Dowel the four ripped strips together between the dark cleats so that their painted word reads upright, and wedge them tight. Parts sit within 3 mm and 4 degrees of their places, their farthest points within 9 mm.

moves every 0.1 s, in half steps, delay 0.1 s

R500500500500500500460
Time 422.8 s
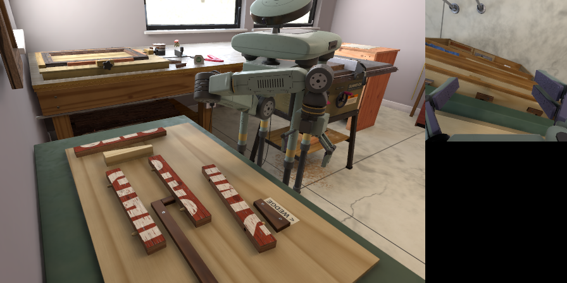C527 R574605429500600500579500439120e499564474

R493496501500504500460
R483488502500510500460
R464476504500520500460
R443462507500530500460
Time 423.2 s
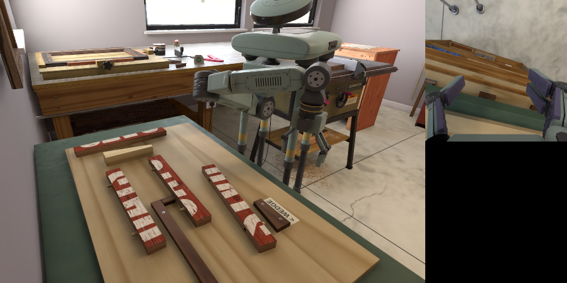C527 R572603429500600500576500435101e498564475

R426456509500540500460
R416458509500546500466
R410466509500548500500
R404476511501552502500
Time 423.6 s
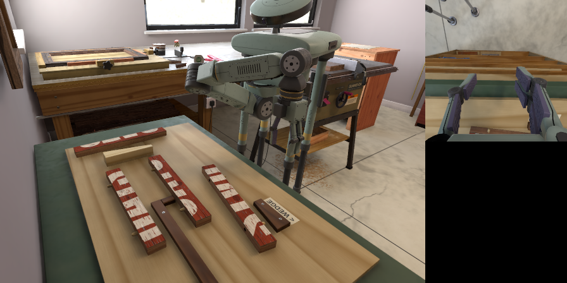C527 R555594431501600500552499415064e491560486

R400486512501554502500
R399496511500554500500
R396502511500556500500
R396504511501556502500
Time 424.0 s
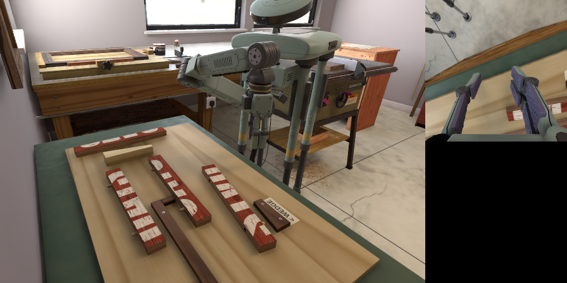C527 R533592433501600500513500401053e483558501

R399504511501554502500
R397504512500556500500
R394504512500556500500
R399504511500556503500
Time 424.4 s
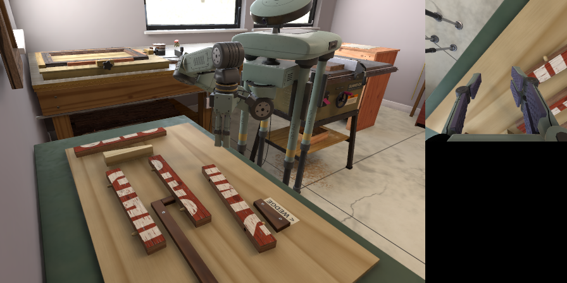C527 R510593436501600500470500405053e478559515

R399504511500556503500
R397504512500556500500e499492535
R401504511500552500500
R403502510500552503500
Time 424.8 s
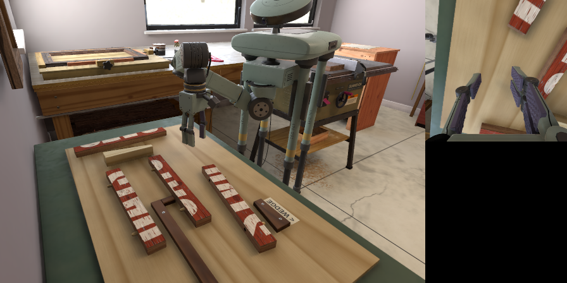C527 R487594438501600500433501426053e476558524

R424502507500542503500
R447502506501528502500
R473502502500514500500
hold
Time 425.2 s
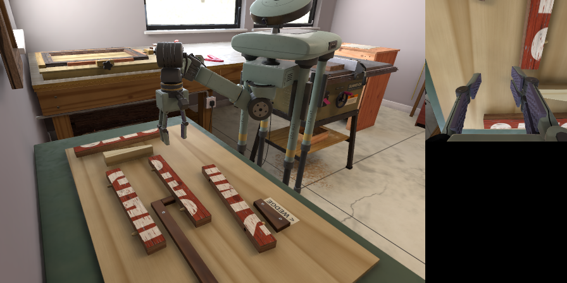C527 R472594440501600500415501447053e476558527

R500500500
hold
hold
B502502500
B508509500
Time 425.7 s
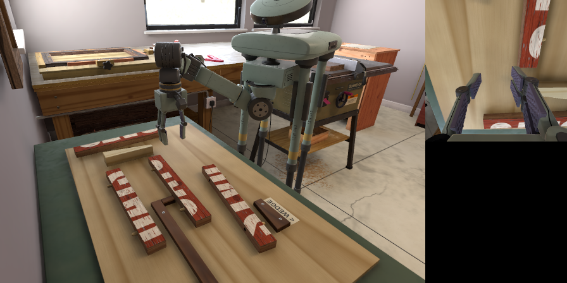C527 R472594440500600500415500447053e476558527

B516517500
B523525500
B528531500
B532536500
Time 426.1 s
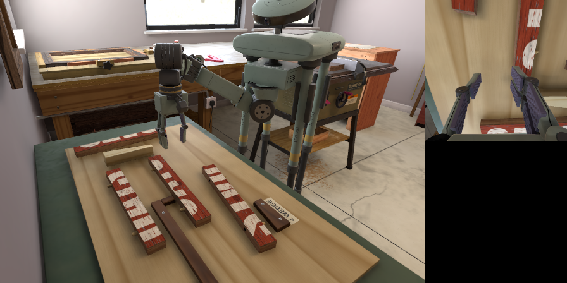C527 R473594431500600500415500447053e477558518

B533537500
B534536500
B531533500
B526528500
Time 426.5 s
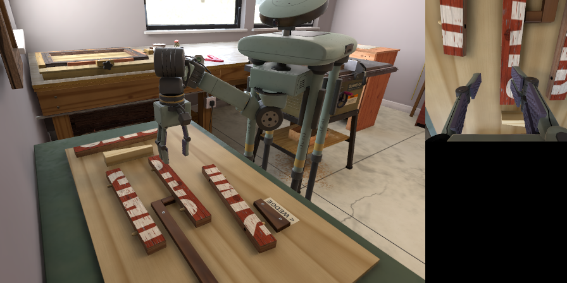C527 R477594410500600500415500447053e481558497

B519521500
B512513500
B504505500
hold
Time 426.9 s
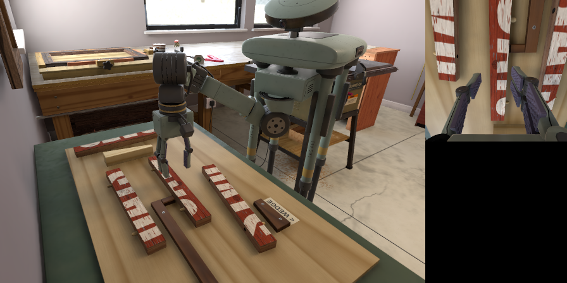C527 R480594396500600500415500447053e483558483

hold
hold
hold
hold
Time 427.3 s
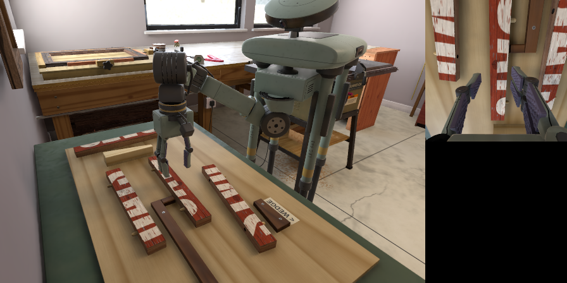C527 R479594397500600500415500447053e484558484

hold
R497512497
R496526495
R495540497
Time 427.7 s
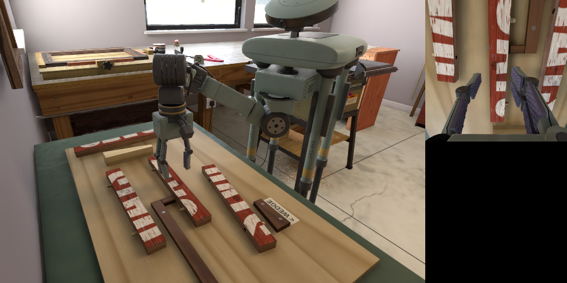C527 R479596396500600500415500447053e483558483

R495546497
R497542500500502500500
R500528500
R500512500
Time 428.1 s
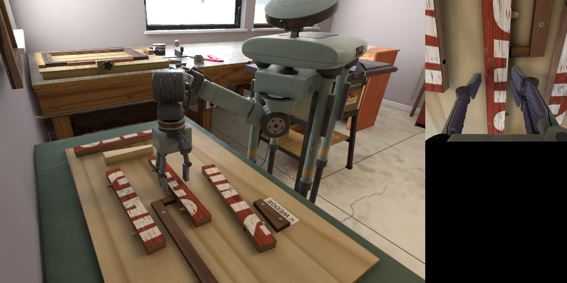C527 R479605396500600500415501448053e481562484

hold
R500500500
R500500500500500500460
R500502500500500500460
R500502500500500500460
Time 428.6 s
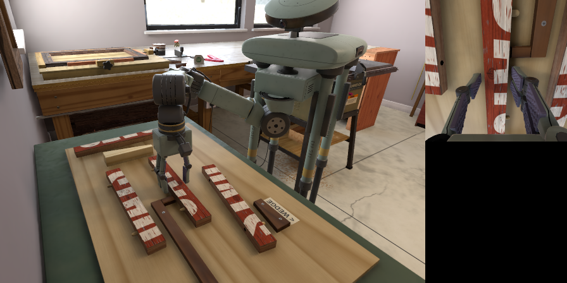C527 R479606396500600500415500448052e481563484

R500502500500500500460
R500500500500500500460
R500500500500500500490
R500500500500500500490
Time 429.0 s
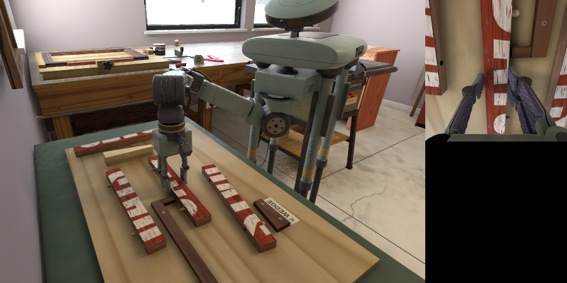C527 R479606396500600500415500448039e481563484

R500500500500500500490
hold
hold
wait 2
R500488500
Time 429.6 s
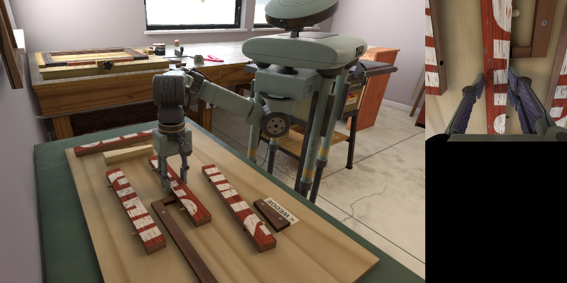C527 R479606396500600500415500448039e481563484

R500472503
R497450518
R493438538
R488454566500498500500
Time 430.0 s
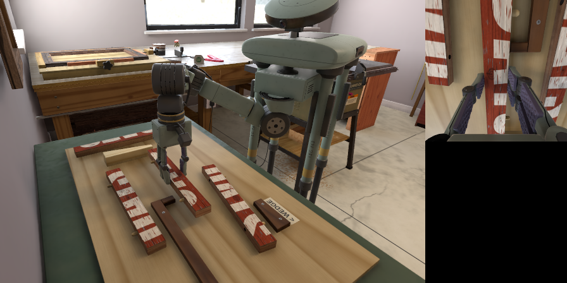C527 R478598398500600500415500448039e482560485

R483478591
R479492605500498500500
R482498605
R484510595502498499500
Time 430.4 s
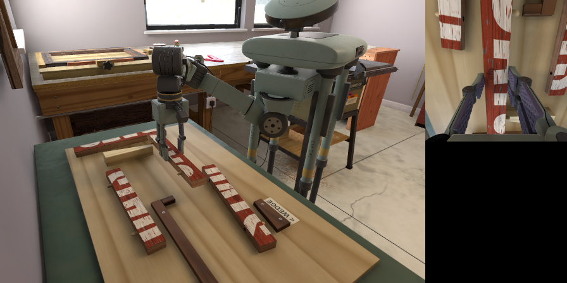C527 R474593418500600499415499447039e483559502

R485518581
R489522549
R497520518
R500512503
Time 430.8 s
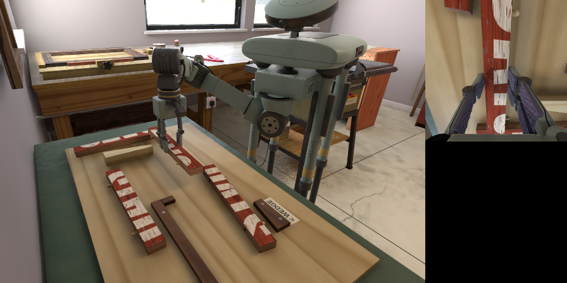C527 R472597432500600499416500446039e485563518

R500504500
R500500500500498500500
hold
hold
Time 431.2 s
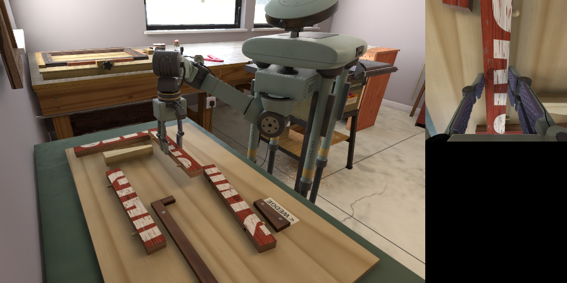C527 R472598432500600500416500445039e485564518

R500508500
R500516497500502500500
R499524498
R500528500
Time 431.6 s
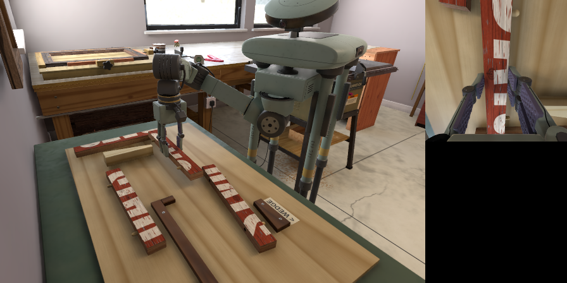C527 R472601432500600500416500446039e484565518

R500526500
R500516500
R500508500
hold
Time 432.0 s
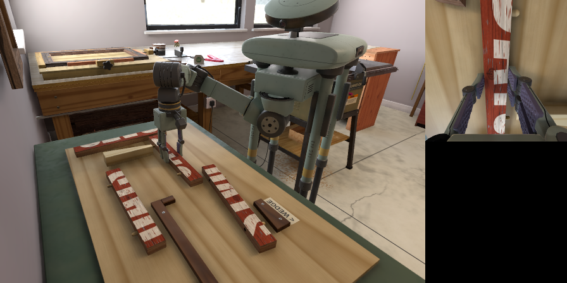C527 R472606432500600500416500446039e484567519

hold
R500500500500500500510
R501500502500500500504
hold
R500500500
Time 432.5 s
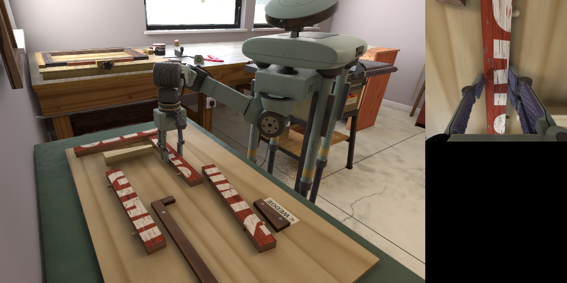C527 R472606432500600500416500446043e484567519

hold
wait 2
R500486500
R500474500
R500470500
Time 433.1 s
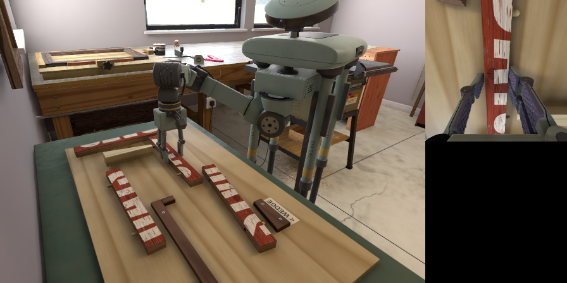C527 R472606432500600500416500446043e484567519

R497470503500496500500
R482456510500484500500
R466446519500468500500
R445458531500446500500e500504503
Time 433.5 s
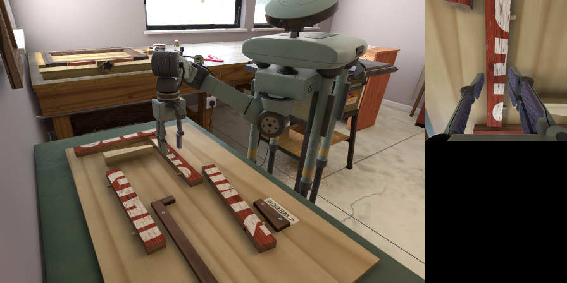C527 R470597433500600500419500442043e485564518

R429484540501430502511e505500515
R420496545501424502500e503504516
R419498546501420502500e506498513
R419502546500418500500e502504509
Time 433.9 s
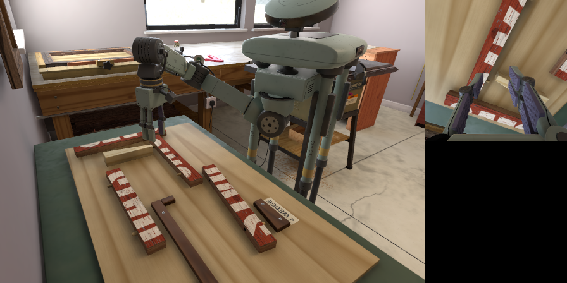C527 R456591441500600500455500411049e485564520

R420500545501420502500e503498503
R419502546501420502500e502498499
R422502544500422503500e495506494
R429508540500428503500
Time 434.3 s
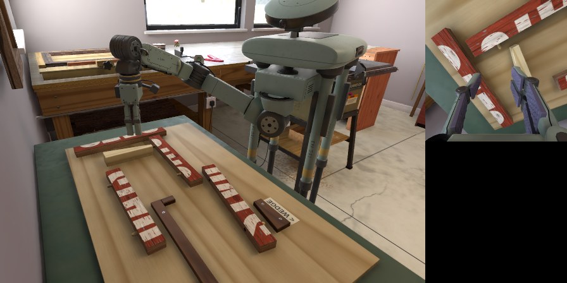C527 R438591452501600500515500401054e485564520

R438516535501440502500
R463520521501462502500
R485520507501484502500
R496512501
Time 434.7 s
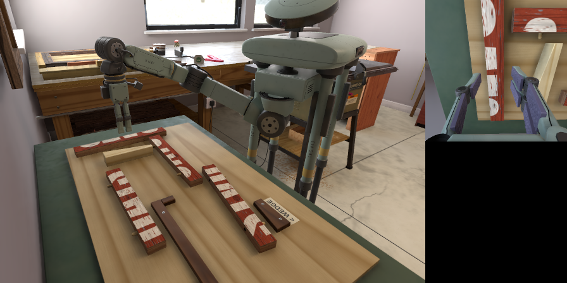C527 R425594459501600500555499417054e483568519

hold
hold
hold
R502508499
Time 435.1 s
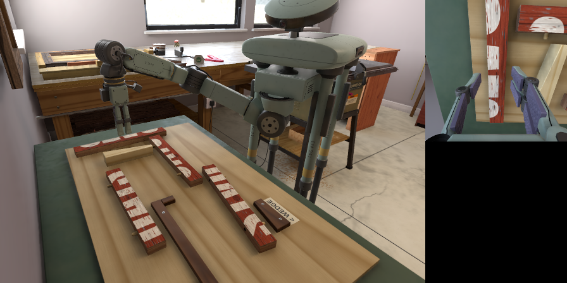C527 R425596459500600500557500418054e483569519

R502520499
R502532499
R500538497
R499530498
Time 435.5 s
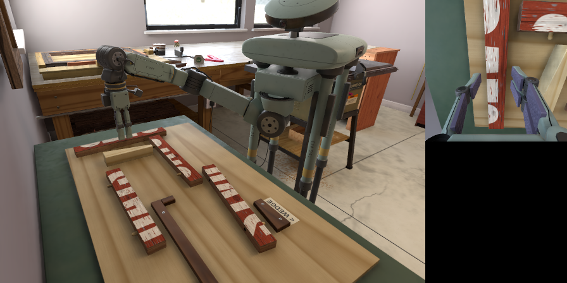C527 R425601459500600500557500418054e483571520

R500520500500500500460
R501510502500500500460
R500504500500500500460
R500502500500500500460
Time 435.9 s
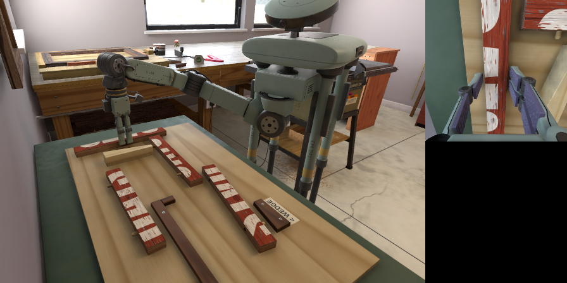C527 R425605459500600500557500418044e482573522

R500500500500500500460
hold
hold
R500490500
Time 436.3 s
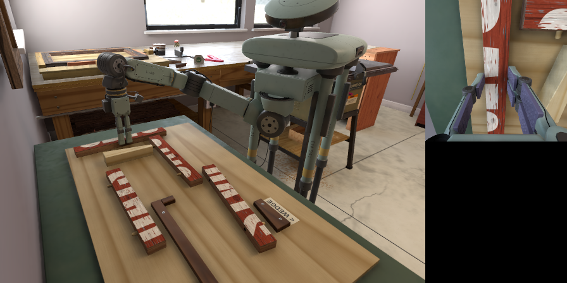C527 R425605459500600500557500418039e482574522

R502474499
R506450492498502501500
R513436481500508500500
R529446454500518500500
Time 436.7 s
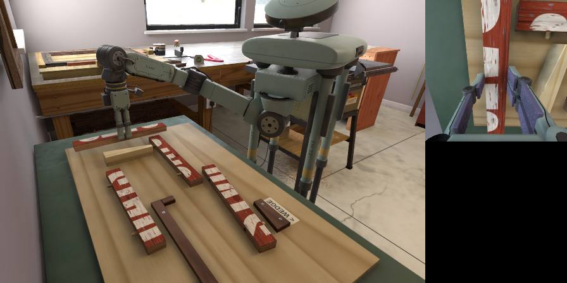C527 R426597458500600500556500417039e483571520

R545468430500528500500
R556486418500534500500
R559496415500536500500
R559500415499534498500
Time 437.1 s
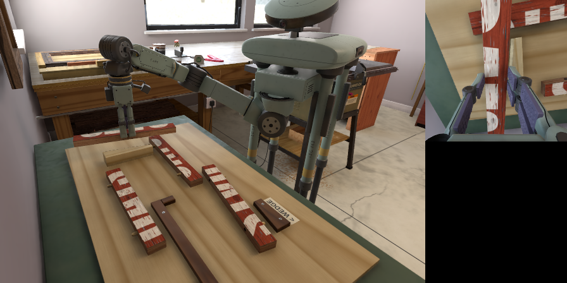C527 R434591445499600500539500408039e483565513

R557500414499534498500
R557500414499536498500
R557500414498536501500
R557498414498536501500
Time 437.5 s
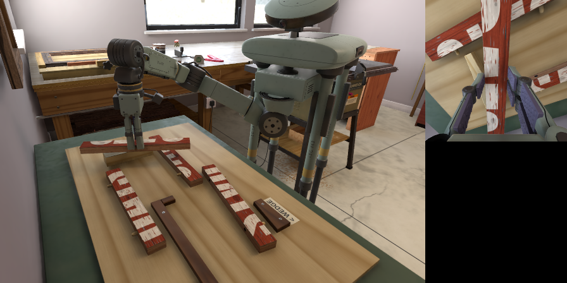C527 R449591423500600500510500400039e482562503

R559498412499536498500
R557498416499534498500
R556500415500534500500e513480436
R557500414498534501500
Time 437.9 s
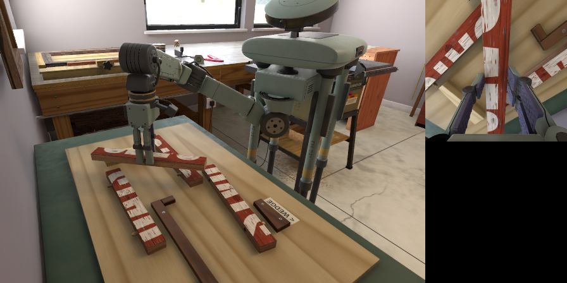C527 R461591404500600501483501401039e483559489

R557498414498536501500
R557498414497536500500
R557500414499536498500
R557500416500534500500
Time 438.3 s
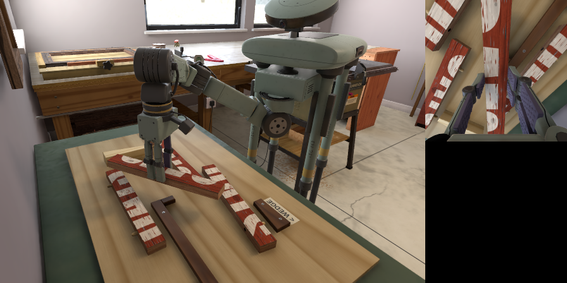C527 R474591385500600500457500410039e487555473

R559500415498534501500
R557498414498536501500
R556498415497536500500
R556500415497534500500
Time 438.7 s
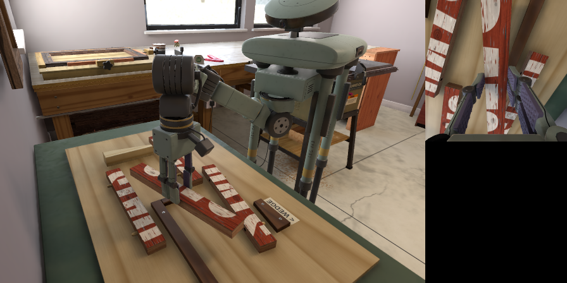C527 R487591366500600501434501425039e494555455

R556504418498534501500
R548514430498528501500
R537526445498522501500
R518528469500512500500
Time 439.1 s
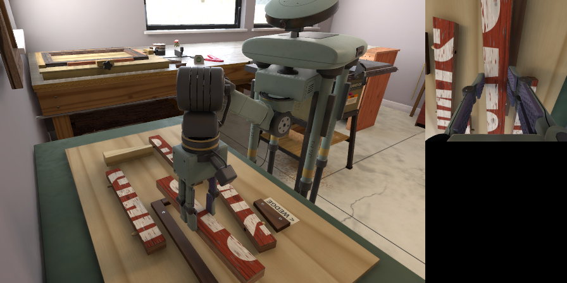C527 R498593349500600500418500442039e504557437

R506522489500504500500
hold
hold
R500500500
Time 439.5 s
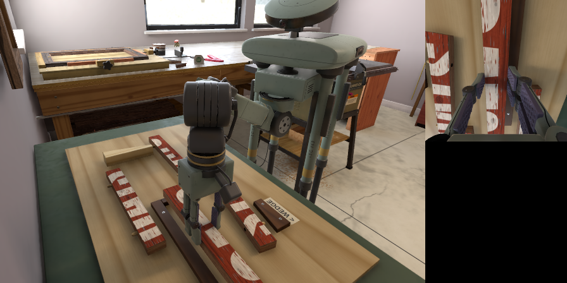C527 R500597347499600500416500445039e506560434

hold
hold
R498508501501500502500
R498520501505500503500
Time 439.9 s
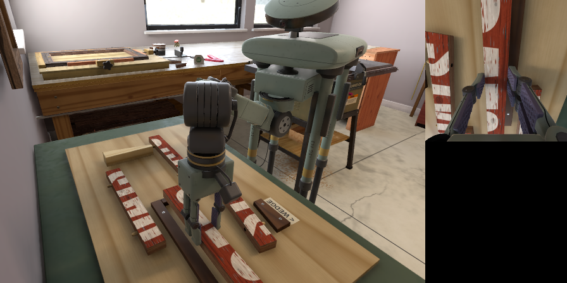C527 R500597347499600500416500445039e506560434

R500526500
R502522499
R502512496501500502500
R502504490
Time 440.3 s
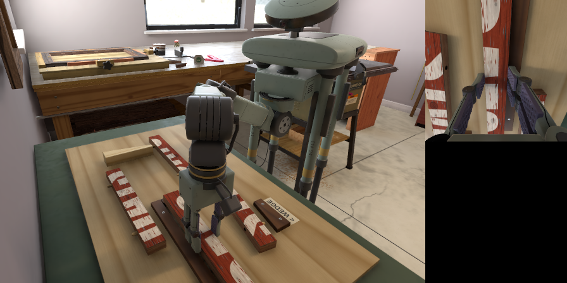C527 R500602347498600503416500445039e505561433

R502506493499500498500
R499508498495500497500
R500508500495500497500
R500508500496500498500
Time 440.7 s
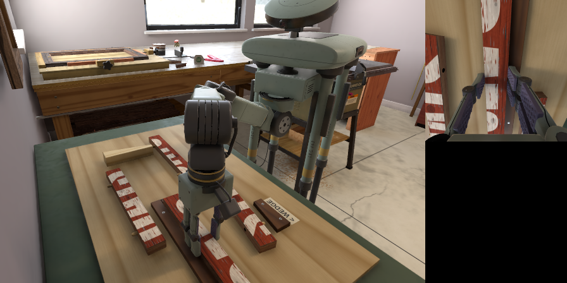C527 R500604346499600501416500446039e505562433

hold
hold
hold
R500500500500500500510
R500500500500500500504
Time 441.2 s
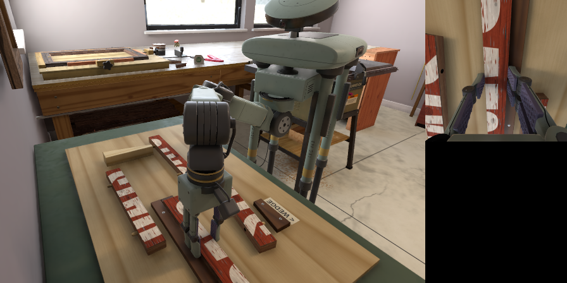C527 R500605346499600500416499446039e503562434

hold
R500500500
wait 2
R500488500
R500474500
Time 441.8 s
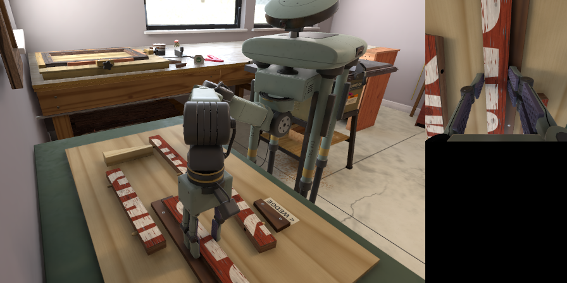C527 R500605346499600500416499446043e503562434

R501468502
R502470506
R511464525500504500500
R522458547502508499511
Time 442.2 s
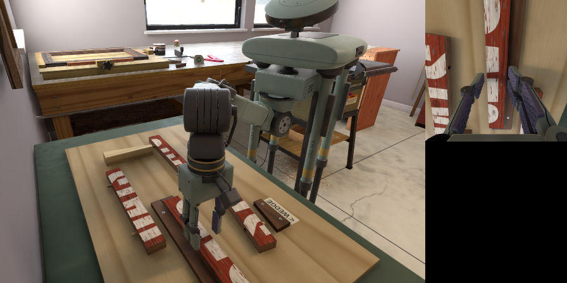C527 R500599346499600500416499445043e505560434

R532470570502510499500e461476568
R540490587500510500500e444494580
R541500594500512500500e444504582
R543500593500512497500e456502578
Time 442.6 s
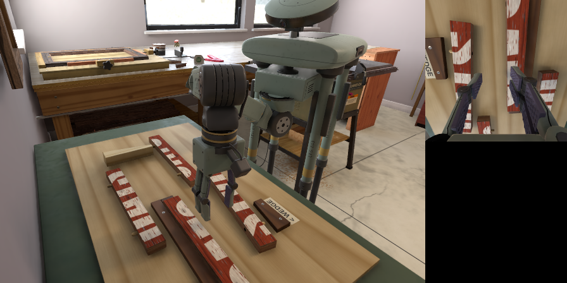C527 R505593358500600500413500450050e498555447

R539504585500512497500e461512562
R533510572502510499500e467520547
R519516544
R510516521503502497500
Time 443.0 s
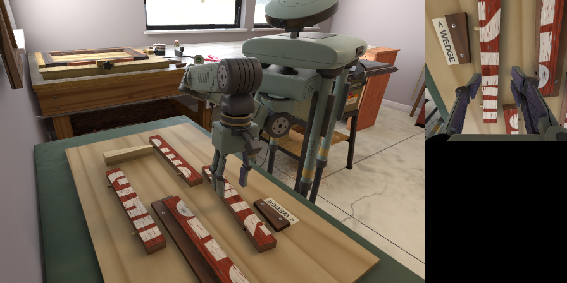C527 R515593379499600499409499459054e489558462

R505510506
R501504502
hold
hold
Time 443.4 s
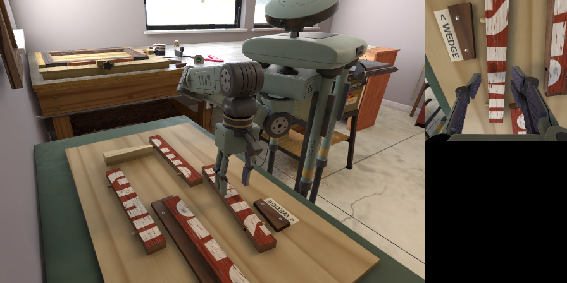C527 R516596382500600500408500460054e487559464

R500510500
R500524500
R497536500
R497540500
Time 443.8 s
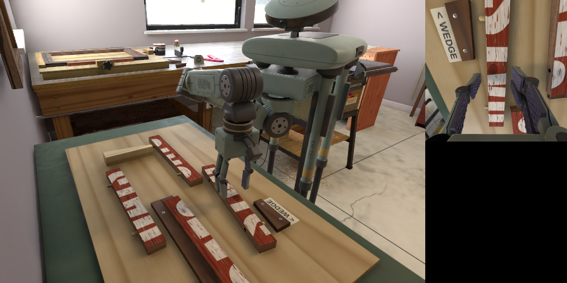C527 R516599382500600500409500460054e487560464

R500534500
R500522500
R500512500
R500504500
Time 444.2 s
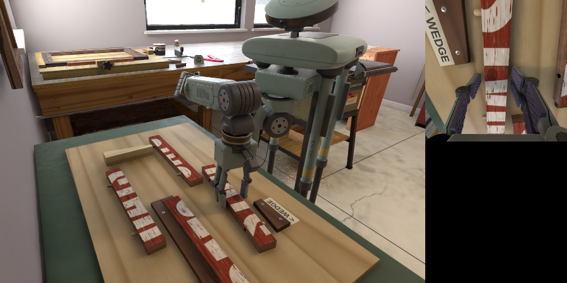C527 R516606382500600500408500460054e485563465

hold
R500498500500500500460
R500500500500500500460
R500502500500500500460
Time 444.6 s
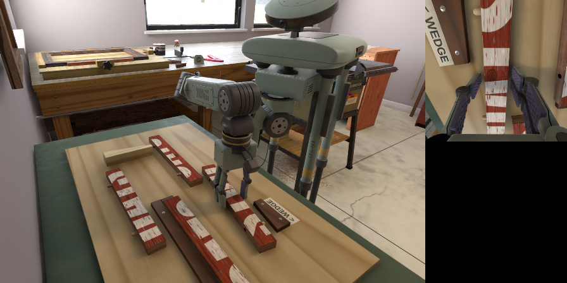C527 R516606382500600500408500460051e485563465

R500502500500500500460
R500500500500500500460
hold
hold
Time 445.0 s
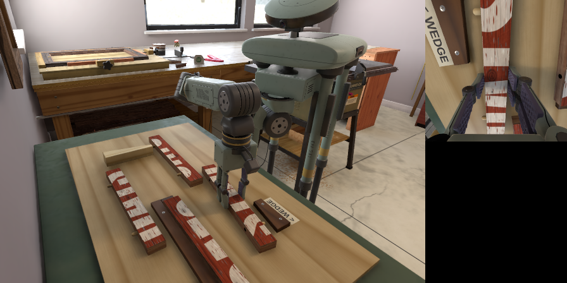C527 R516606382500600500408500460039e485563465

hold
hold
hold
R500488500
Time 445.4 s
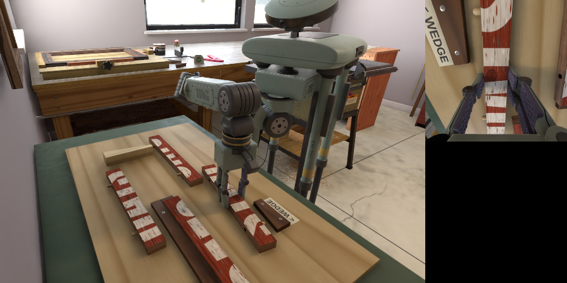C527 R516606382500600500408500460039e485563465

R499474498500504500500
R501460492500526500500
R498452483500550500500
R496460480500566500500e517482480
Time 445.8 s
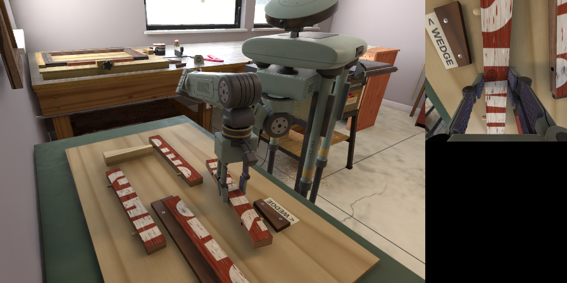C527 R516599380500600500404500473039e487560464

R496476477500574500500e512496477
R495488473498578501500e514490480
R496492474498580501500e509500477
R496494474500580500500e509504477
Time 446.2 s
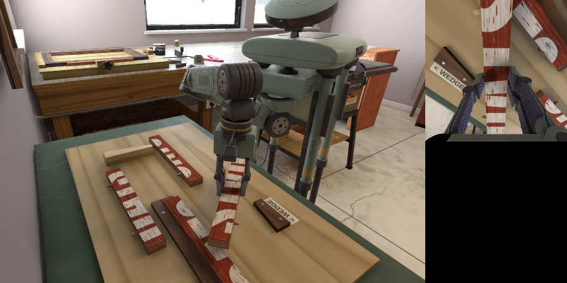C527 R515595375500600500404500529039e490557459

R496498474500578500500e514492480
R496500474500578500500e510502478
R496498474497578500500e507508478
R495500473498580501500e513498481
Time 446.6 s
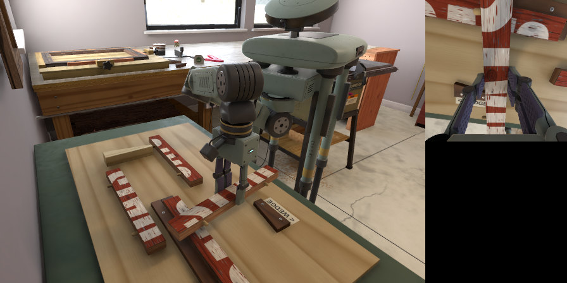C527 R514594369500600500438500578039e493557454

R496500474500580500500
R498498476500580500500e512502477
R495498476498578501500e509510477
R495502473498578501500
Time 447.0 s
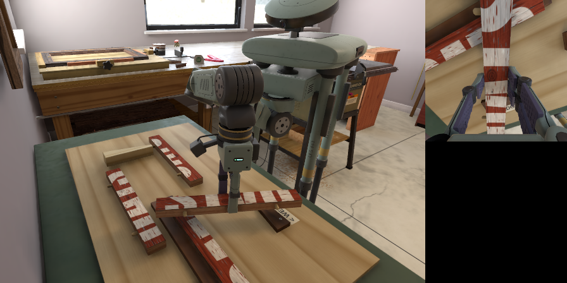C527 R513594364500600500495500600039e495557449

R496502474500578500500
R498500476499578498500
R495504476499578498500
R496510477500574500500
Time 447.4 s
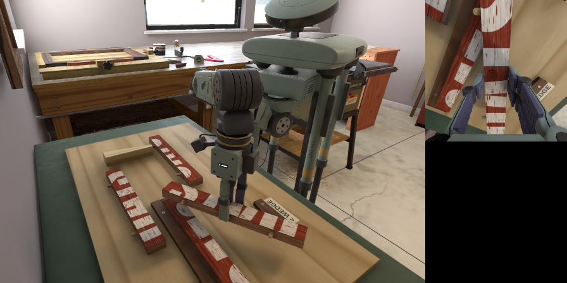C527 R512595358500600500552500586039e499556445

R497512479500570500500
R498514486498546501500
R498516491498524501500
R500510497500508500500
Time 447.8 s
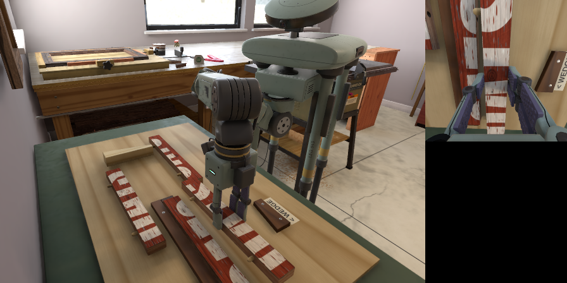C527 R512597354500600500582500558039e502555442

R500502500500502500500
hold
hold
hold
R502508499
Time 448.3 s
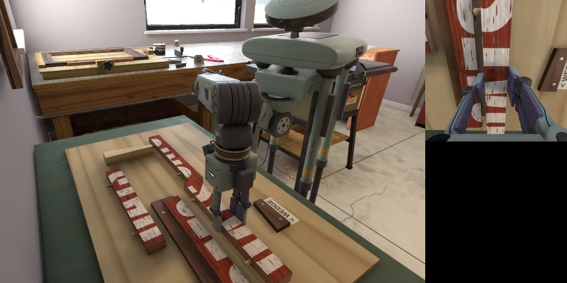C527 R511599354500600500584500554039e502556442

R503516497
R500526497
R500530500
R500524500
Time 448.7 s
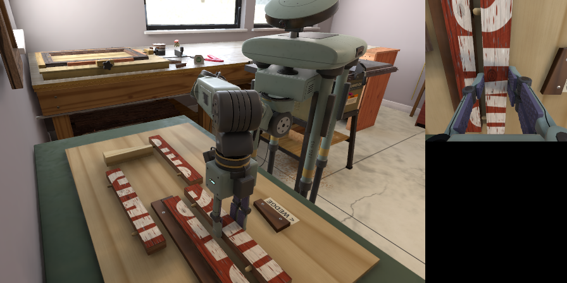C527 R512603353500600500584500555039e501557442

R500516500
R500508500
hold
hold
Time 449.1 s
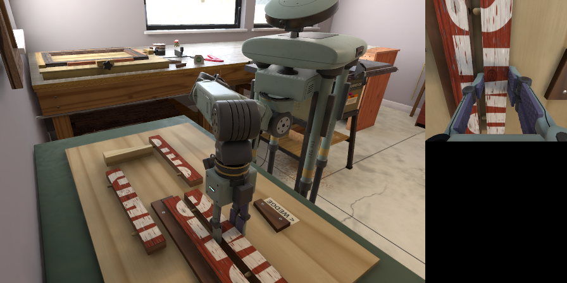C527 R512606353500600500584500555039e500558442

R500500500500500500510
R500500500500500500505
hold
hold
R500490500
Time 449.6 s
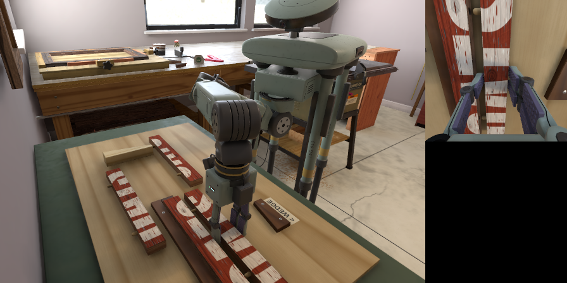C527 R512606353500600500584500555044e500558442

R500470500
R496468498495500507500e503492503
R489486494487500519500e490498513
R486500493487500519525e489500515
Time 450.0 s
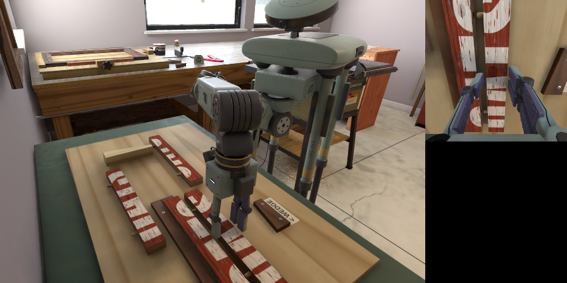C527 R511601353498600499584503555044e500557442

R492500497494500511500e494500508
hold
hold
hold
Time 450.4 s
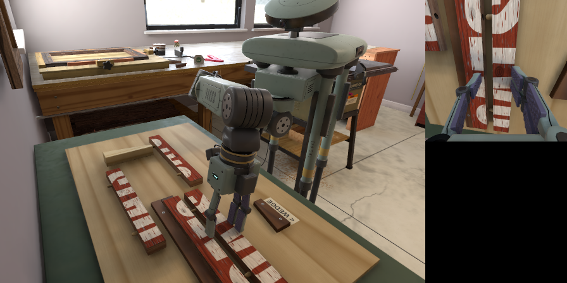C527 R510601352489599493583514554057e499557444

hold
R500508500
R500518500
R500526500
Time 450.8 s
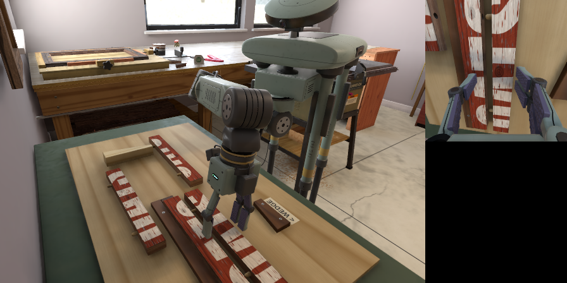C527 R510602352489599493583514554069e499557444

R500524500
R499516498498500501500
R495514497497500505500e493510501
R492512494495500507473e490514501
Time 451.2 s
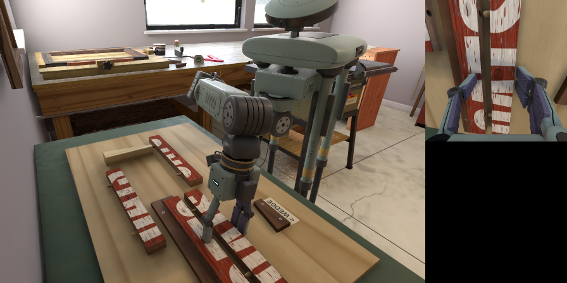C527 R510605352487599491583515554069e498558444

R490508495495500507500e492514499
R493506495497500505500e494512500
hold
hold
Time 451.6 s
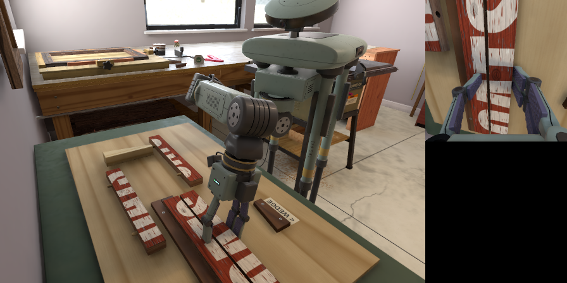C527 R508605351481597487582523553055e496560445

hold
hold
hold
R497514497505500496505
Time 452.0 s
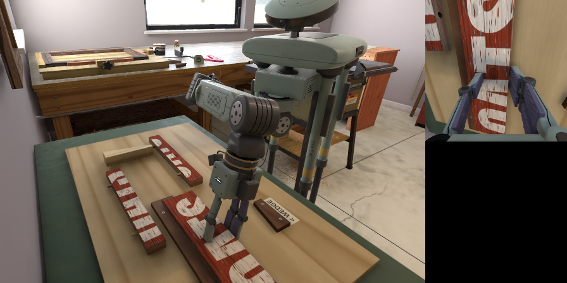C527 R508604351480597486581524553047e496560445

hold
hold
R499504498502500496510
R500494500502500496505
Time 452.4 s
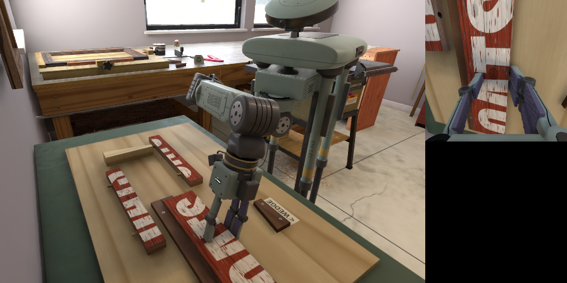C527 R508604351480597487581524553047e497560445

R500484500
R501470502502498499500
R491452505502484499500
R479442510502464499500
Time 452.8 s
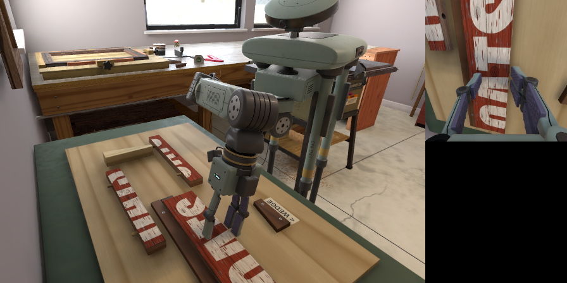C527 R508601351482598488582522554052e497558445

R466454516503444497500
R459472520505428496500
R452490521505422496500
R452498521504420499500
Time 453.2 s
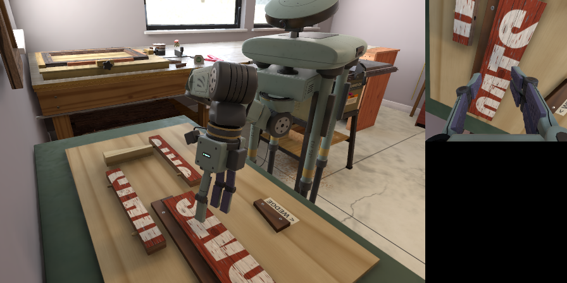C527 R502591354489598484555519581052e495558449

R454500521506422500500
R456500522506420500500
R453502522506420500500
R453502522507420502500
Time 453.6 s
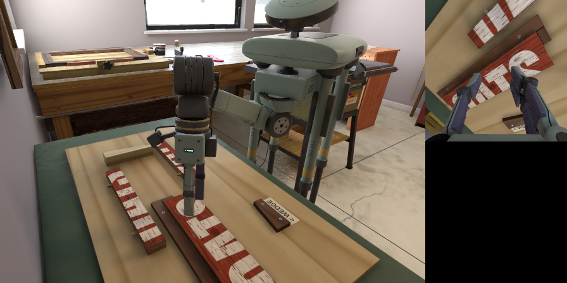C527 R491591359500599485499515599052e490563453

R456500522505422503500
R456500522505420503500
R453502522505420503500
R454502521504422505500
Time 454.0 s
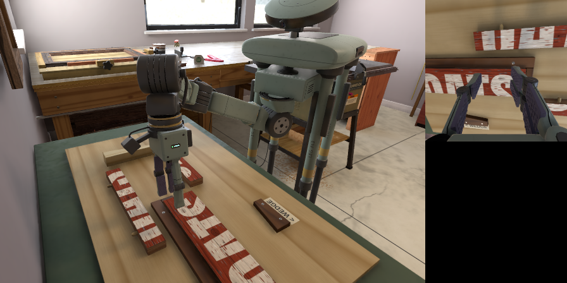C527 R481591364507599491443511581052e489566452

R453500522502420506500
R453498522502420506500
R454500521501422507500
R454502521501422507500
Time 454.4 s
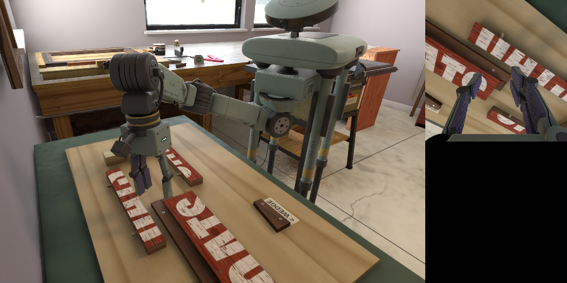C527 R471591369507600497407508535052e490566450

R451502523501422507500
R454502521501422507500
R456510519498426507500
R462516517497434505500
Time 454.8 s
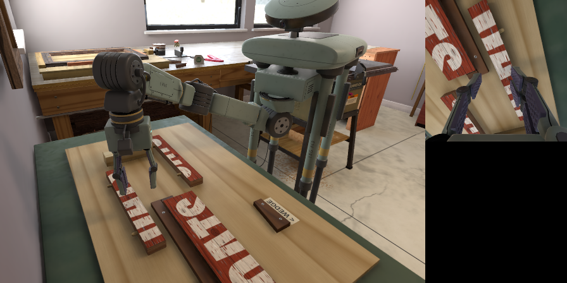C527 R460591374503600501403503476052e490566450

R474520512500456503500
R488520505501480502500
R497512500500494500500
hold
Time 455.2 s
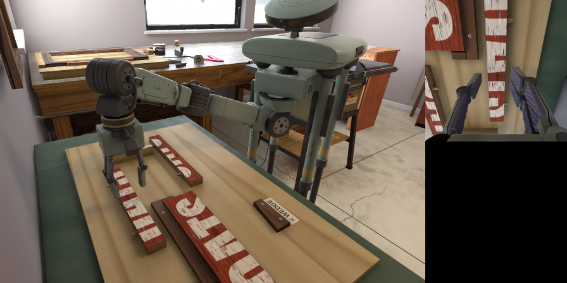C527 R455595376500600500417501445052e487568453

hold
hold
R500512500
R501524502
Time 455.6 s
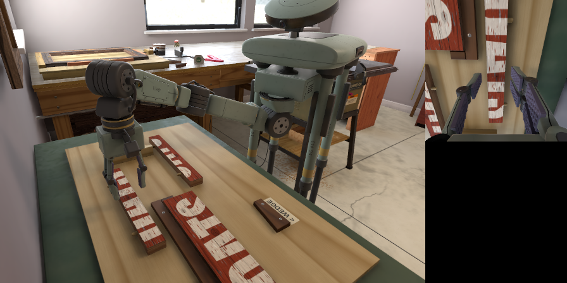C527 R454596376501600500417501444052e487569453

R501536502
R500540500
R499534498
R500524500
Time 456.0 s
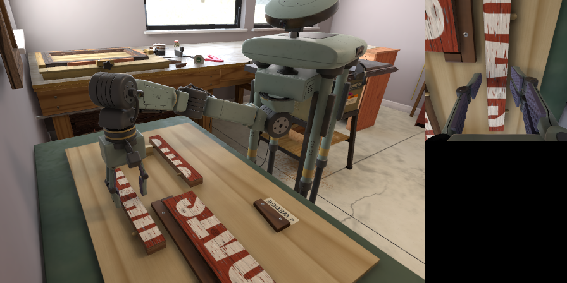C527 R455601376500600500417500444052e485572456

R501512502
R500504500
hold
R500500500498500501460
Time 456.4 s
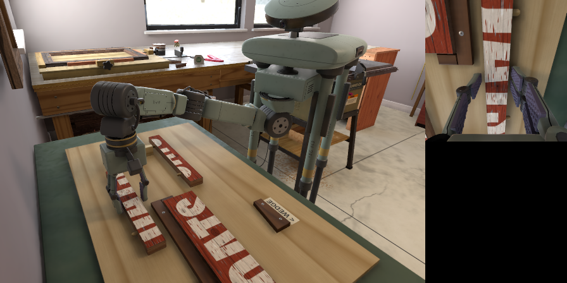C527 R455606376501600500417501444052e484574457

R500500500498500501460
R500500500500500500460
R500502500500500500460
R500502500500500500461
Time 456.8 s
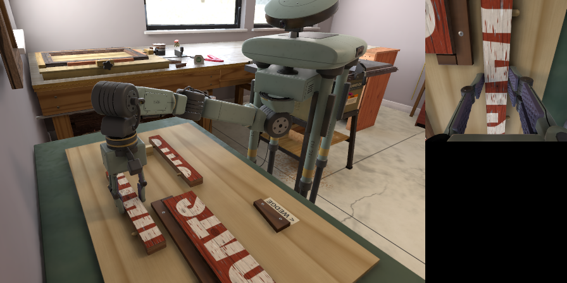C527 R455606376500600500417500444039e483574457

hold
hold
hold
hold
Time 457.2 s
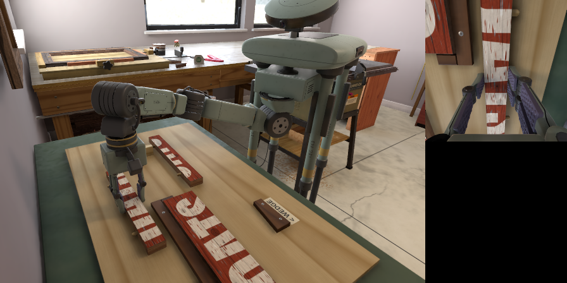C527 R455606376500600500417500444039e483574457

hold
R500490500
R502474499
R513450497
R528438492
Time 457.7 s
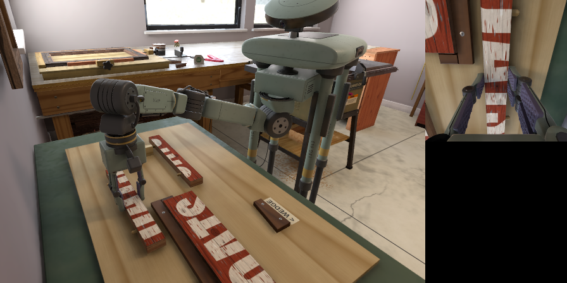C527 R455603376500600500417500444039e484573456

R556448486501500502500
R581472478
R594488474
R598496473
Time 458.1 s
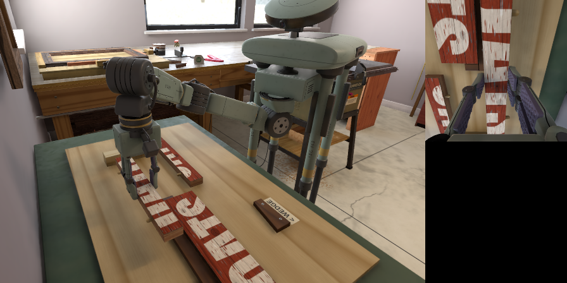C527 R466593373499600500417499444039e488567454

R601500473500502497500
R603500472
R601500471
R600498472
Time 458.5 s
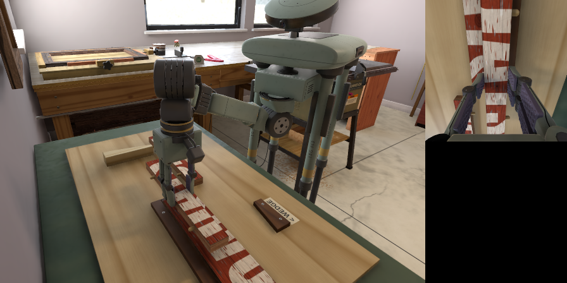C527 R488593367500600500416500445039e489567451

R600500475
R597502475
R585512477
R568522481
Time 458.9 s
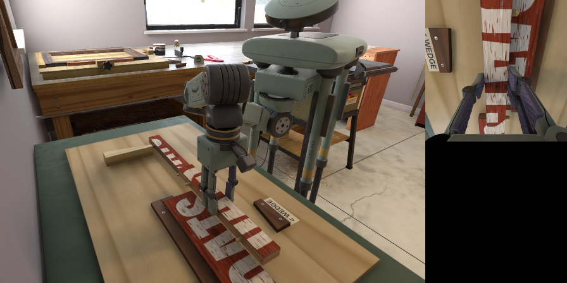C527 R510593361500600500416500445039e494566444

R538526489499502498500
R515520495
R500510500
hold
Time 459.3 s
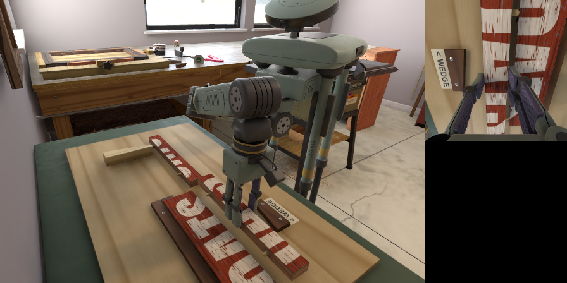C527 R520598359500600500416500446039e496567440

R500500500
hold
R500500500
R500508500
R500516503
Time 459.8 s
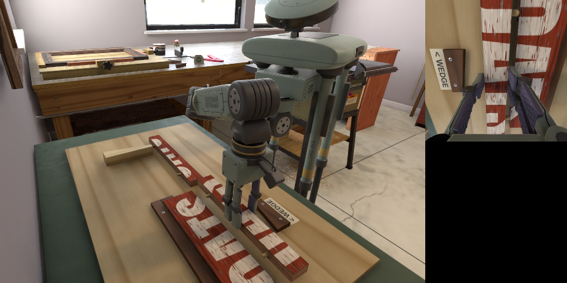C527 R520599359500600500416500446039e495568440

R498524501
R500528500
R500526500
R500518500
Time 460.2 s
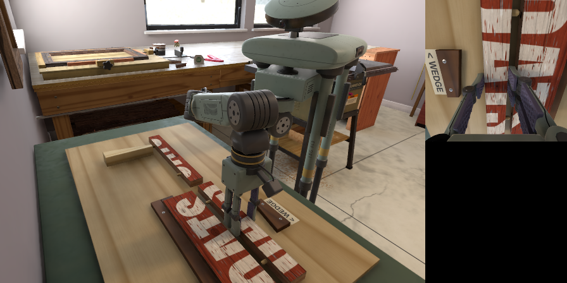C527 R520604359500600500416500446039e494570441

hold
R500502500
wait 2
R500502500500500500510
R500502500500500500505
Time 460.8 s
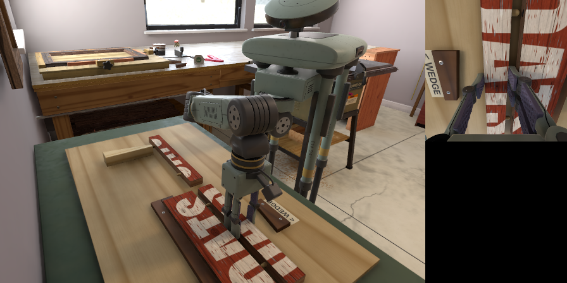C527 R520606359500600500416500446039e493571441

hold
hold
R500490500
R500472500
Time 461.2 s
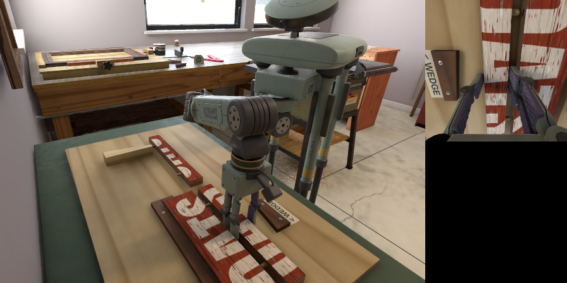C527 R520606359500600500416500446044e493571441

R496468498497500508500
R488484492489500520500
R489498491486498520525
R495502497
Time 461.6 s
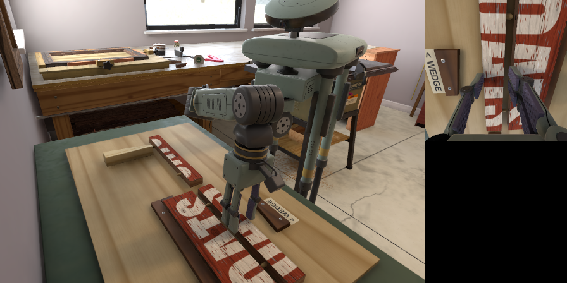C527 R518601358493600496416492446044e494567442

R497500500
hold
hold
hold
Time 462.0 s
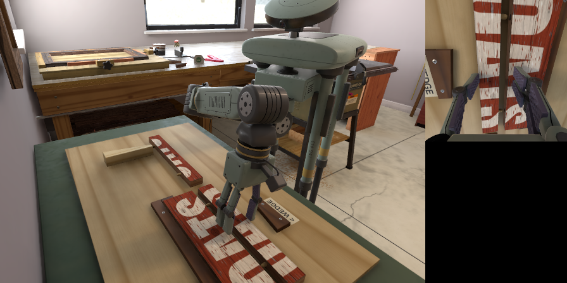C527 R518601358489599492417487446065e494567443

R500506500
R500520500
R500526500
R500524500
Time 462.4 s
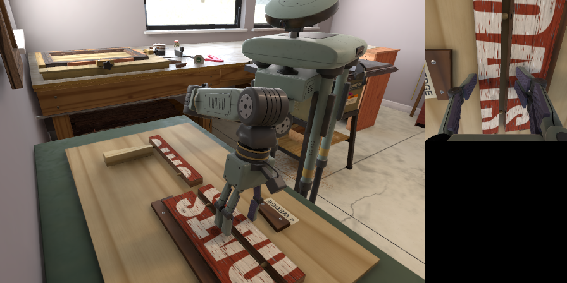C527 R518603358489599492417487446069e493568443

R499518498500500503500
R495516497497502505500
R492514494497500505473
R489510494497500505500
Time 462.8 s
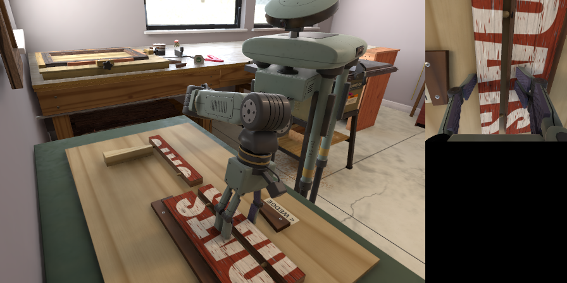C527 R517605357485598490417482446069e493568444

R492508494497500505500
hold
R499510498
hold
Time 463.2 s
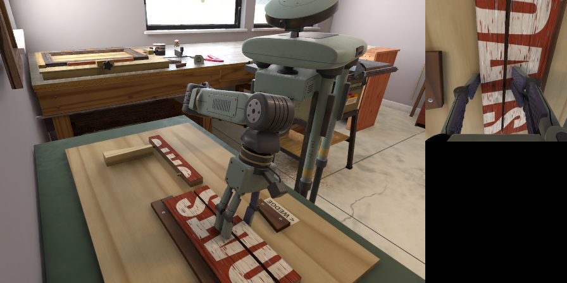C527 R516605357480597487419477447055e493567445

hold
hold
hold
R499506498503500497505
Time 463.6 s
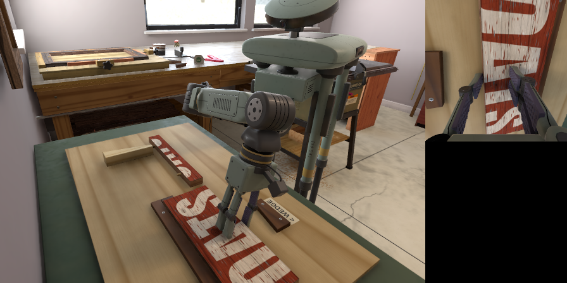C527 R516604357480597487419476447047e493567445

R500496500
R500484500
R500470503
R495452510
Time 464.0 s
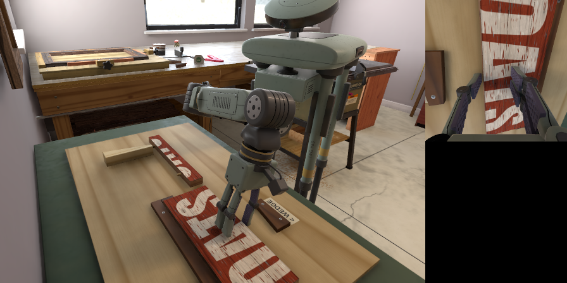C527 R516602357481597488419478446052e494566444

R487442522500502497500
R472450548502500496500
R456470572503500495500
R450488583505500493500
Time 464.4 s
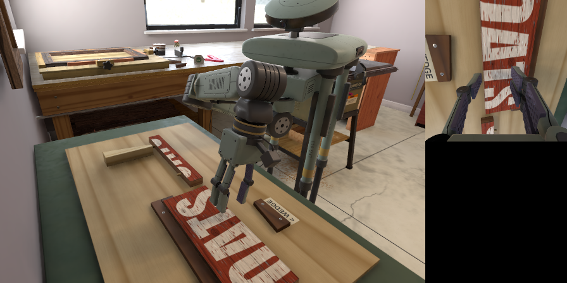C527 R512591364483598489418480447052e493561449

R448498584505500493500
R448502587506500495500
R448502590506500495500e466520577
R448500587505500493500e473518579
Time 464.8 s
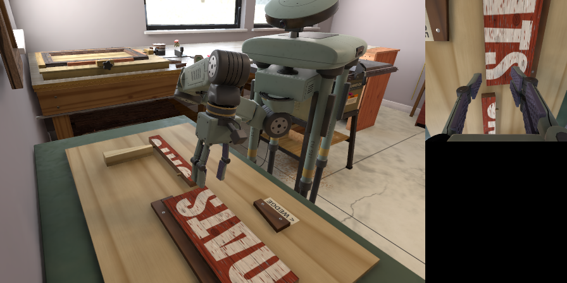C527 R501591383487599492417485446052e485563467

R447502588506500492500e486494591
R450502586506500495500e494490587
R451500587506502495500
R448502590505502493500e499502585
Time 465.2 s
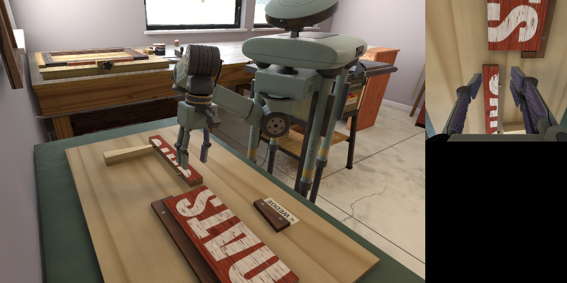C527 R490591402492600495417490446052e481563486

R447500588505500493500e509490587
R448500587505500493500e510498579
R450502586505500493500e506510569
R455512573506500495500e514500565
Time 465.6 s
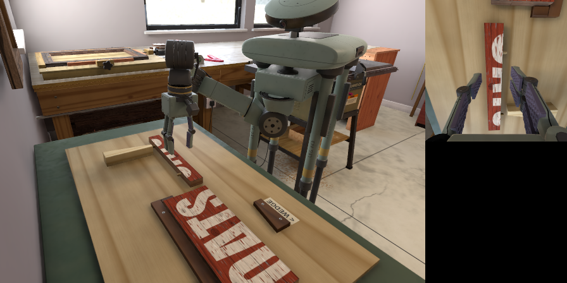C527 R478591422497600498416496446052e481564504

R466520558505500496500e516494552
R480522535e508502530
R492520512e500508513
hold
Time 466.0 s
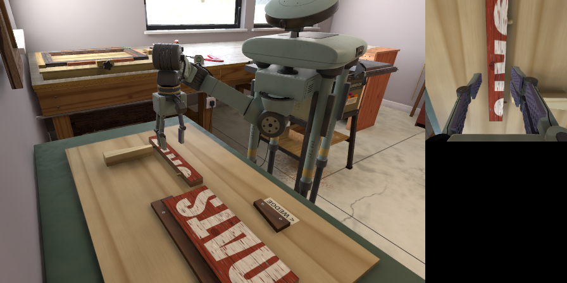C527 R472595432500600500416500446052e484565516

R500504500
hold
hold
R499508498
R500520500
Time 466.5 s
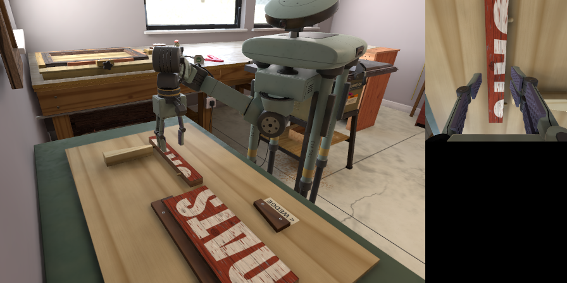C527 R472596432500600500416500446052e483565517

R500532500
R502538499
R500530500
R500520500500500500460
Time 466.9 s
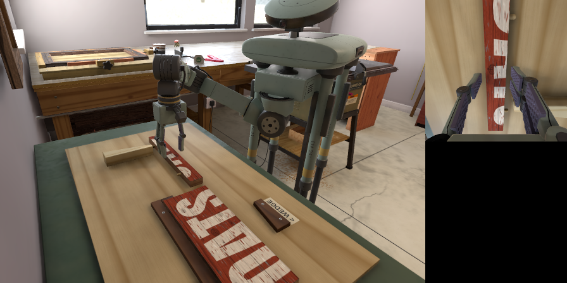C527 R472602432500600500416500446052e483568518

R500510500500500500460
R500504500500500500460
R500502500500500500460
R500500500500500500460
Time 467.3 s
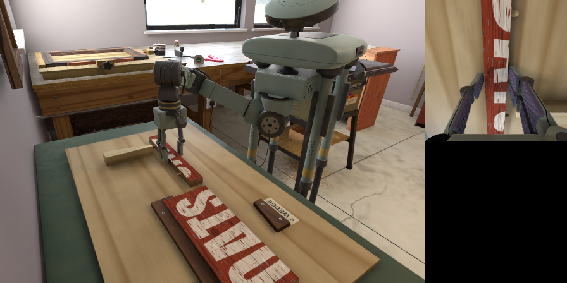C527 R472605432500600500416500446040e482570518

hold
hold
hold
hold
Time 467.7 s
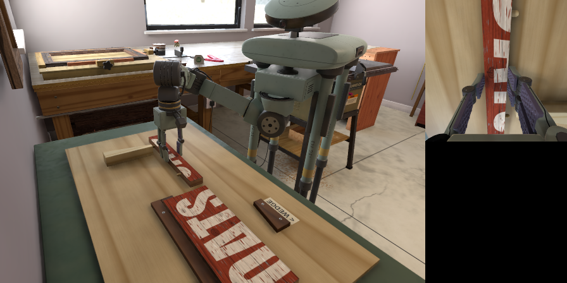C527 R472605432500600500416500446039e482570518

R500488500
R502474499
R506452492
R516438481
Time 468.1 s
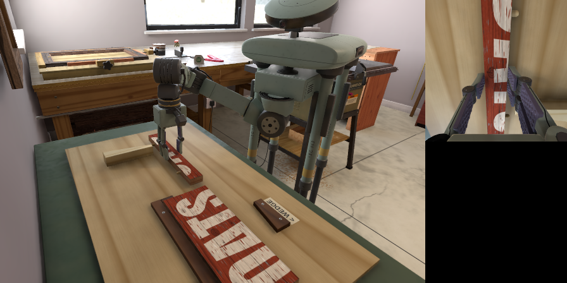C527 R472602432500600500416500446039e483569518

R536446459
R553466436
R561488424
R566496420
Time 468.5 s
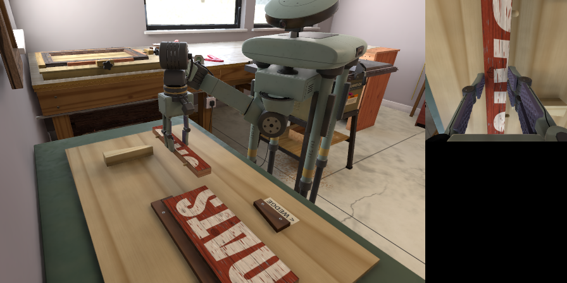C527 R479592424500600500416500446039e483561508

R565500423499500498500
R565500423
R566500420
R564500421
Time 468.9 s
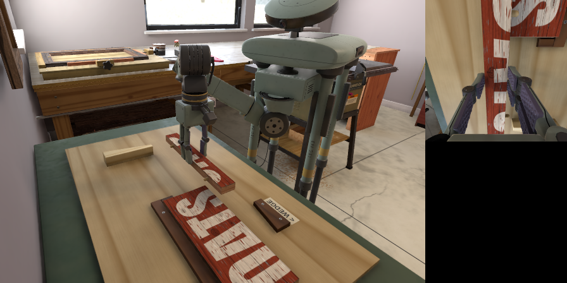C527 R491591408500600501416500446039e484557491

R564498421e507508410
R566498420e510512407
R566500420e522502412
R567500421
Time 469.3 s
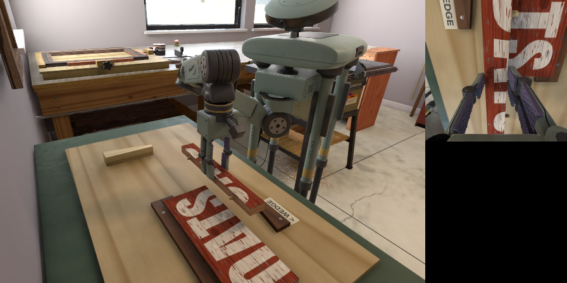C527 R508591388500600501416500446039e486557472

R567500421
R562502422
R553514433
R542526451
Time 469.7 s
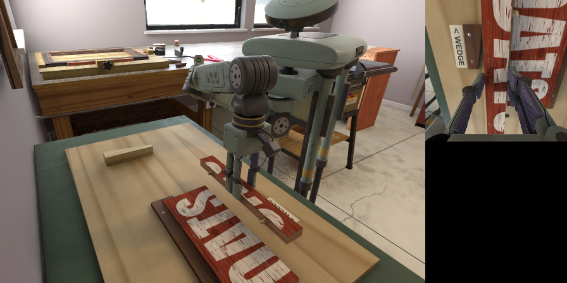C527 R522592371500600501416501446039e494556453

R522526473
R506522489
hold
R498504501
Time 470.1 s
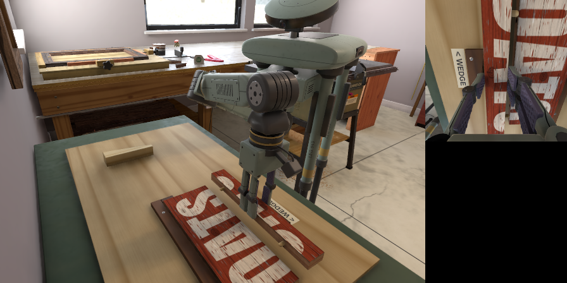C527 R528597364500600500416500446039e497558446

hold
hold
R498506501
R498516501
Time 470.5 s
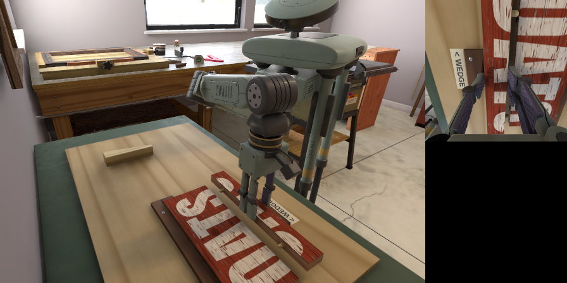C527 R528598364500600500416500446039e497558446

R498526501
R500528500
R500524500
R501518502
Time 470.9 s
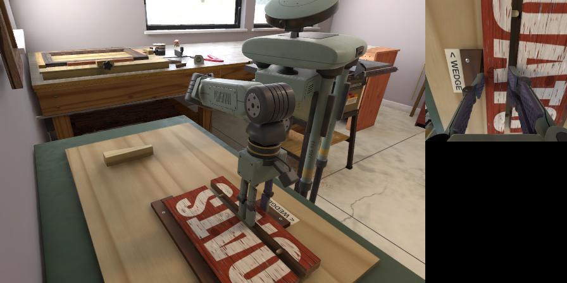C527 R528602364500600500416500446039e495560446

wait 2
R500500500
hold
R500500500500498500510
R500500500500498500504
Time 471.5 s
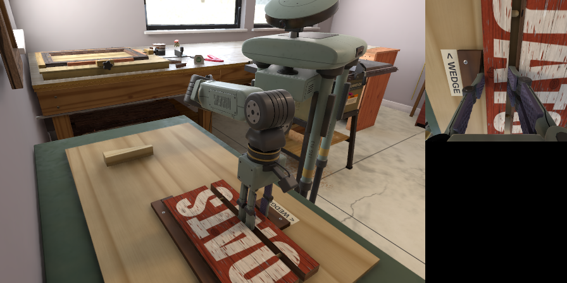C527 R528605364500600500416500446039e495561447

R500498500
R500486500
R499474498498500501500
R492482494492500509500
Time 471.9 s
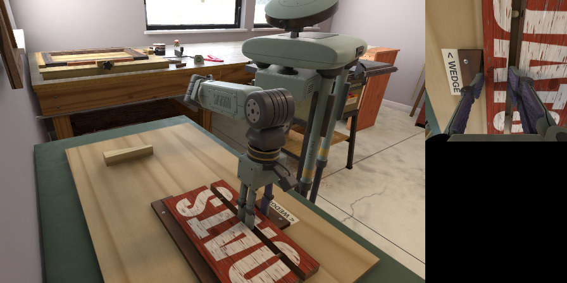C527 R528604364500600500416500445043e495561446

R485496492489500518526e500494506
R489502494492500512500e497502503
Re497502500
hold
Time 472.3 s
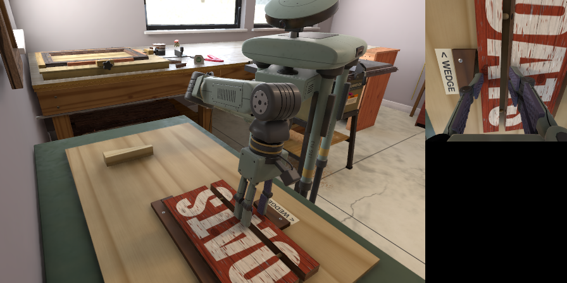C527 R526602363492599494417490445049e495559447

hold
hold
R500502500
R500510500
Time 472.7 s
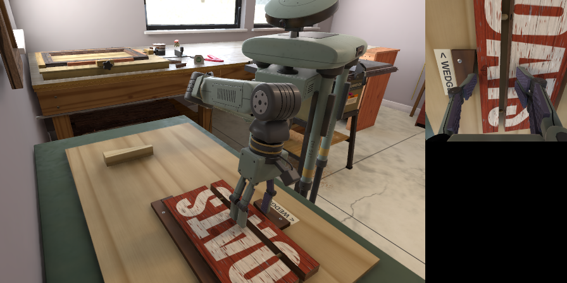C527 R526602363492599494417490445069e495559447

R500520500
R500524500
R499520498
R495516497500502503500
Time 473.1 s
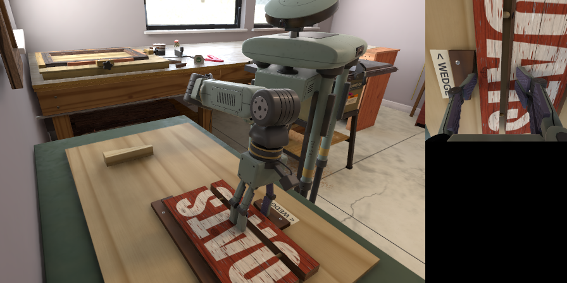C527 R526604363491599494417489445069e494560447

R492514497498502504473
R488514492495500507500e496510501
R487514490497500508500e495514497
R489512494498502507500e496510498
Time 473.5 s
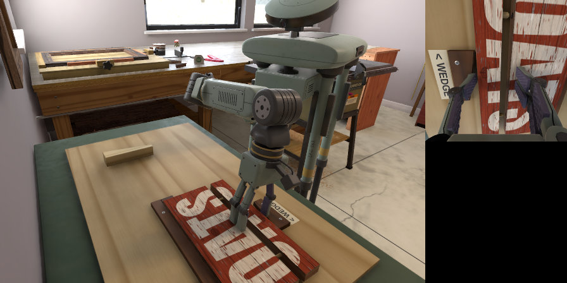C527 R526604363490599493417487445069e494561448

hold
hold
hold
R496516498
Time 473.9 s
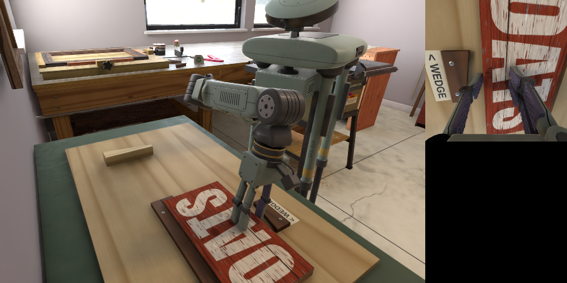C527 R524604362485598490418482446046e494561447

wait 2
R495520497500500497507
R495522497500500497490
R495524497503500497500
hold
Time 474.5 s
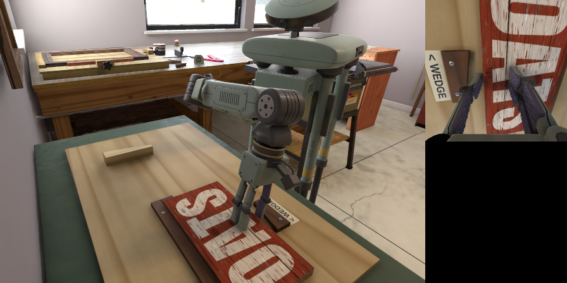C527 R524604362485598490418482446046e494561447

hold
R492524497503500497504
hold
hold
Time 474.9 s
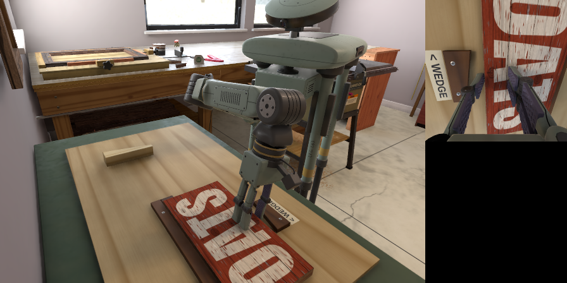C527 R525604362485598490418482446042e494561447

hold
hold
R490524495
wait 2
R496510498503502497510
R498498501503502497505
R500486503
R500470503499498498500
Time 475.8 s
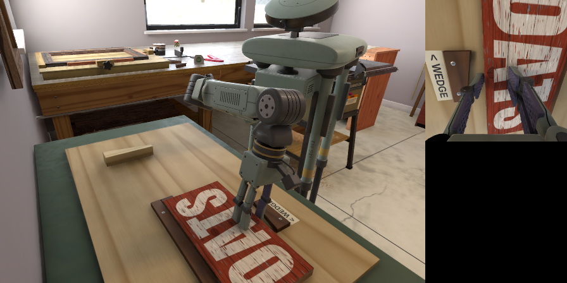C527 R525604362485598491417483446047e494561447

R491450508499494498500
R476440518502488499500
R452454536503478497500
R434476552503468497497
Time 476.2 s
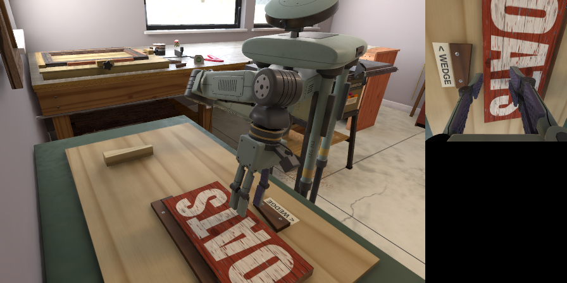C527 R522594364487599490420483442047e495557450

R420492561503462497497
R419498562503460497500
R417500563506458498500
R420500564506458498500
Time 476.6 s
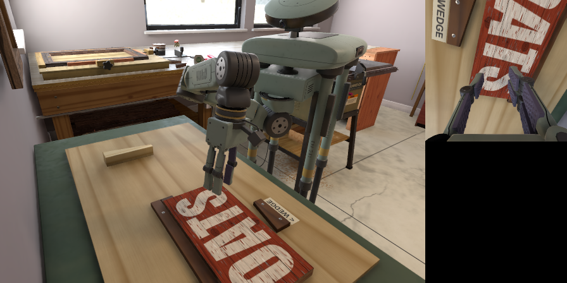C527 R506590377492599489438486423044e486561465

R420502564506460498500
R419502562504460499500
R419502562504460499500e490504562
R417500563506458500500e494498561
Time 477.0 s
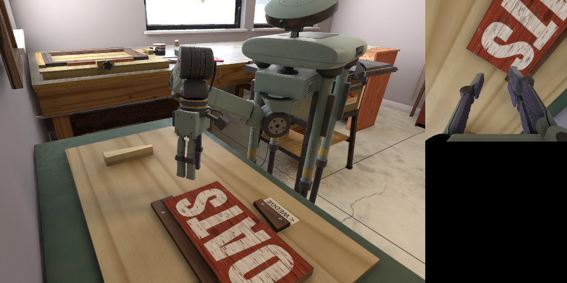C527 R488590391497599490465490407044e480567478

R420498564506458500500e499494554
R419502565506460500500e501492550
R417502563506460500500e500500543
R419500562506458500500e503496537
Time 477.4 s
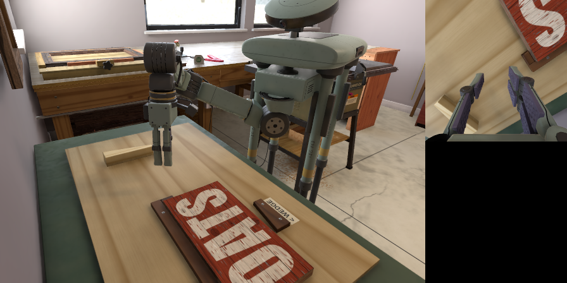C527 R470591405500600493495493400044e479566491

R420500561504458502500e506490534
R419500565505458503500e505496530
R417500566505460503500
R419502562505460503500
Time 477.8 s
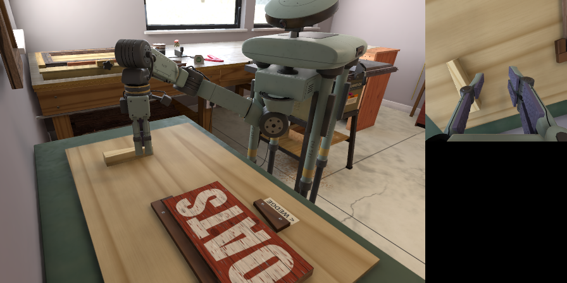C527 R452590419501600497527496404044e480566499

R429512553504464502500
R441520545503470503500
R465524527503482503500
R488520508e502498509
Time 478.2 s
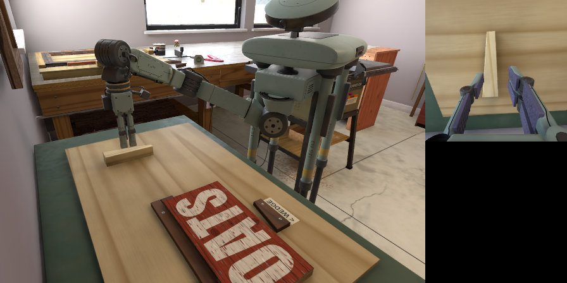C527 R436593431501600499551499414044e479568502

R499512498e504494507
R500502500
hold
hold
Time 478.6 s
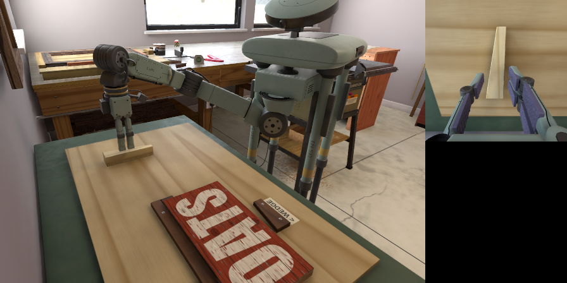C527 R435596432500600500554500416044e479568503

R502506499
R502514499
R499524498
R499528498
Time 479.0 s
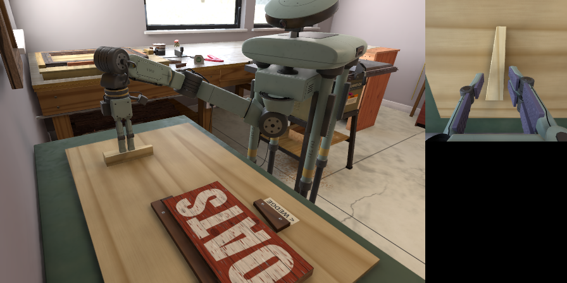C527 R435598432500600500553500416044e479569504

R500526500
R500516500
R500508500
hold
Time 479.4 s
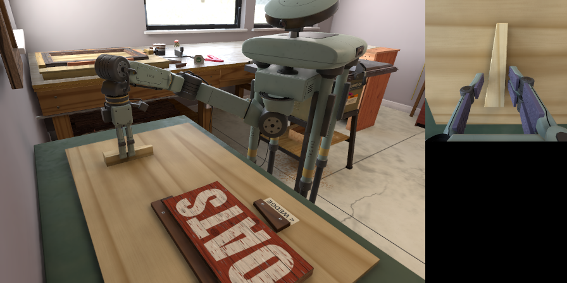C527 R435602432500600500553500415044e478572505

hold
R500500500500500500460
R500500500500500500460
R500500500500500500460
R500500500500500500461
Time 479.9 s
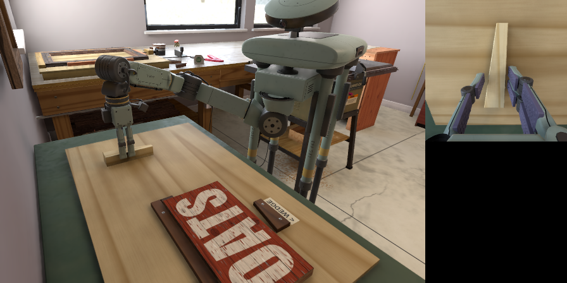C527 R435602432500600500553500415039e478572505

hold
hold
hold
hold
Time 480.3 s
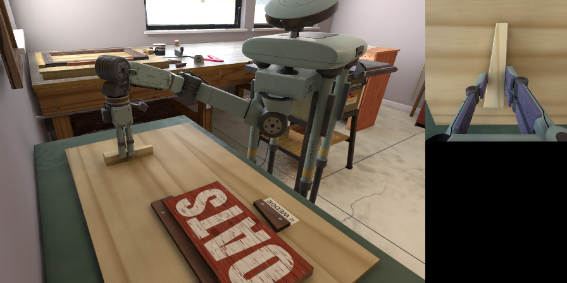C527 R435602432500600500553500415031e478572505

hold
hold
R500488500
R502472499
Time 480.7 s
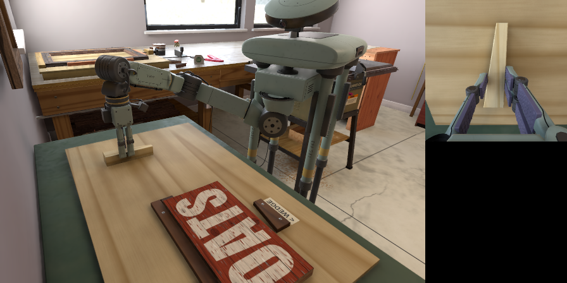C527 R435602432500600500553500415031e478572505

R512448492500504500500
R527434485500512500500
R553448467500526500500
R576472453500538500500
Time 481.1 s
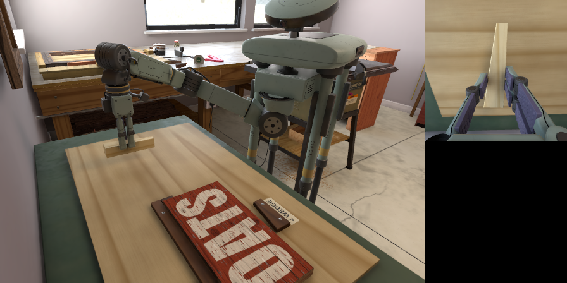C527 R438592430500600500550500413031e480566502

R588490446500544500500
R592498444499544498500
R595500442499546498500
R595500442499546498500
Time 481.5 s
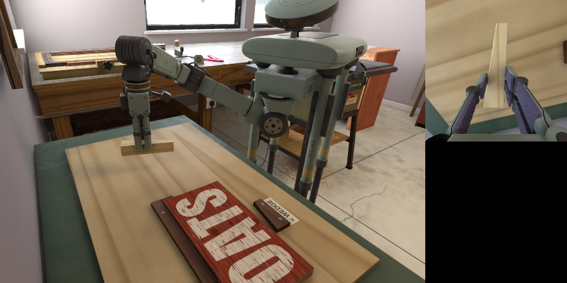C527 R456589419499600500521500402031e482562499

R592500444499546498500e514470470
R592500444499546498500e517466464
R594500443499546498500e509482455
R592500442499546498500e504496446
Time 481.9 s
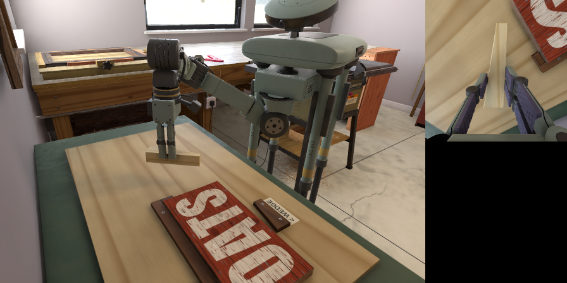C527 R477589407499600500486500401031e484555492

R591500443499546498500e502504438
R594500443499546498500e505502435
R592500444500546500500e515492437
R591500443500546500500e517498430
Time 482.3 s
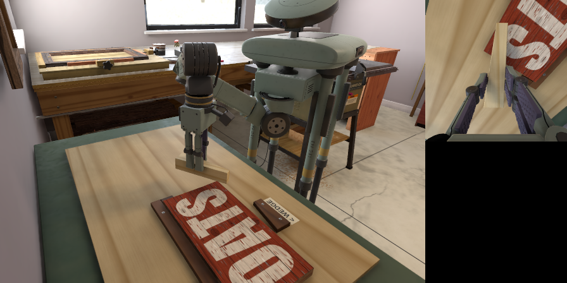C527 R495589395500600500456500410031e485555479

R591500443499546498500e520500428
R589502444499544498500e520508428
R577512452499538498500e519508439
R564524461499532498500e518504453
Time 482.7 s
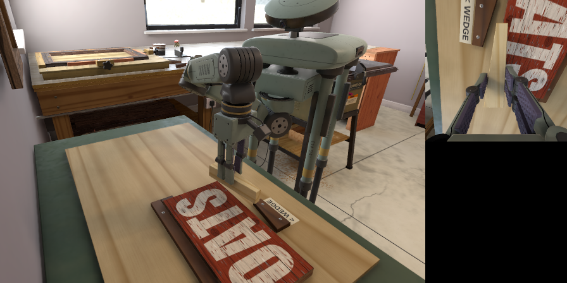C527 R517589381500600501426500433031e490555463

R537528479500520500500
R512524492
R502512499
hold
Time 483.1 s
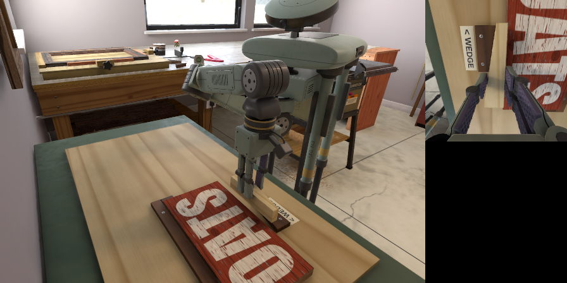C527 R527594376500600501416500446031e492556456

hold
hold
R498500501
R498504501
R497512503
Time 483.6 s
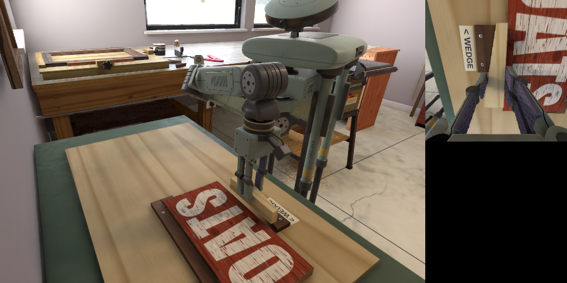C527 R526595376500600500416500445031e492556456

R497520503
R498528501
R500528497
R503520492
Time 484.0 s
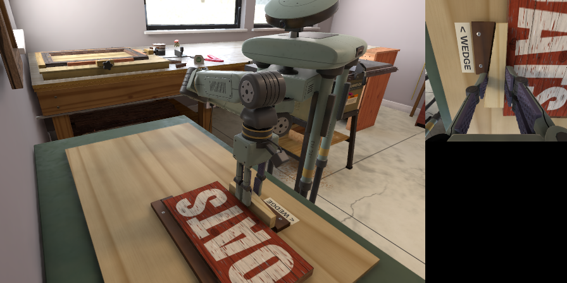C527 R526600376500600501416500445031e491558457

R507512486
R510504484
R510500484497500500500
R508500485
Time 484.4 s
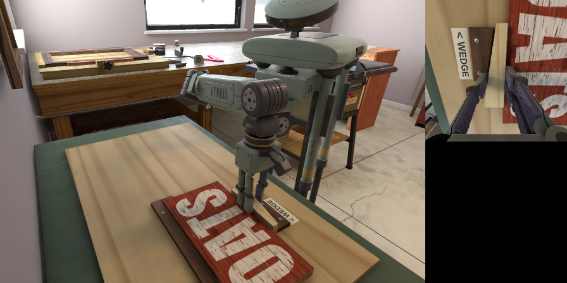C527 R527602374500600501416500446031e491559454

R507500486
hold
hold
hold
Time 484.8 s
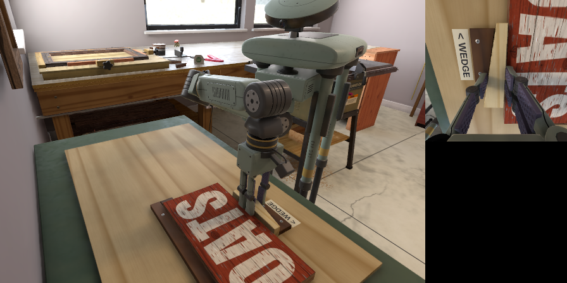C527 R528602372500600500416500446031e492559453

R502500499499496498510
R500498500499498498507
R500484503
R497470503498496501500
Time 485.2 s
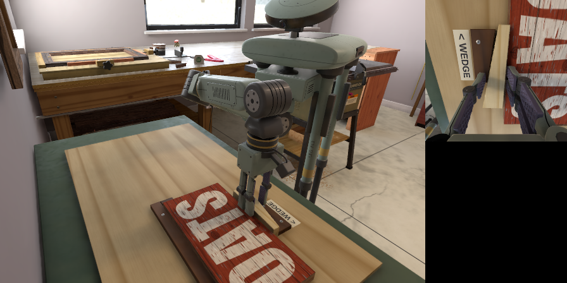C527 R528602372500600500416500446038e492559453

R482476507497486505500
R465494514494476508540
R446502523489466512500
R436502526488460513500
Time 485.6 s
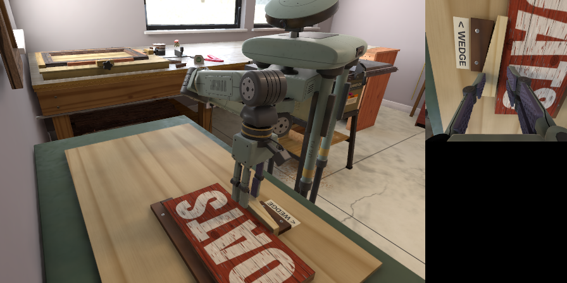C527 R523598374496600496424494435039e491558456

R443500523489462512500
R456504517491470508500
R477520510494484505500
R491536505
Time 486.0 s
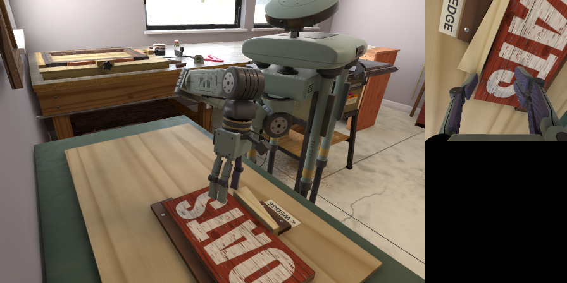C527 R511599379490598486444483419070e485561468

R500534500500500500500
R500526500
R501522502500498500500
R503518500498500501500
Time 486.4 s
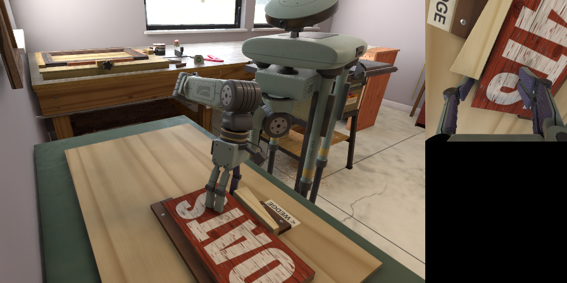C527 R511606379490598485444482419078e483564470

R504518499500516500497
R506516498502532499500
R506514498503538497500
R507514496502538496491e506502476
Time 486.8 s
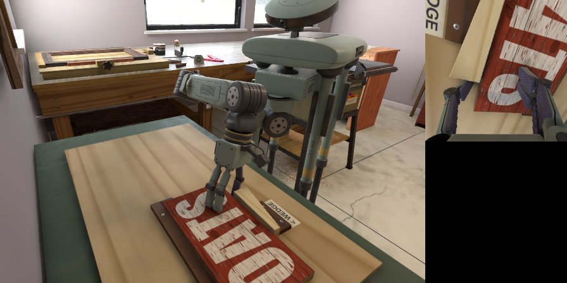C527 R512606379485597483435477427077e483563470

R508514493503536495500e503508476
R509514495503534495492e507500478
R509514498503532495500
R507516496505526493500
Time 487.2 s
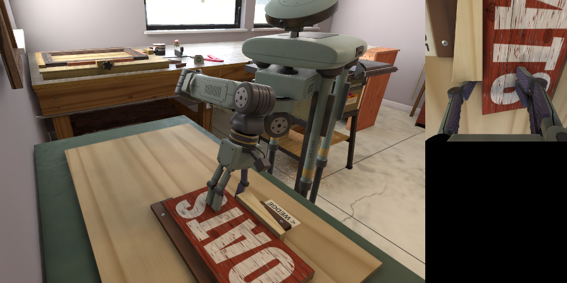C527 R513605378480597486420476445069e485561466

R506516495503520492500
R506516498502518493500
hold
hold
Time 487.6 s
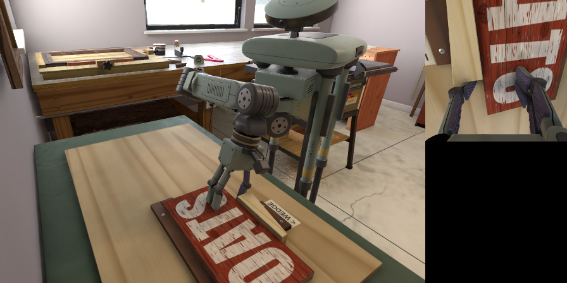C527 R513605378479597488415476453068e487559465

R503506500
R500494503
R501478504
R503462503503506495500
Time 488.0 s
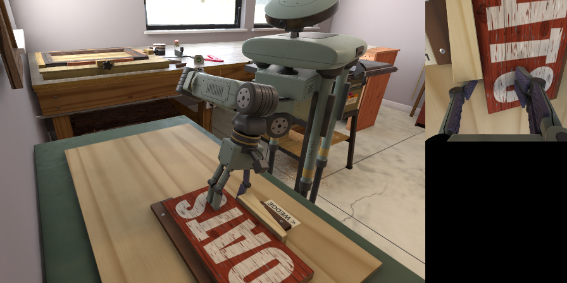C527 R513605378480597489414477454067e487559465

R510444505505502490500
R515430508507502483500
R519428513511502480500
R523436514511500480500
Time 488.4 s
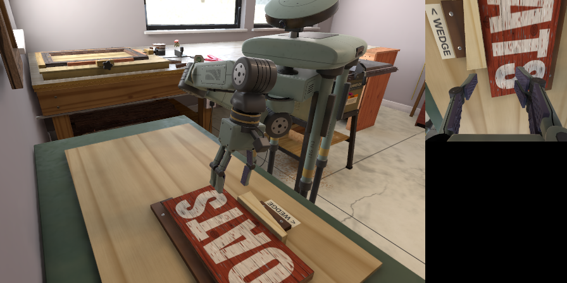C527 R515591379489599494411487455067e489556464

R519454510508500482500
R511472506506500489500
R505488503503500495500
hold
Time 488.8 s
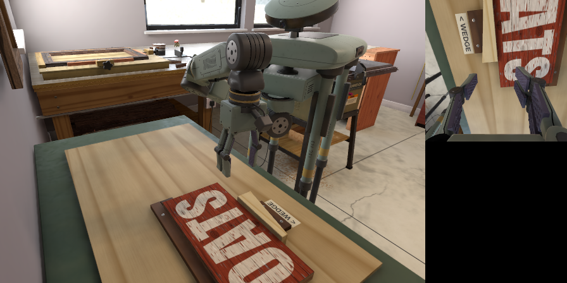C527 R519582382500600500411500455067e491554462

hold
hold
hold
hold
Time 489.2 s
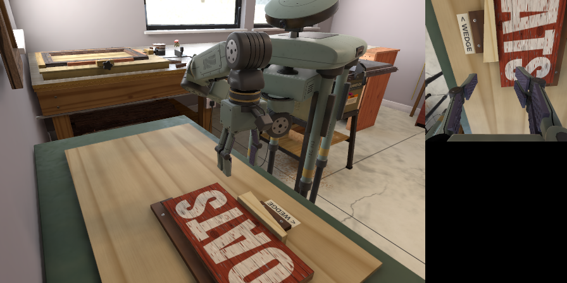C527 R519582382500600500411500455067e491554462

hold
hold
hold
hold
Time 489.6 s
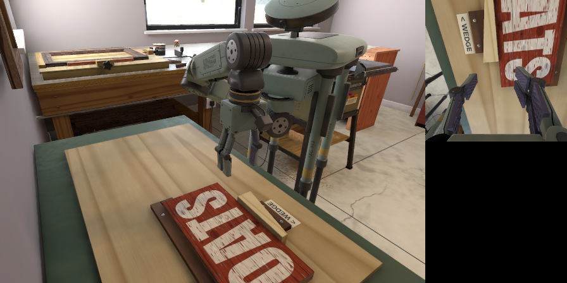C527 R519582382500600500411500455067e491554462

done
